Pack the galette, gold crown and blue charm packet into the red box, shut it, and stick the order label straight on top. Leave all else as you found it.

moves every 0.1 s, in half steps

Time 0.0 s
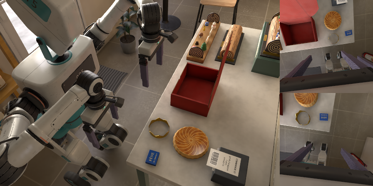C548 R453683360500600500456500410128e404628305 L500660412500600500456500410128e484605484

hold
R500494500 L500494500
R500480500e500482500 L500482500e500482500
R500464500e500464500 L500464500e500464500
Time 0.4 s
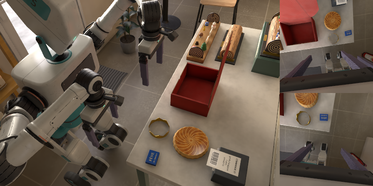C548 R453679360500600500456500410128e404627305 L500656411500600500456500410128e483603484

R500454500e500456500 L500452500e500456500
R500450500e500456502 L500450500e498456498
R500454500e500458502 L500456500e498458500
R500462500e500460500 L500462500e500460500
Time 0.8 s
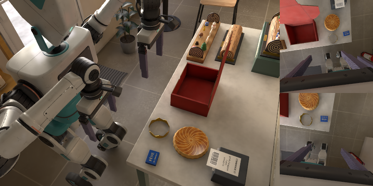C548 R453669360500600500456500410128e404617305 L500646412500600500456500410128e483594483

R500472500e500464498 L500472500e502462502
Re500478498 L500486500e504476504
L500498500
hold
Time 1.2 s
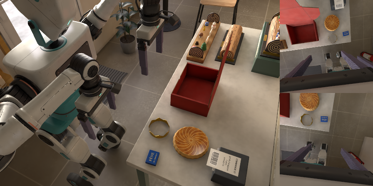C548 R453667360500600500456500410128e404612305 L500643412500600500456500410128e484588484

hold
hold
hold
R500500504502500500500
R497502510506504502500
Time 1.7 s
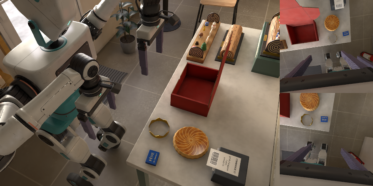C548 R453667361500600501456501410128e404612305 L500643412500600500456500410128e484589484

R496504520510508503500
R492506531516510503500e494504496
R491506541520516504500e490502495
R488504553527520508500e491506493
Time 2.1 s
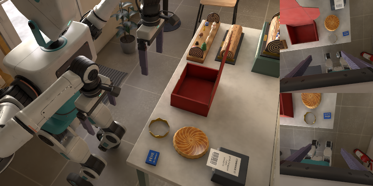C548 R452668366498599510450508414128e403613304 L500643412500600500456500410128e484589484

R485502565533526512500e491512491
R483496573539532515500e487516489
R482486584546538523500e485518487
R481474592550546530500e487520487
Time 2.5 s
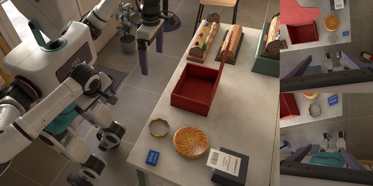C548 R449667381494593536431522431128e401616302 L500643412500600500456500410128e484589484

R483460596555552540500e485524485
R489446593558558548500e483526485
R500430584558562558500e481528485
R513416573561564570500e481530485
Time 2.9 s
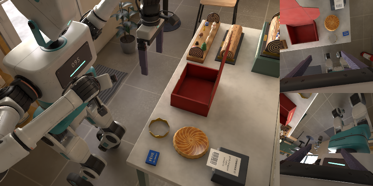C548 R446655403491562578402510481128e397621299 L500643412500600500456500410128e484589484

R532410558564566579500e481530487
R555408536565566589500
R573414511568566599500
R593428483568566607500
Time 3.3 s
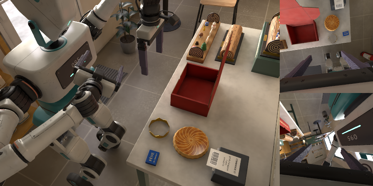C548 R454638412507523597413453517128e393627296 L500643412500600500456500410128e484589484

R609450456571566613500
R619478429573566613500
R619502407570564607500
R614520387565564595500
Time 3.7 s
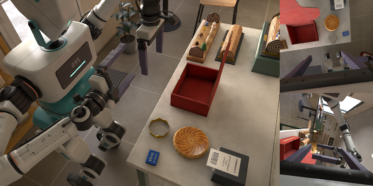C548 R482630397555495584499400495128e387633294 L500643412500600500456500410128e484589484

R601528374558566582500
R582532366549566569500
R560534361543564559500e472504498
R538540361540562555500e474510498
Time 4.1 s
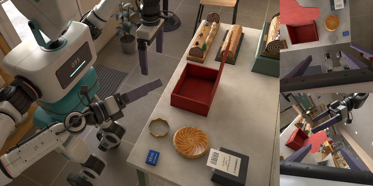C548 R499636373585506553535419453128e380634293 L500643412500600500456500410128e484589484

R514548365540560551500e470508498
R493556374540560549500e474504500
R473562386538558549500
R456566397536554547500
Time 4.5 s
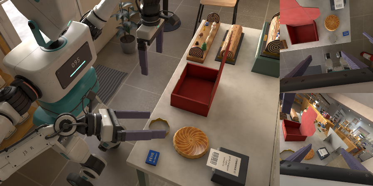C548 R500650341592536513529458414128e374636293 L500643412500600500456500410128e484589484

R443564410533552546500
R430562425531550544500
R421558440527546542500
R418552452525542540500e488506501
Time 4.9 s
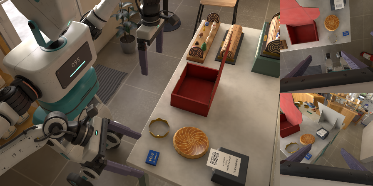C548 R485664324577564493502487401128e368636294 L500643412500600500456500410128e484589484

R417546460521538537500
R416540470519534535500
R418532478516532531500
R425526484512528529500
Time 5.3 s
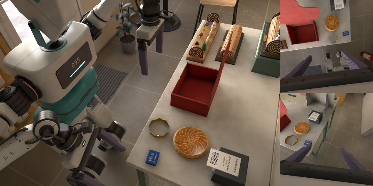C548 R466673317555583486476500403128e364637294 L500643412500600500456500410128e484589484

R431520487510524527500
R439514491510520523500
R447510494507516518500
R458508495505512516500
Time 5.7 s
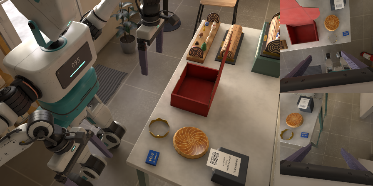C548 R453676315539591485462501407128e362637294 L500643412500600500456500410128e484589484

R468504496503510512500
R480502498503506508500
R490502499500502504500
hold
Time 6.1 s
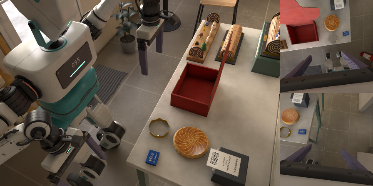C548 R447677314531594485457500410128e361637295 L500643412500600500456500410128e484589484

hold
R507500516500498500460 L495512490498498496460
R517500535500494500460 L488528479497496490460
R531498562500490498460 L481550461495494484460
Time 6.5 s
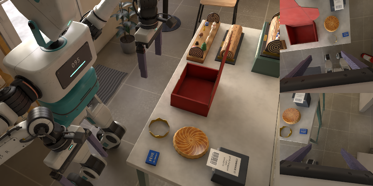C548 R448677316531594485458500409128e364636294 L499645410502600499457500410128e483588483

R540498581500486496460 L476566448490490479500e490488479
R542498585500484496460 L471576440488488477460e484482467
R538498579500486498460 L469578438488490475460
R526498556500490498460 L469578438490490475460
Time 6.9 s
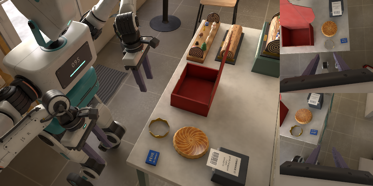C548 R457676335535593488468500405042e380631294 L493662397522597493465501406051e480585476

R514500531500494498460 L472570442490490477460
R505500512500498498478 L477552456491492483468
L484534473493496488500
L493516488e487494483
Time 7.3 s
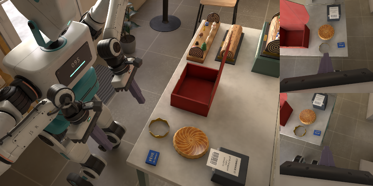C548 R459676340536593489470500405000e385630294 L488674388535593490471501404000e475583463

L500504496
hold
hold
hold
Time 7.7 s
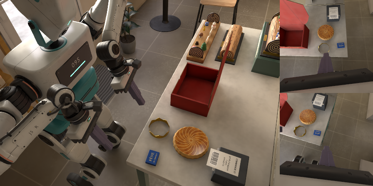C548 R459676340536593489470500404000e384630294 L488675387536593489471500404000e474583462

B500500504
B500500510
B500500518
B500500525
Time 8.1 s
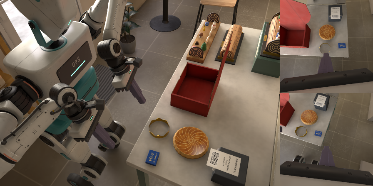C548 R462676342536593490473500404000e388630294 L489675389536593490473500404000e473583465

R500500500500498500500 B500500532
R502500502 L500500502 B500500539
L500500502500498500500 B500500545
B500500551
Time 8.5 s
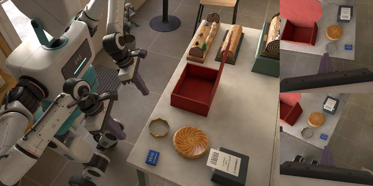C548 R470676349537593494484500401000e404630295 L493675399537593494483500401000e469583474

B500500557
B500500562
B500500567
B500500571
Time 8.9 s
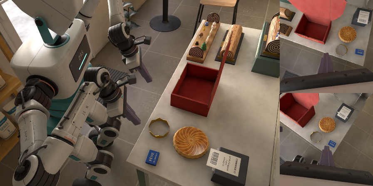C548 R485676367537593501504500400000e430630299 L497675421537593502505500400000e459583488

B500500574
L500500502 B500500577
B500500579
B500500581
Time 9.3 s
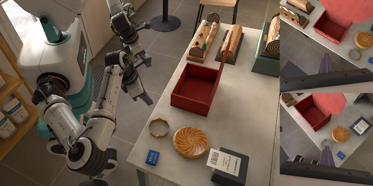C548 R497676391536593510528500404000e459630312 L496675446536593510528500404000e444583502

B500500582
B500500583
B500500582
B500500581
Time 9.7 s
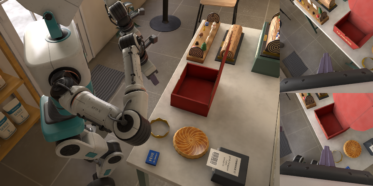C548 R504676419532593519551500414000e487630333 L489675472532593519551500414000e424583513

B500500579
B500500577
B500500574
B500500570
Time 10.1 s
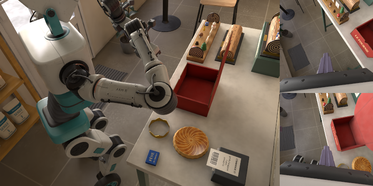C548 R503676446527593526570500429000e507630358 L476675494527593526570500429000e403583518

B500500566
B500500562
B500500557
B500500551
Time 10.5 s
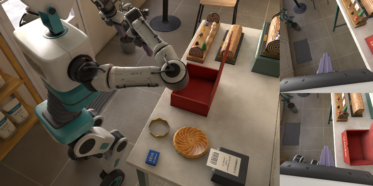C548 R498676467521593531582500443000e519630382 L462675509521593531582500443000e386583519

L502500498 B500500545
B500500538
B500500531
B500500525
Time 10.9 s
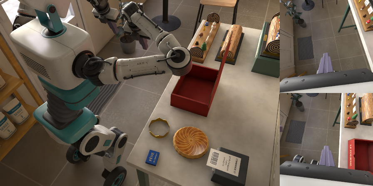C548 R493676480518593533589500454000e524630398 L452675517517593533589500454000e376583517

R500500498 B500500518
R502500498 B500500510
L502500498 B501500502
B508500492
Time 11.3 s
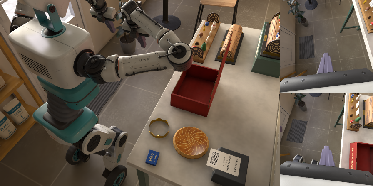C548 R491676483516593534590500457000e525631402 L449675519516593534590500457000e373583517

R500500500 B519500479
R502502502 L502502504500502500500 B531499466
B541498455
R502502500 L502502500 B549498446
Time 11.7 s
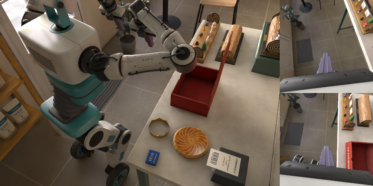C548 R501676483519593533587500450000e529631399 L461675522519593533586500450000e388583528

R502502498500502502500 B556497439
L502500500 B562496433
L504500500 B564496429
R502500500 B564496429
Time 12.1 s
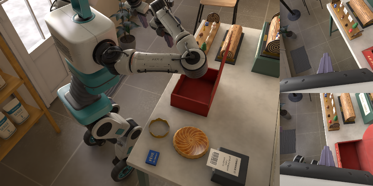C548 R529676479525593528573500432000e537631392 L500675526525593527573500432000e426583547

B563496431
B559496435
B553497442
B545497450
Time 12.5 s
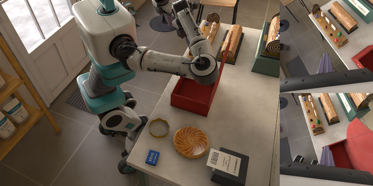C548 R553676471530593522558501418000e543631383 L534675523530593522558500419000e465583558

B535498460
R498500500 B525499472
L496498500 B514500485
R498498502 L496498502 B504500494
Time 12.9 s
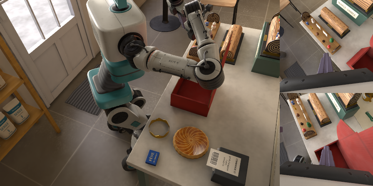C548 R564677465532593519550501413000e546631379 L549675518532593519550500414000e484583560

R498498502 B499500492
B499500483
B500500472
B500500463
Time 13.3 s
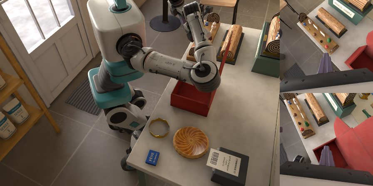C548 R563676460533593517546500411000e541631375 L550675514533593517546500411000e488583558

R500500498 B500500454
L500500498 B501501446
R500500498 B501501440
B500500434
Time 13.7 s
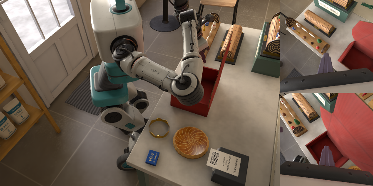C548 R559676442535593512531500405000e523631362 L555675497536593512531500405000e500583551

B500500429
R498500498 B500500425
L500500500 B500500422
B500500421
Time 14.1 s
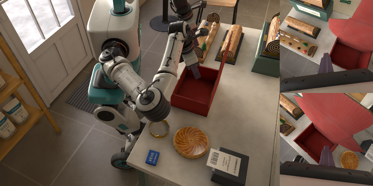C548 R548676419537593504508501400000e495631348 L557675473537593503509500400000e516583538

B500500421
B500500422
L500500500 B500500425
B500500429
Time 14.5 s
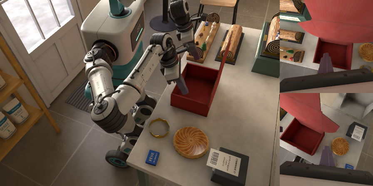C548 R531676397537593495484501401000e463631342 L553675448537593495485500401000e528583521

B500500434
B500500439
B500500446
B500500454
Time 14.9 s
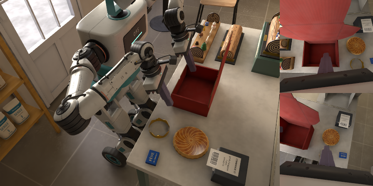C548 R514676384535593488466501406000e437631342 L545675429535593488466500406000e535583505

B500500463
R502500502 L500500502 B500500472
B500500481
L502500502 B500500491
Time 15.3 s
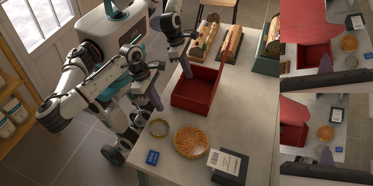C548 R505676378534593485458501409000e425631344 L540675421534593484458500409000e538583498

hold
hold
hold
hold
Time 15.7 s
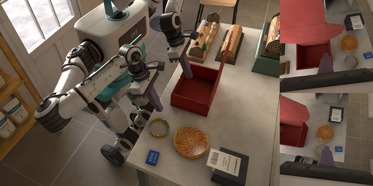C548 R505676378534593484457500410000e424631344 L541675421534593484458500409000e538583498

R507510487 L501510488
R514520473 L502522474
R524536452 L505540454
R535548435 L507554439500502500500
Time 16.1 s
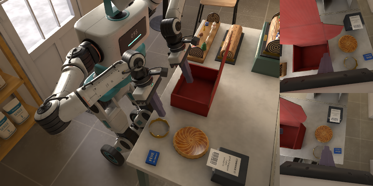C548 R508681373534593485457501410000e424634343 L541680415534593484458500409000e538586491

R541558425500502500500 L509564429
R542560421 L508566425
R540560423498502498500 L509566429e491552430
R539562431 L511566435498502500500e500560440
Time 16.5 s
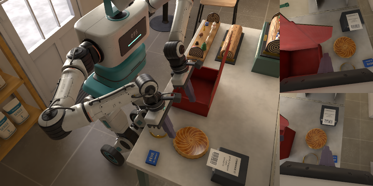C548 R517694356533593484456500410000e424640343 L543694400534593485457501410000e537597475

R538566445 L514570449e521574454
R535572461 L520572466e532578468
R530572478 L520570478e528570478
R525568488 L521564484e525566486
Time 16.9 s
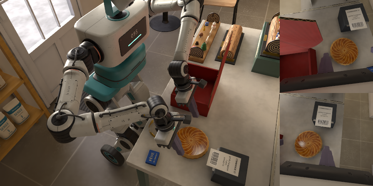C548 R525709347533593484456500410000e429645343 L547710391533593484456500410000e542613467

R519552493 L515550491e515546491
R514534495 L512532495e506524494
R506516500 L506514498e502512496
hold
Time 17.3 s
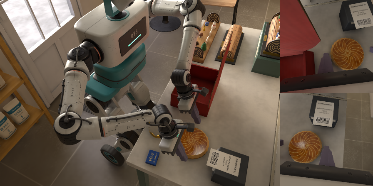C548 R528718346534593484456500410000e432648343 L549718390533593484456500410000e544620465

hold
hold
R500504502 L498506500
R500512504 L498514498e506518498
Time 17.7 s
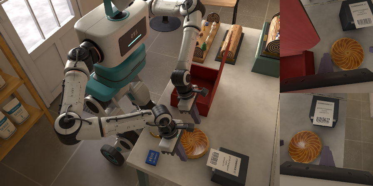C548 R528718346534593484456500410000e432648343 L549719390533593484456500410000e545621465

R502522506 L498522496e510530497
R502528506 L500526496e506526496
R505526508 L498526494500500498500e499524492
R505520510 L495520492e495518490
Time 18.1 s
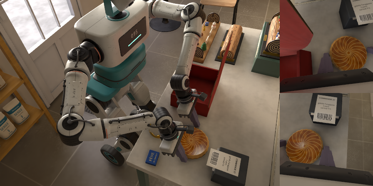C548 R529724348534593484456500410000e433650343 L549724389534593484456500410000e546627464

R505512510 L493510492e498514494
R505502508 L495504492e500514496
R503500508 L497502492e502516498
R503500508500500500500 L497500492e504512502
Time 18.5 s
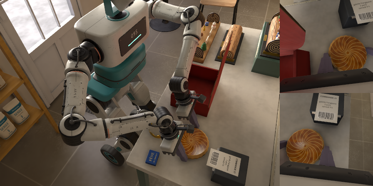C548 R529725348534593483456499410000e434651343 L548725387535592484456501410000e545630463

hold
hold
hold
R502494506 L498496496
R502486504 L498488496
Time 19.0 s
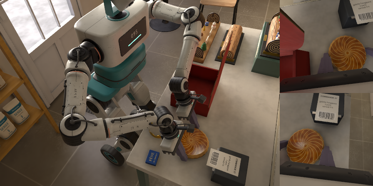C548 R529725349533593483455499410000e434651343 L548725387534593484456501410000e546631463

R504468504 L498470496
R502452504e498476498 L498450496
R502434504 L498434496
R500424506 L496424498
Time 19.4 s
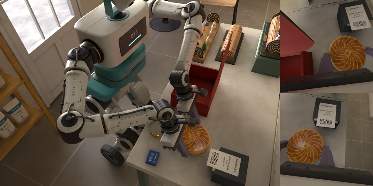C548 R529713349533593483455499411000e434646343 L548713387535592484456501410000e546626464

R495424512 L490424505
R490430523 L483432515
R477444540 L470446534
R466460559 L462458551
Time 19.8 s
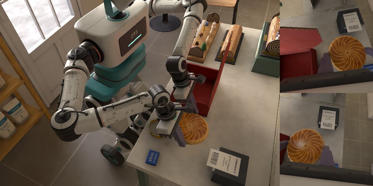C548 R526701353533593483455499410000e432642343 L545702391534592484456501410000e547616469

R465466573 L463466565
R472468582e506482502 L467468575
R488470587e526478502 L482470580
R503472590e551478506 L498472582
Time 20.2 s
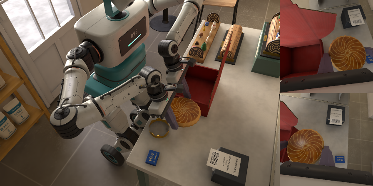C548 R520694371533593482455499411000e433638343 L539694410535592484456501410000e551608480

R517478591e567482509 L514476583
R529482590e581482516 L524482582
R537488588e586480522 L534488580
R543494587 L540494579
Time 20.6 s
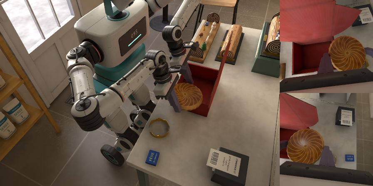C548 R526691389533593482455499411000e450634346 L545691428535592483456500410000e557603497

R547498587 L542498579e525498592
R548500585 L544502577e521502595
R548504583 L544504575e519512595
R548508583 L544508575e515518597
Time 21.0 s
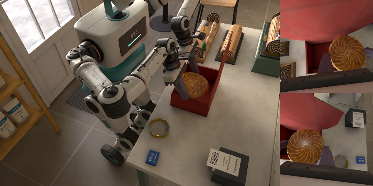C548 R536692407533593482455499411000e469632356 L555692445534592484456500410000e562605517

R548510581 L544510573e509522596
R544510575 L539510567e503524588
R532508558 L530508550
R523506538 L518506531
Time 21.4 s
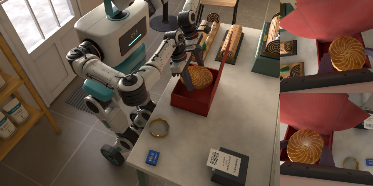C548 R544695420533593482455498411000e483632367 L563695458534593484456500410000e563610536

R513502519 L507502514
R505498510
hold
R502496504502498500500
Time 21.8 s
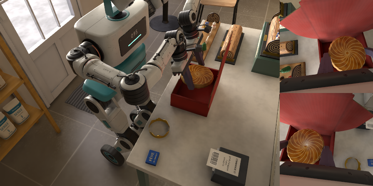C548 R545695421533593482455499410000e485633368 L563695459534593484456501410000e563611538

hold
R502498504
hold
R504504504 L502504496
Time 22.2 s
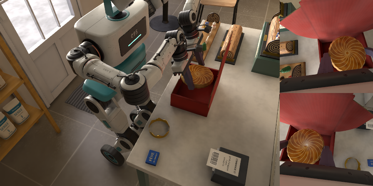C548 R545695421533593482456499410000e485633368 L563695459534593484456501410000e563611538

R508512501 L504512494
R510526499 L504526494
R510540499 L506540494
R508552499 L504552494
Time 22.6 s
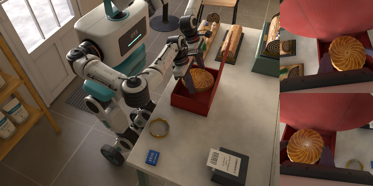C548 R547702420533593483456499410000e485636368 L565702459534593484456501410000e565613537

R506560502 L502560494
R502564502 L500564496e514526479
R500562504 L498564496
R500556504e500524502 L498556498e513538483
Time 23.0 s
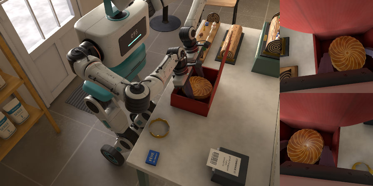C548 R547716420533593483456499410000e485644368 L565716458534593484456501410000e568620532

R502548504 L498546498e514546493
R502534504 L498534498e510536497
R500524504 L498524496
R500516504 L498516496
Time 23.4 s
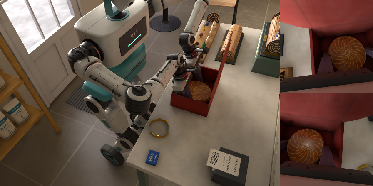C548 R547724420533593483456499410000e486648369 L565723458534593484456501410000e570627530

R502508504 L498508496
hold
L496502496
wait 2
R502502502 L498502500
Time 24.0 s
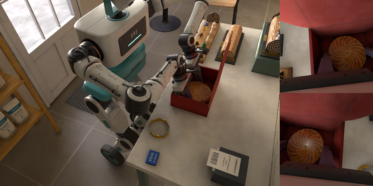C548 R547724420533593483456499410000e486648369 L565724458535592484457501410000e571628530

R500500500 L498502502
R498496496 L500498506
R497490492 L503490508500500502500
R497472490 L503472508
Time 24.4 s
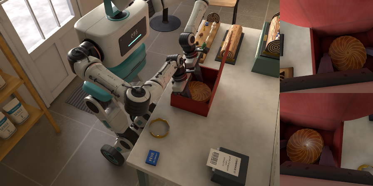C548 R546723419533593483456500410000e485648368 L566723460534593484456500410000e570627532

R497454492 L502454506
R498434498 L502434504
R498418498 L500420500
R497414490e487452489 L493416492500502500500
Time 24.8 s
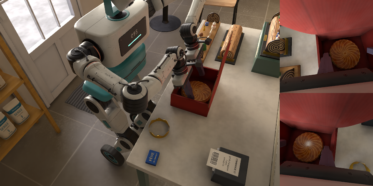C548 R546709418534593483456500410000e483641366 L566709460534593483456500410000e567621538

R492418479e479452484 L485422483502504502500
R485434455e462464471 L469446462504508504500e493458464
R479452433500500500500e445478456 L452470443504512504519e497462432
R474464416e432488451 L440486428504516504500e500472414
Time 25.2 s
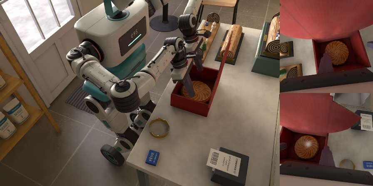C548 R543694409534593484456500410000e475633360 L559697453531594483451501413000e565612531

R471470410e424494450 L434494423504518506500e497482404
R469474406e420496454 L432498421504518506500e493488402
R469476406e419498460 L432500421504520506500e487492405
R469474406e419500468 L432502421505520508500e483498409
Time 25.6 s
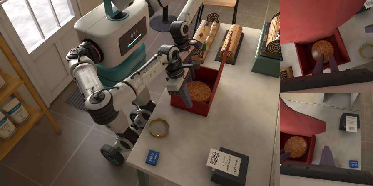C548 R536688389534593484456500410000e458632350 L545696435525595483439502421019e564609509

R469472406e422500474 L434502421505518508500e477502411
R469474408e426500479 L434504423502518506500
R471476412 L434506423502520506500
R477480428 L434508421504520506500
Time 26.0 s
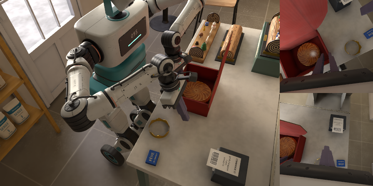C548 R529682369534593484456500410000e441632345 L530697418518597484428502430019e558611489

R482484445 L434510421504518506500
R489490467 L436516425502518506500
R495496486 L443522430502516506500
L460538445500512504500
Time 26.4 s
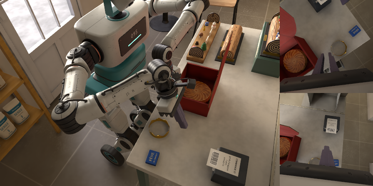C548 R527680361533593484456500410000e436633344 L518700403512598486420501440019e549617471

L477552460500508502500
L492562477
L501562486498502500500
L505550492
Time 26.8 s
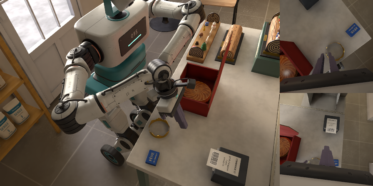C548 R527680360533593484456500410000e436633344 L513712395510599486417501444019e546625464

L506532496
L502516500
hold
L500500500
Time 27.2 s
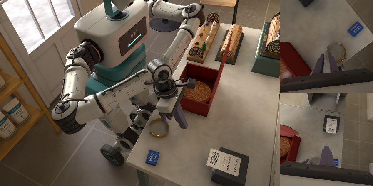C548 R527680361533593484456500410000e436633344 L514718394510598485417500444019e546628464

hold
L500500500500500500497
L500504500500500502496
L502510500
L504518498
L502522498e496506494
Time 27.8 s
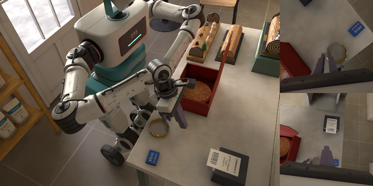C548 R527680361533593484456500410000e436633344 L514720394509598485417500444015e546629464

L500522500500500500497
L500520500
L500514500500500500497
L500508500
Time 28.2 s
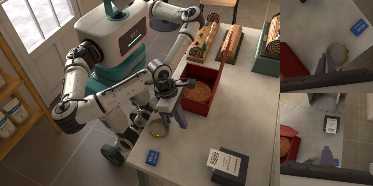C548 R527680361533593484456500410000e436633344 L514724394509598485417500444008e546631463

L500504500500500500497
hold
hold
R496504498500506500540 L500494500
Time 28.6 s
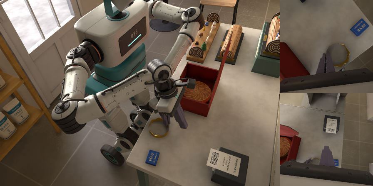C548 R527680361533593484456500410000e436633344 L514724394509598486417500444004e546631463

R492506497502512500540 L502486500
R486510497502520500540 L504464502
R480514496502528502540 L506444506500498500500
R475518494504534502540 L517430519500494500500
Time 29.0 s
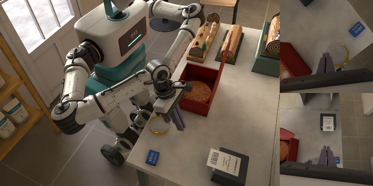C548 R524682360531593481446501416004e436633344 L515719394509598485417500444004e547627465

R475520494504536502540 L531426534500490500500
R474518496504536502523 L544430551502484500500
R474518496502536502500e498496500 L555438564502480500500
R473518494502538502500 L559446570500480500500
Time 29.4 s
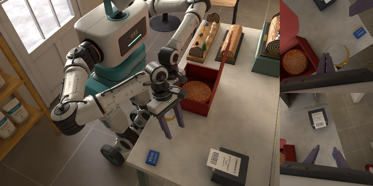C548 R518686358523594475423502436059e435634344 L524702405511598486424500435004e554617477

R476516496504536502500 L560454576502480500500e536464582
R474518496504536502500 L560468580502478500500e532472584
R474520496504536502500 L562482584502478500500e533484588
R474520496504536504500 L566492583502480500500e531494590
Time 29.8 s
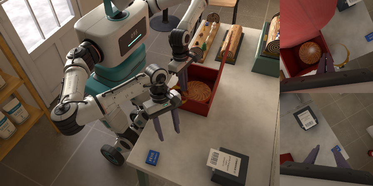C548 R512690357515595472408503461059e435635343 L537694422513598488436499423004e561611496

R474518496504536502500 L570500583502480500500e525500590
R474518496502536502500 L570504581502478500500e521506591
R474516496502536502500 L568506579502478500500e517510589
R474516496504536502500 L563508569502482500500e512512581
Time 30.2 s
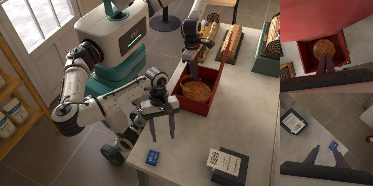C548 R506694356506596472401502488059e435636343 L553695441515598491449499414004e566613517

R474520496504538502500 L554506558502486500500e505512564
R474520496504538502500 L535504538502490500500e501506540
R474518498504536502500 L517502519500494500500
R474520496504534502500
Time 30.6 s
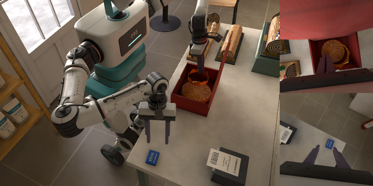C548 R501698356497597474401501516059e434637343 L561696450515599492456499410004e567615527

R476528496502530502500
R481542491502522502500
R487556489502514500500
R491566487
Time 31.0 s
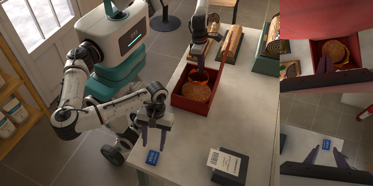C548 R496707354492597477406500534059e432641343 L561696450515599492456499410004e567615527

R493568486500502500500
R495554488
R497536492
R500516496
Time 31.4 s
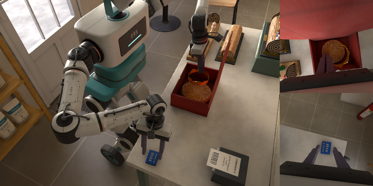C548 R495719351491597477406500535059e430646343 L561696450515599492456499410004e567615527

hold
hold
R502504500500500500497 L502512502
R502508500 L502528502
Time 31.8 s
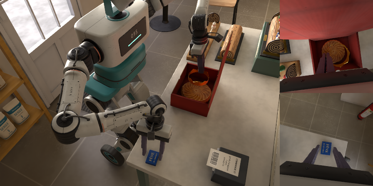C548 R495720351492597477406500535059e430646343 L561696450515599492456499410004e567615527

R502514502e504496500 L502548502502500498500
R502520502500500500497 L502564500
R502518500 L500568500
R500516500500500500497 L500562500
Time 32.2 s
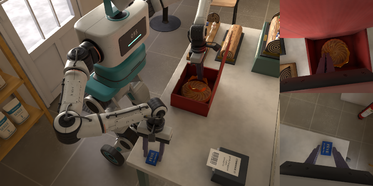C548 R496724351491597477406500535053e431646343 L561709450516599493456501410004e569620524

L500548502
R500504500500500500497 L500534500
L500520500
R498500500500500500497 L500512500500500500510
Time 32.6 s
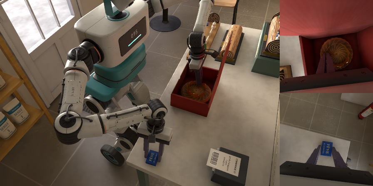C548 R496725351491597477406500535047e431647343 L561717450516598493456501410004e570625522

hold
R500500500500500500497
hold
hold
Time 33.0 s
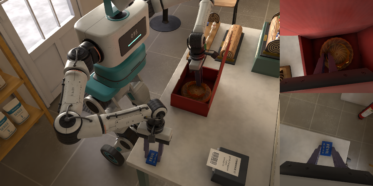C548 R496725351491597477406500535044e431647343 L561718450516598493456501410014e570625522

R500500500500500500496
R500500500500500500509
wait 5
R500492500 L500492500
R500484500 L500478500
R502464502500498500500 L500454500e493474511
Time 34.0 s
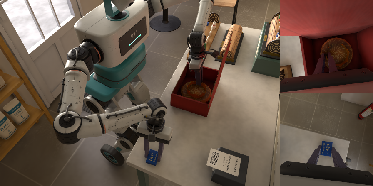C548 R496724351491597477406500535044e431646343 L562717450516598493456501410014e570624523

R505448508500496500500 L500434500e489464515
R516442521500488500500 L506420506e488464525
R527448534500478500500 L517414513e487468535
R538460549500470500500 L538422527e486476551
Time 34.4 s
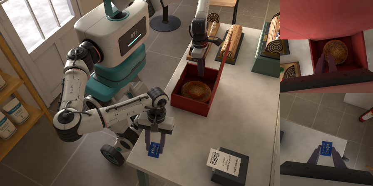C548 R499712356494597476403500525044e434642343 L563699451516598493456501410014e567616528

R547472559500466500500 L557434542
R549476561500464500500 L570444551
R549476563500462500500 L574452553500500500500
R549478563500462500500 L564460547
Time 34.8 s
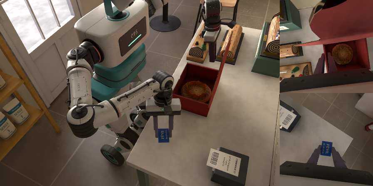C548 R509706369501597475400500498044e446640345 L578686462516598492456500410014e565616542

R547478563502462500500e553482516 L551468538
R547476563502464500500 L532480522
R549476563500464500500 L513492509
R547480565500462500500
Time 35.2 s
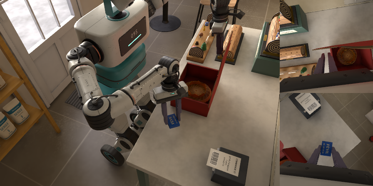C548 R520701383507597477405499470044e459637349 L585681467516598493456500410014e563617547

R547480565502462498500
R547480565502462498500 L500500500
R547482567500462500500
R547486567500464500500e551488534
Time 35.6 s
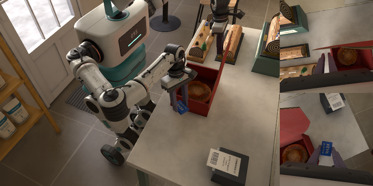C548 R530697398513597480417500444044e470635356 L585681467516598493456501410014e563617547

R545490567500464498500e547486537
R545492569500462498500
R545494569502462500500
R545496569502462500500
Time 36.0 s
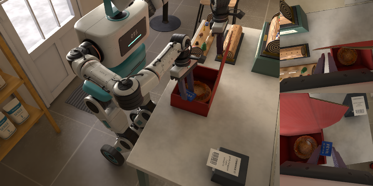C548 R540695413518597485437500423044e481633365 L585681467516598493456501410014e563617547

R543500571500462498500
R543502571500462498500
R543504571502464498500
R541504567502466498500
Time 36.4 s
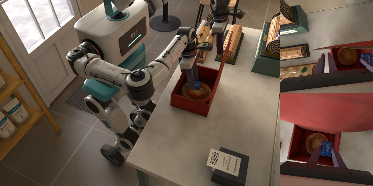C548 R550695428522597491461500408044e490634375 L585681467516598493456501410014e563617547

R539504561500466498500e531500546
R530504546500474500500e520498533
R518502531500484500500
R509502513
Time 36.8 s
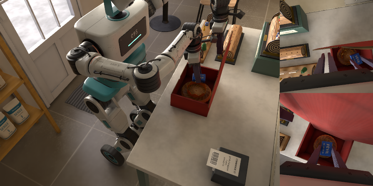C548 R556696439523597495480500402044e495634383 L585681467516598493456501410014e563617547

R502500504500498498500
hold
hold
R500512498
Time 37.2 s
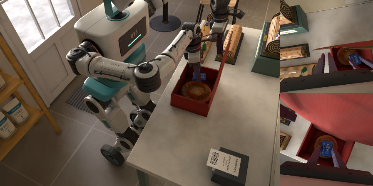C548 R556696440524597495481500402044e495635383 L585681467516598493456501410014e563617547

R500528498
R500548498
R500564498502502500500
R500568498
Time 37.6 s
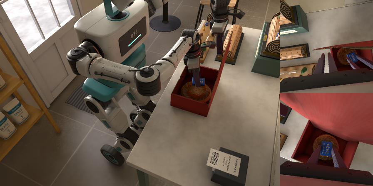C548 R556706439524597496480500402044e495640382 L585681467516598493456501410014e563617547

R500562498
R500548500
R500534500e502512504
R500520502
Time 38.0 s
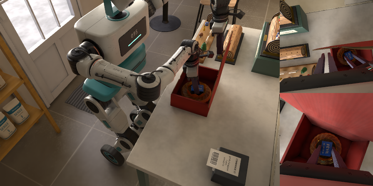C548 R556717439524597496480501402044e495646382 L585681467516598493456501410014e563617547

R498512500500500500510
R500506500500500500507
hold
hold
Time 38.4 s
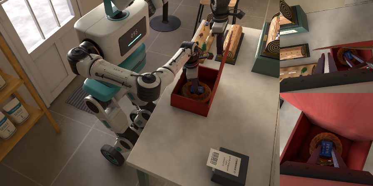C548 R556718439524597496480500402044e495646382 L585681467516598493456501410014e563617547

hold
hold
hold
hold
R500492500 L500500500500500500510
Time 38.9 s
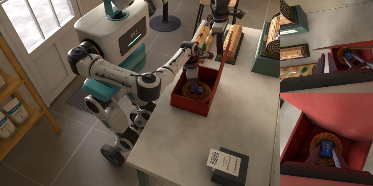C548 R556718439524597496480500402051e495646382 L585681467516598493456501410014e563617547

R500482500
R500462500
R498444498
R498428494500498500500
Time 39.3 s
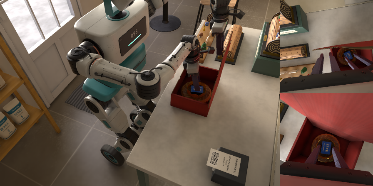C548 R556708439524597496480501402051e495643382 L585681467516598493456501410024e563617547

R495424488500494500500
R492434471500488498500e478464470
R484450449502480496473e462474449
R477468430504472496500e445490430
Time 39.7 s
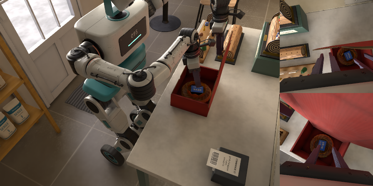C548 R554696432526596498489501401051e490635375 L585681468516598493456500410024e563617547

R474480420504468494500e432506423
R472486414502468494500e422514422
R470488414502466494500e421516432
R472488414502466494500e417514440
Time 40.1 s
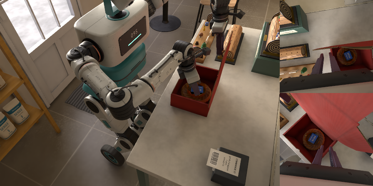C548 R548692414530595508515504401024e473638358 L585681467516598493456500410024e563617547

R475488414502466494500e422514452
R483488411502466494500e425514459
R491488410502466494500
R503488411502466494500
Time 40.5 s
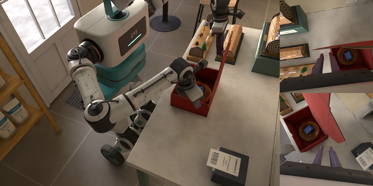C548 R544689392531593519543504410024e457641349 L585681467516598493456500410024e563617547

R513488411502466494500
R522488412501466492500
R526490414501464492500
R532490413501464492500
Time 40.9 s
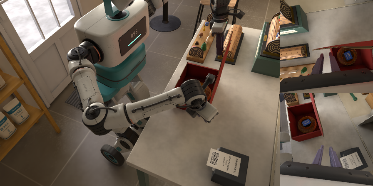C548 R549686373530591530565504424024e455643348 L585681467516598493456501410024e563617547

R534490415501466492500
R532490419502470494500
R529490428500472494500
R522492446498478494500
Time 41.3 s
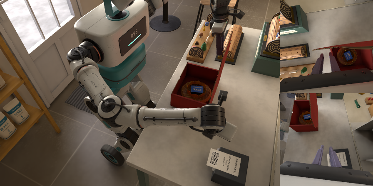C548 R556684356526588539581502441024e467642353 L585681467516598493456501410024e563617547

R515494465498486496500
R509498481498494498500
hold
hold
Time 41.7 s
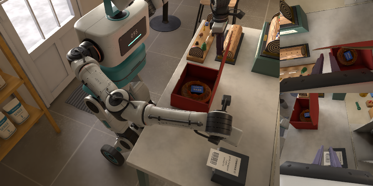C548 R557684353525588540584501445024e473639358 L585681467516598493456501410024e563617547

hold
B497500503
B485500511
B469499523
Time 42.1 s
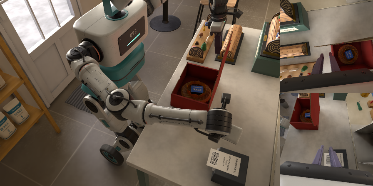C548 R557685357524588540585501447024e473640359 L582682472516599494458501409024e560617549

B457499531
R498494504 L496496504 B454499534
R502498500500498500500 L500500502 B460499530
R502502498 B473499520
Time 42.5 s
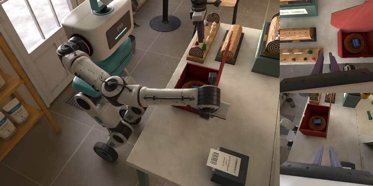C548 R552683378520588542590500456024e469639372 L565681495517598494467500406024e537617570

R500504496500500500500 L502502496
hold
hold
hold
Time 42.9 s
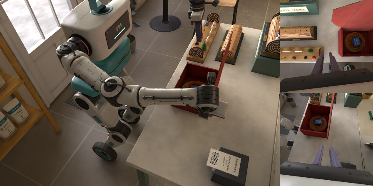C548 R551684378520588542590501456024e467639373 L565681496517598495467501406024e534617572

hold
hold
hold
hold
hold
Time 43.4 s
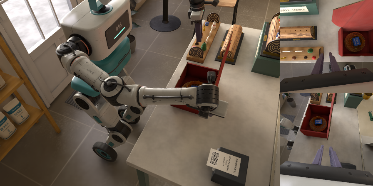C548 R551684379520588542590500456024e468639373 L565681496517598495467501406024e534617572

L504500498500494502500
L510500495498488502500
L518500493498480504500
L525500492496472506500
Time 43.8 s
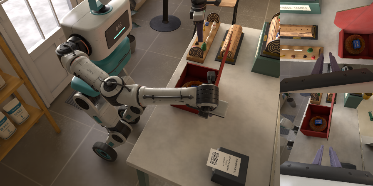C548 R551684379520588542590500456024e467639373 L567681495515599495476499403024e535617570

L529500490497466508500
L531500490497464508500
L531500490497466508500
L531500490497466508500
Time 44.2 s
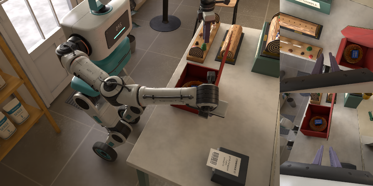C548 R551684379520588542590500456024e467639373 L574681493510599496502496400024e537617564

L531500488497464508500
L531500488495464508500
L531498488495464508500e506496473
L531498488497466508500
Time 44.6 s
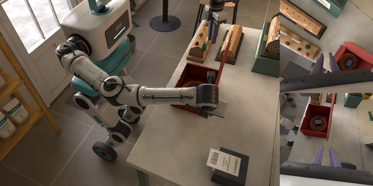C548 R551684379520588542590500456024e467640373 L581681490504600495530494405024e539617558

L531498488496466506500
L531500488496464506500
L531498486497464508500
L529498486497464508500
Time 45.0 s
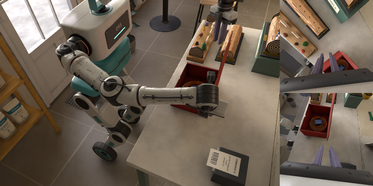C548 R551684379520588542590500456024e468640373 L587681487499600493555495416024e541617551

L529496486497466508500
L531496486497466508500
L531496482494464506500
L529498482496464506500
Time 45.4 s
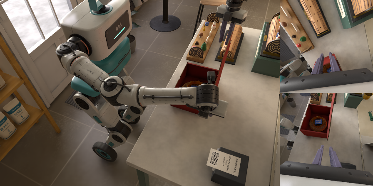C548 R551684379520588542590500456024e468639373 L594680484495599489575497434024e543619543

L529496484497466508500
L525498484496470506500
L519498487496478504500
L514498493498484502500
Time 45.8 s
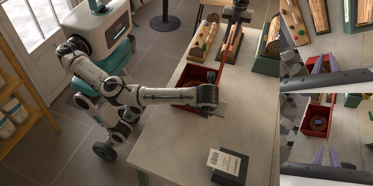C548 R551684379520588542590500456024e468640373 L599679481492599485587499452024e544621534

hold
L502500498500498500500
hold
hold
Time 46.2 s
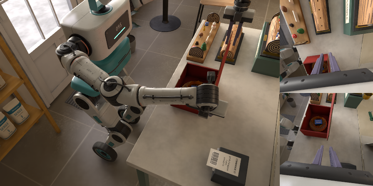C548 R551684379520588542590500456024e468640373 L600679480492598484590500456024e544622533

R502498506 L498500494
R505496516 L495498488
R510492525 L488498477500502500500
R512490531 L486500469
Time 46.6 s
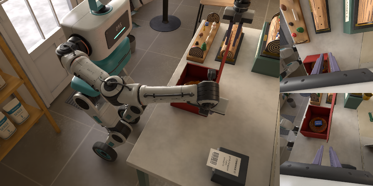C548 R552683382520588542590500456024e468639374 L599679477492598484590500456024e543622531

R514488533 L484500467
R514488531 L484500469
R512490525 L488500475
R507494516 L493500482
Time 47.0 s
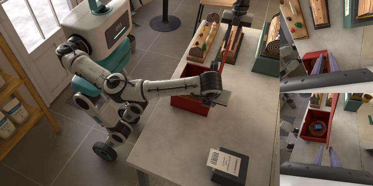C548 R555681388520588542590500456024e470639376 L596679471492598484590500455024e543621528

R502498506 L497500492
hold
R500500500
R500500500500500500476 L500500500500500500476
hold
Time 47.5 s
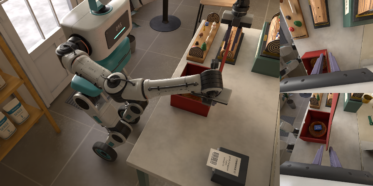C548 R556680389520588542590500456024e470639376 L595679470492598484590500456024e543621528

hold
hold
hold
hold
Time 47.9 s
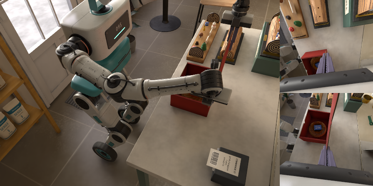C548 R556680389520588542590500456002e470639376 L595679470492598484590500456002e543621528

R500500500500502500500 L498500500
R498500502500506500500 L496500502500494500500
R494500504500512500500 L492500503500488500500
R488500507500522500500 L486500505500480502500e498484526
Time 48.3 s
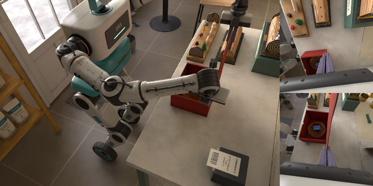C548 R555680389523588541587500452002e468640373 L595679470494598484592499460002e543620531

R485500511500528500500 L482500505500470502500
R483500513502532500500 L480500505500466502500
R483500515502536500500e451504466 L478500504502464502500
R483498517502536500500 L478500504502462502500
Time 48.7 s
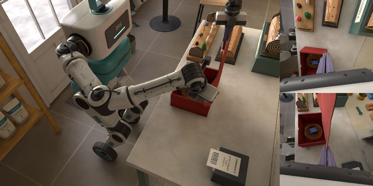C548 R551680392534588533570500429002e458642365 L590679471499598482599499487002e542616539

R485498519502536500500 L478500502502462502500
R488498521502536502500 L478500502502462502500
R490498521502536500500 L478500500502462502500
R490498521500536500500 L478500498502464502500
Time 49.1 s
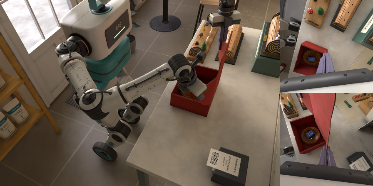C548 R548680396542588522547500412002e451642361 L586679471503598482599499516002e541613544

R492498521500536500500 L478500496502464502500
R494498523502536500500 L479500494500462502500
R494498523502536500500 L479500492500462502500
R496500524500536500500e508484505 L479500492500464502500
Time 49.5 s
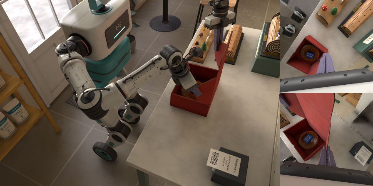C548 R546680401546588509521500402002e450640361 L581679470508598484590500543002e539610546

R498500524500536500500 L479500490500464500500e487480493
R498500524500536500500 L479502490500464500500
R498502524500536498500 L479502488498464498500
R498504524500534494500 L479504488498464496500
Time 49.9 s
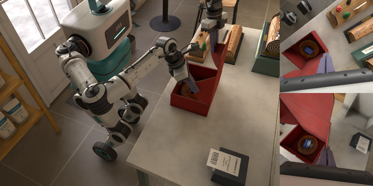C548 R546681406549587495492499400002e454637363 L577679467514598486575499566002e536605545

R498504526500534494500 L479506488496464494500
R498506526499534492500 L477508490494466494500
R498508526497534488500 L477510490491468493500e496494504
R496512526497532486500 L477512490489468489500e496496506
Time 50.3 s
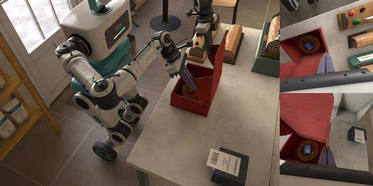C548 R545682411552583481469498405002e460636367 L572681465523596486557498582002e534602545

R496514524497530484500 L479514490489468489500e494490502
R494518521497524480500 L479516494487474485500e494492506
R489522519492516479500 L480522499487482481500e499502514
R485528515490510475500 L480526505486490475500e505512520
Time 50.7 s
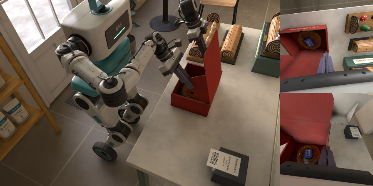C548 R543686416562570466451502413002e466638372 L567685464542589481540501592002e533600547

R483530511488504471500 L481530509486496473500e512522521
R483534509486500471500 L481534509486498471500e519538517
R485536509486500471500 L483536509486498471500e525546506
R486536507486500471500 L486536507486500473500e528552496
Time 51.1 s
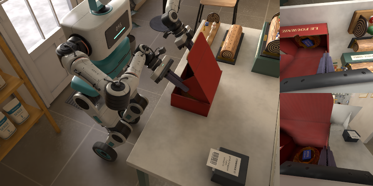C548 R539693418577548459451504413002e468646374 L563692466562573471539503592002e537608551

R490532505486500475500 L490534505488500475500e529556490
R492526505491500481500 L492526503491500483500e521546488
R496516504495500488500 L496516502495500490516
R498508502498500496500 L498508500500500496500
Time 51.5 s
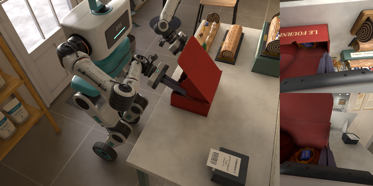C548 R538698418583534455451505413002e471653377 L562696467572561466540505592002e542618549

hold
hold
L500500500500500502500
hold
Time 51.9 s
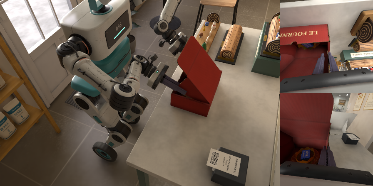C548 R538698418583534455451505413002e471653378 L561697467571561466540504592018e542618548

hold
hold
L494494504502502500500
L487486509504502502500
L473468516506502506500
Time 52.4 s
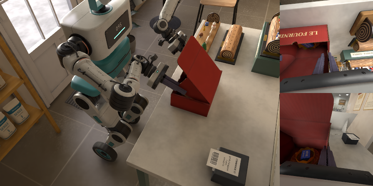C548 R538698418583534455451505413002e471653377 L560695468570562466541504591018e541617549

L464448523509504513500e471452538
L458430525510504521500e458442559
L454418526506502526500e451450572
L449412522500504530500e452472582
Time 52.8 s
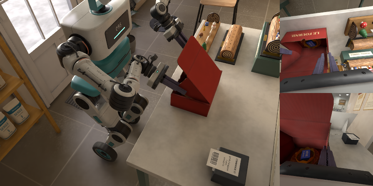C548 R538698418583534456451505413002e471653377 L551681473560573468542504591018e533606561

L449412518494508533500e456492584
L454412505491508535500e465500567
L461414491491508535500e479500536
L473420464493508535500e496488494
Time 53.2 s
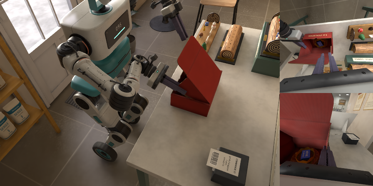C548 R538698418583534455451505413002e471653377 L542664475542583462544518588018e525605575

L486432441496506532482
L492452418498506526500
L495472406498504520500
L499492402499502516500
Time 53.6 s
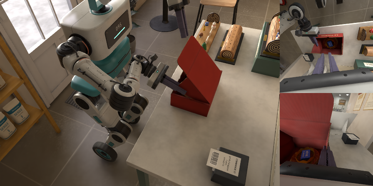C548 R538698418583534455451504413002e471653378 L539650460521588458543530585018e529599561

L501510406499502510500
R500502500 L502528424496502506500e511498433
L500540448
L492544477
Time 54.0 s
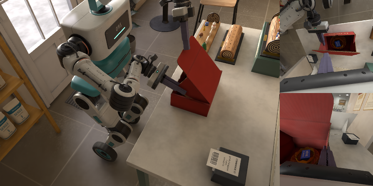C548 R538698418583534455451504413002e471653377 L538655441513590457542534584000e532598545

L484544497
L481544507
L483548509
L485552509
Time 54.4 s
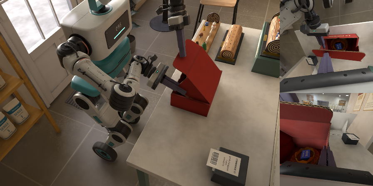C548 R538698418583533455451505413002e471653378 L534664441513589457542535584000e533600545

L488554507
L486552507
L484552507502500502500
L490552505
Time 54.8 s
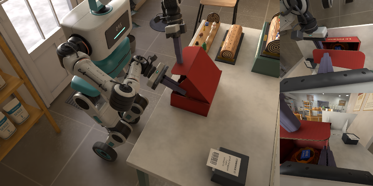C548 R538698419583533456452505413002e471654378 L532674442514589456542535584000e534602545

L500548500
L512546497e509512487
L522540494
L522532496
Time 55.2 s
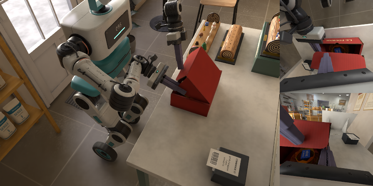C548 R538698419583533456452505413002e471653377 L534681441514589456542535584000e536605542

R500500500500500502514 L516522499
L512512501
hold
hold
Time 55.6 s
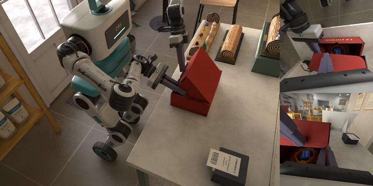C548 R538698418583534456452504413016e471653377 L536685440513589457542535584000e537606542

hold
hold
hold
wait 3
R502502500
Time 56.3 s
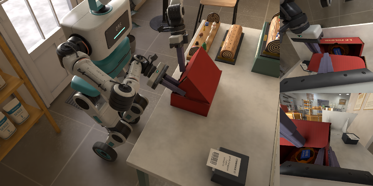C548 R538698418583534456451504413016e471653377 L536685441513589457542534584000e537606542

hold
hold
R500502500
hold
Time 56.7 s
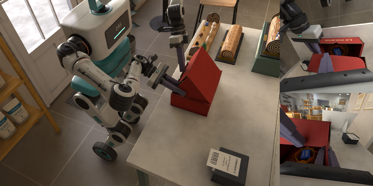C548 R538698418583534456451504413016e471653377 L536685441513589457542534584000e537606542

R498502502
R492502505
R482502507500498500500e502498504
R469504510498498500500e504500504
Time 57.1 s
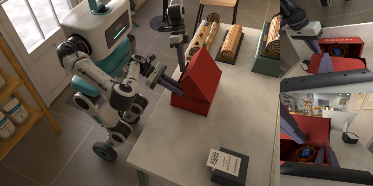C548 R535698420583534456452504412016e471653378 L536685441513589457542534584000e537606542

R459504509498498500500e500508500
R457506493498498502500e487506487
R462502471500498502500e472488468
R477490458504498506500
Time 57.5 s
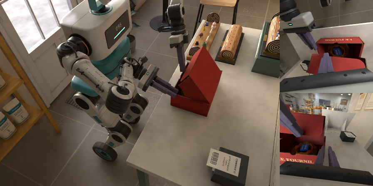C548 R527699418584535457454503411016e469653375 L536685441513589457542534584000e537606542

R495474454511496509500
R513460461519494515500
R526448472525494518500
R533440482528492520500e427432461
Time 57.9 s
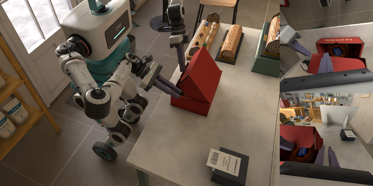C548 R530689409580551468457511411016e453642362 L536685441513589457542534584000e537606542

R535438483528490520500e434438475
R535438483530492520500e440452478
R533440486530492520484e457458491
R536448495530490520500e480468499
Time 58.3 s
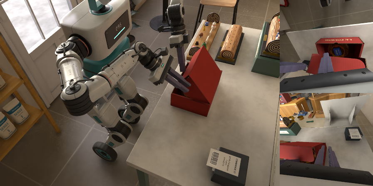C548 R537676405572567486460524412016e441630358 L536685441513589457542534584000e537606542

R541460509530490520500
R546482529530492520500
R550500546528492520500
R548512555527492518500
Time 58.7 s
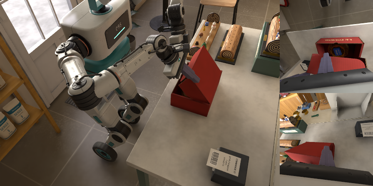C548 R548672413561579506461537416000e447627361 L536685441513589457542534584000e537606542

R542518553525492516500
R523522544517494511500 L500502500
R503524534511498507500 L498506502
R488524521e498502498 L494514504
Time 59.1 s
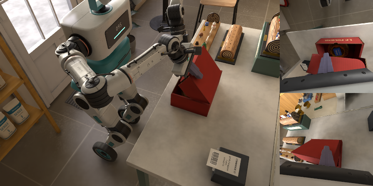C548 R551677422554582518460544420000e455630365 L536686441513589457542534584000e537606542

R479526514 L492524507
R477530512 L492528507
R477532512 L493530509
R479534512 L495532508
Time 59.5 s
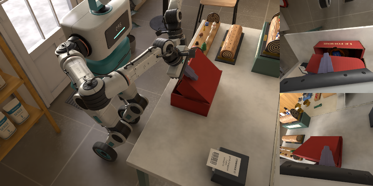C548 R547682424555582518460544420000e453631363 L534692443513589457542534584000e538608542

R481536509500498502500 L496534506
R484534507 L496536506
R486532507 L494534506
R488530505 L491526509
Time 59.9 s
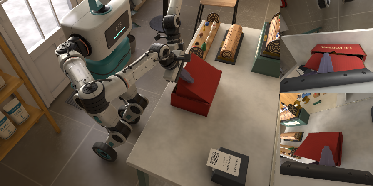C548 R544687425555582518461544419000e452634362 L532699444513589457542534584000e539610541

R490526505 L485514511e498496500
R494522502 L479496520e493486513
R494520502 L480480530
R494524502 L495470542
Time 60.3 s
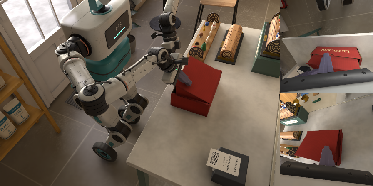C548 R542692426555582518461544419000e451636362 L528697450513589457542534584000e538609544

R494528502 L510464549
R496530502 L520460555
R496530500 L524460558
R498528500 L526464554
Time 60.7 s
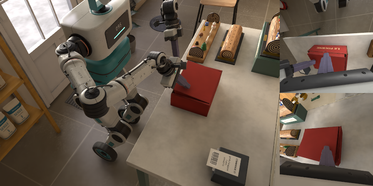C548 R541698427554582518461544419000e451639361 L533689462513589457542535584000e535609561

R498526500 L522470547e478506558
R500520500 L514480531
R500512500 L509488515
L504496506
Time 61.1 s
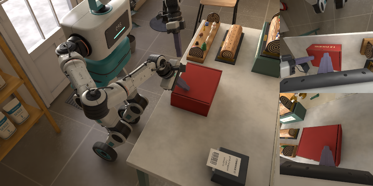C548 R541702427554582518461544419000e451641361 L536685468513589457542534584000e531611571

L502500502
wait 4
L502500500
hold
hold
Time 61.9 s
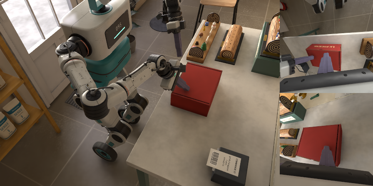C548 R541702427554582518461544419000e451641361 L536685468513589457542534584000e531611571

hold
R500492498
R500480498e500480502
R500462498498500500500e498474500
R500450494496498498500e496474500
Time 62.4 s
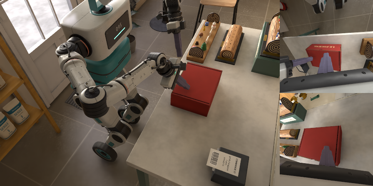C548 R541697427554582518460543419000e451638361 L536685468513589457542534584000e531611571

R501458484490494497500
R500474472482490495500
R499488460475486492500
R499496454471484490520
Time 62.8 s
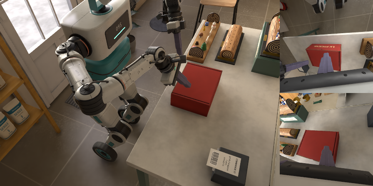C548 R541691421557582511468534412000e449634361 L536685468513589457542534584000e531611571

R499500454469484490500 L500500498
R501500454467484490500
R498502452467484490500
R498500452469484490500
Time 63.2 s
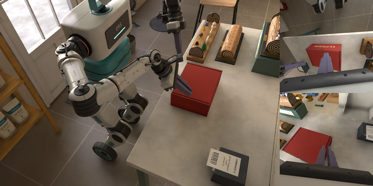C548 R540691410562578499482513403019e444633359 L536685468513589457542534584000e531611571

R499500454469482492500e477494492
R501498454469482492500e475492492
R501500454469484490500e475498492
R499500454469484490500
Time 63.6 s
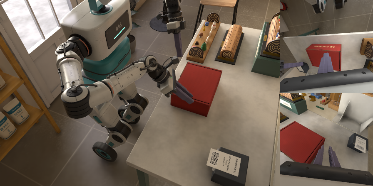C548 R540691400568573490496491401020e439632357 L536685468513589457542534584000e531611571

R499498454469484490500
R501498454469484490500
R499500454469484490500
R499498454469484490500
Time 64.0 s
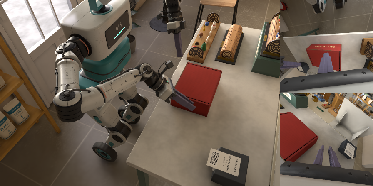C548 R540690390575564483507468406020e432634355 L536685468513589457542534584000e531611571

R499498456469484490500
R501496458469484490500
R499498456469484492500
R499498454469484490500
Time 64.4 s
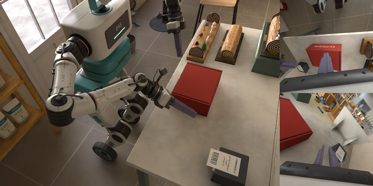C548 R540690381581555480514448416020e425637353 L536685468513589457542534584000e531611571

R499498456469484490500
R499496456469484490500e464504497
R499498456469482490500e464508499
R501496458469482490500
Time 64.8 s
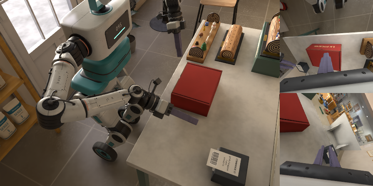C548 R540689370588542479520427435020e416639352 L536685468513589457542534584000e531611571

R499498458469484490500
R499496458469484490500
R499496458469484490500
R499498458469484490500
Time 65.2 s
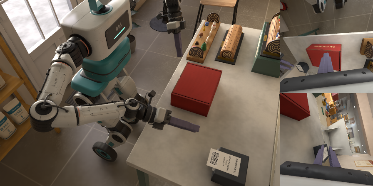C548 R540688361593531482521412457020e409643352 L536685468513589457542534584000e531611571

R499498460469484490500
R497496460471484490500
R497496462471484490500
R497498464473486492500
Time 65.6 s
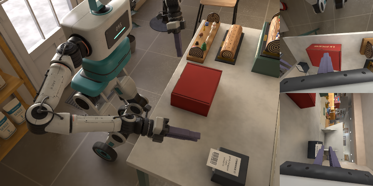C548 R540688353597522487519404477020e404648353 L536685468513589457542534584000e531611571

R498498474479488494500
R499498482486492495500
R499500492
hold
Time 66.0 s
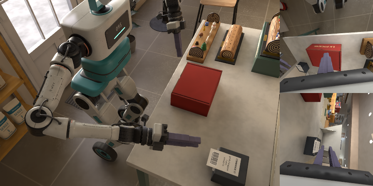C548 R539688348598516492516402492020e402651353 L536685468513589457542534584000e531611571

hold
hold
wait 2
R500498500
hold
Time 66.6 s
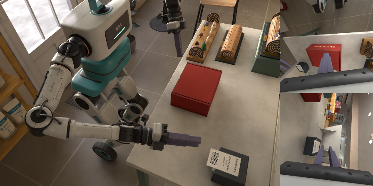C548 R540688348598516492516402492020e402651353 L536685468513589457542534584000e531611571

hold
hold
R502508498
R506518498
R510534495498500500500
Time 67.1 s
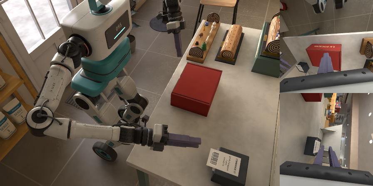C548 R540689348598516492516402492020e403652353 L536685468513589457542534584000e531611571

R514544493e526514498
R518554493e530520500
R519554491
R519552489
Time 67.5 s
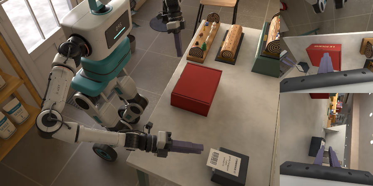C548 R544701347598516492516401493020e409657354 L536685468513589457542534584000e531611571

R521542488
R523528488
R523516488
R521506488
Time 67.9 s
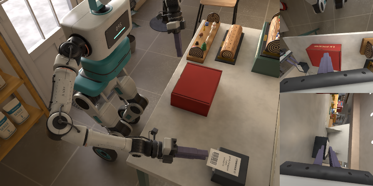C548 R549707344598516492515401493020e416662354 L536685468513589457542534584000e531611571

R519502489
R513502491
R508500495
hold
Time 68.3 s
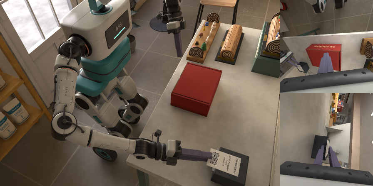C548 R552707342598516492516401493020e419662355 L536685468513589457542534584000e531611571

hold
R500500500500500502495
hold
hold
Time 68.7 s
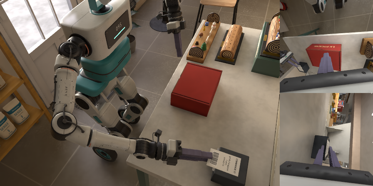C548 R552707342598517492516402493020e419662355 L536685468513589457542534584000e531611571

hold
hold
R500500500500500500495
hold
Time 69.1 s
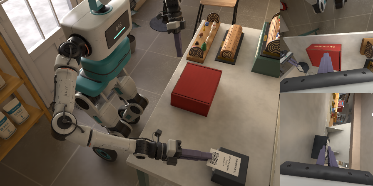C548 R552707342598517492516402493010e419662355 L536685468513589457542534584000e531611571

R500500500500500500497
hold
R500500500500500500497
hold
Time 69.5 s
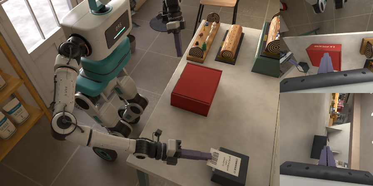C548 R552707342598516492516401493001e419662354 L536685468513589457542534584000e531611571

hold
R498506502 L514498493502500500500
R498498502 L529496486504500500500
R494488504 L550492474506500500500
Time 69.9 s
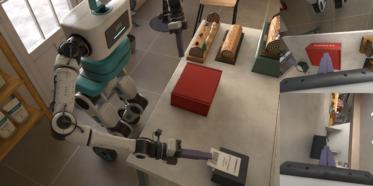C548 R552706342598516492516402493000e419662354 L539684467513590458542533585000e532610569

R488474507 L570488465508500497500
R483466509 L581486460510502497500
R481462509 L587486457512502497500e517490429
R475462514 L591486457512500497500e514490423
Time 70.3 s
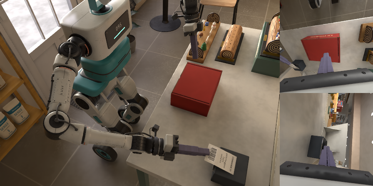C548 R549699344598517492516402493000e413659354 L556682458514593465543526586000e536609555

R469460520 L589484457510500497500
R473462538 L577486462510500497500
R482470557 L562490469508500495500
R494482577 L541492481504500496500
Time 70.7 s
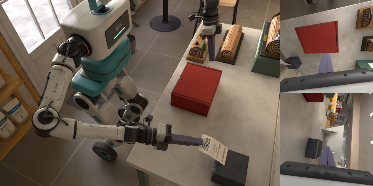C548 R543692352598517492517402493000e407652353 L573679450515595473544519588000e539609539

R501490590 L521496492
R507494600500502500500e536492497 L510498497
R508496602e544492497
R508496602
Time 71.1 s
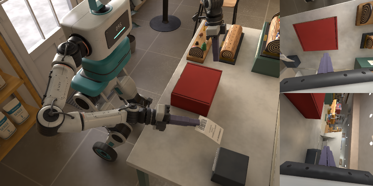C548 R544690373598517490516402493000e413650352 L576678449515595473544518588000e539610537

R508494602
R508492602
R508492602e573510511
R508492602e584512518
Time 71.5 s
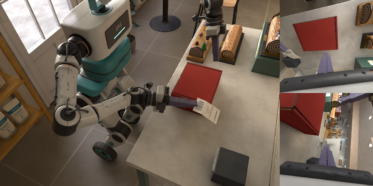C548 R545689396598517490517402493000e427652354 L576678449516595473544518588000e539610537

R508492602e586518524
R506494602502502500500e593520531
R504494602
R504496602
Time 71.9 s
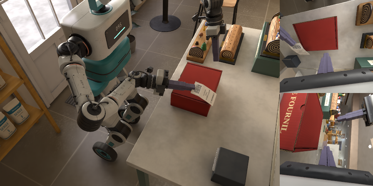C548 R546687415598517490516402492000e447656360 L576678449516595473544518588000e539610537

R503500600
R503500594e583528564
R502502586e573524567
R501502566e550520550
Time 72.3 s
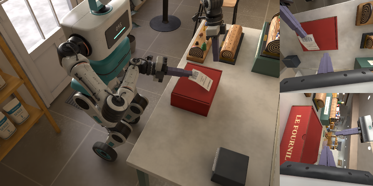C548 R546687439598517489516402492000e465663374 L576678449516595473544518588000e539610537

R501502542500500500500e531514536
R501500518
hold
R500500500
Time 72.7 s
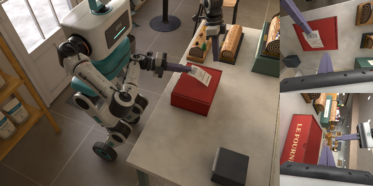C548 R547687445598517489516402492000e469665379 L576678449516595473544518588000e539610537

hold
R500500500 L500502498
R500506500 L495506492
R500512498 L491512485
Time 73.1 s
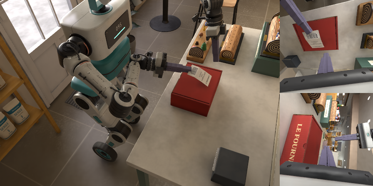C548 R547688445598517489516402492000e469665379 L575679448516595473544518588000e539610537

R500520500 L486522473
R500528500498500498500 L481532463502500500500
R498530502 L479538455
R496526502 L476540454
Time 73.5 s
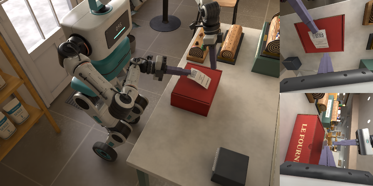C548 R546693445598516489515401493000e468668379 L572685440516595474544517588000e540612530

R496526502 L477544460
R496524502 L481546465
R496520502e502504504 L486550477
R498516500 L491548487
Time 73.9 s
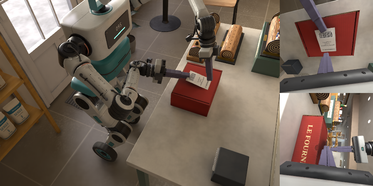C548 R546698445598516489515401493000e468671380 L568694433516595474544517588000e540616522

R500510500 L496542496
R498506500 L498532500e502506494
L500520500
R500500500500500500510 L500510500
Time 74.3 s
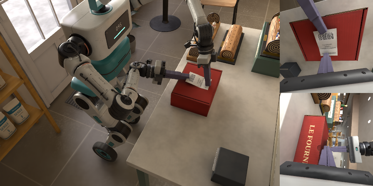C548 R545700445598516489515401493000e468671380 L567702432516595474544517588000e541618521

R500500502500500500509
hold
hold
R500500500
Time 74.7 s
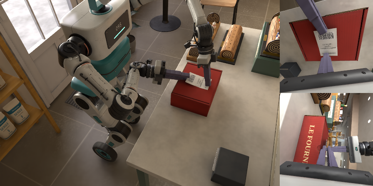C548 R545700445598516489515401493008e468671381 L567703432516595474544517588000e541618521

hold
hold
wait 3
R502502498
hold
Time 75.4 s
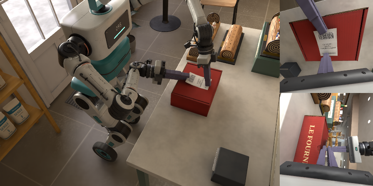C548 R545700445598516489515401493008e468671380 L567703432516595474544517588000e541618521

hold
R496502500
R490500505
R481500509 L498504500
R473498512 L496502500
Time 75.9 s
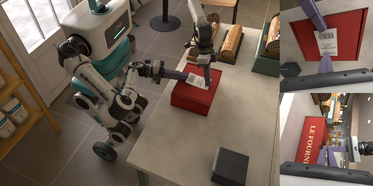C548 R543700446598516489515401493008e468672381 L567703432516595474544517588000e541618521

R469494508 L490496505
R468488500 L483488509
R474480474 L475486514
R484474447e468466452 L469490516
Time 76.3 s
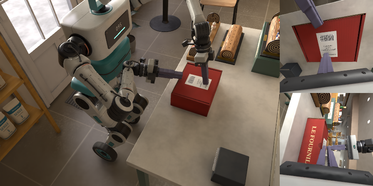C548 R536697445598516489515401493008e465672379 L563701434516595474544517588000e540615523

R493468428e455450439 L471502514
R498468426e445450438 L475512512
R502476442e453464455 L484514507
R501486464e468478472 L492512505
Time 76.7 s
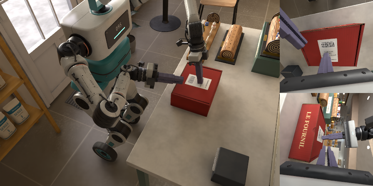C548 R536691431598516489515401493008e455663366 L558702437516595474544517588000e540614525

R501494484e485492489 L494506504
Re498498498 L492500505
R500500500 L485494509
L477486512
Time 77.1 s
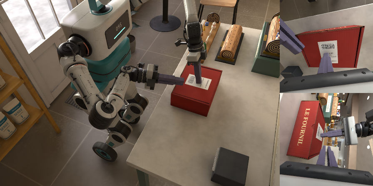C548 R536690428598516489515401493008e453661365 L556702438516595474544517588000e540613526

L471488514
L469496516
L475508514
L481516509
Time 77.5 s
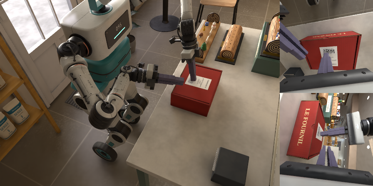C548 R536690429598516489515401493008e453661365 L550701441516595474544517588000e539610529

L486516505
L494510502
L496508502
hold
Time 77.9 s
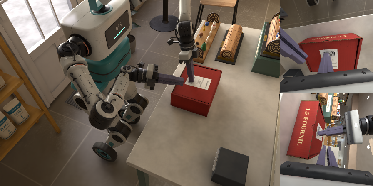C548 R536690429598516489515401493008e453661365 L548703442516595473544517588000e539610529

hold
hold
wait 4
R500500502500500500540 L498492500
R500500502500500500540 L498482502
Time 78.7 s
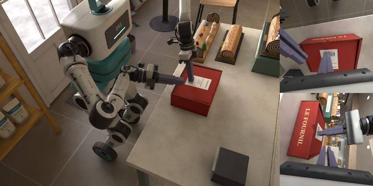C548 R536690429598516489515401493008e453661365 L548702442516595474544517588000e539610529

R500498500500500500540 L505466508
R500498500500500500540 L509454515500500500540
R500500500500500500540 L519452535500500500540
R500500500500500500535 L528454554500500500540e493484563
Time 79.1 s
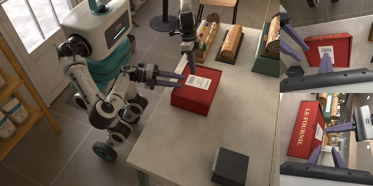C548 R536690429598516489515401493057e453661365 L551693448516595474544517588000e538607535

L535456572500500500540e492488577
L540460579500500500540e490498583
L540464579500500500540
L537468571502500500521
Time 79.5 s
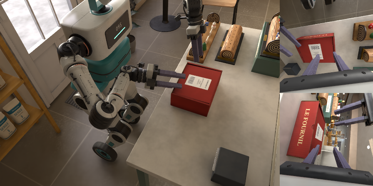C548 R536690429598516489515401493060e453661365 L559684465516595473544518588060e536607554

L526476552
L516484533
L509492515
hold
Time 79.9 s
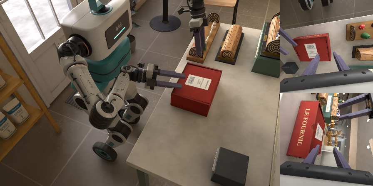C548 R536690429598516489515401493060e453661365 L562681471516595474544517588060e534608561

hold
hold
R501494492
R503486482
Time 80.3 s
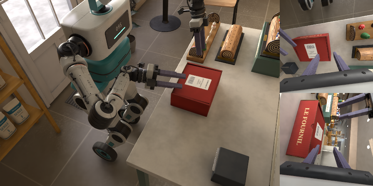C548 R536690428598516489515401493060e453661364 L563681471516595474544517588060e534608561

R505472465
R509464455
R510460449
R510460451
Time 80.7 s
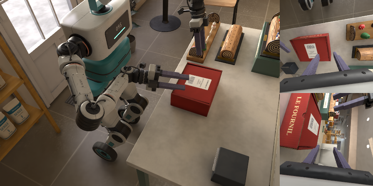C548 R538681418598516489515401493060e444653359 L563681471516595474544517588060e534608561

R507470463e465466483
R504480476
R503490488
hold
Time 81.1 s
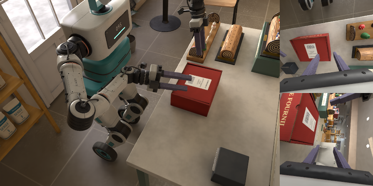C548 R539677413598516489515401493060e438648356 L563681471516595474544517588060e534608561

hold
hold
hold
hold
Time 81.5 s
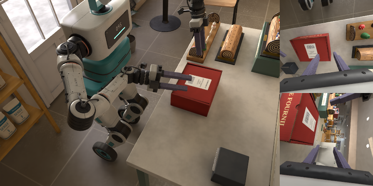C548 R539677413598516489515401493060e438648356 L563681471516595474544517588060e534608561

hold
hold
hold
hold
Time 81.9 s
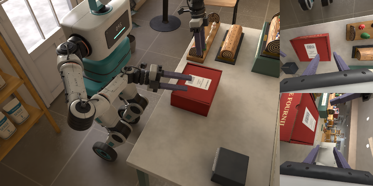C548 R539677413598516489515401493060e438648356 L563681471516595474544517588060e534608561

done
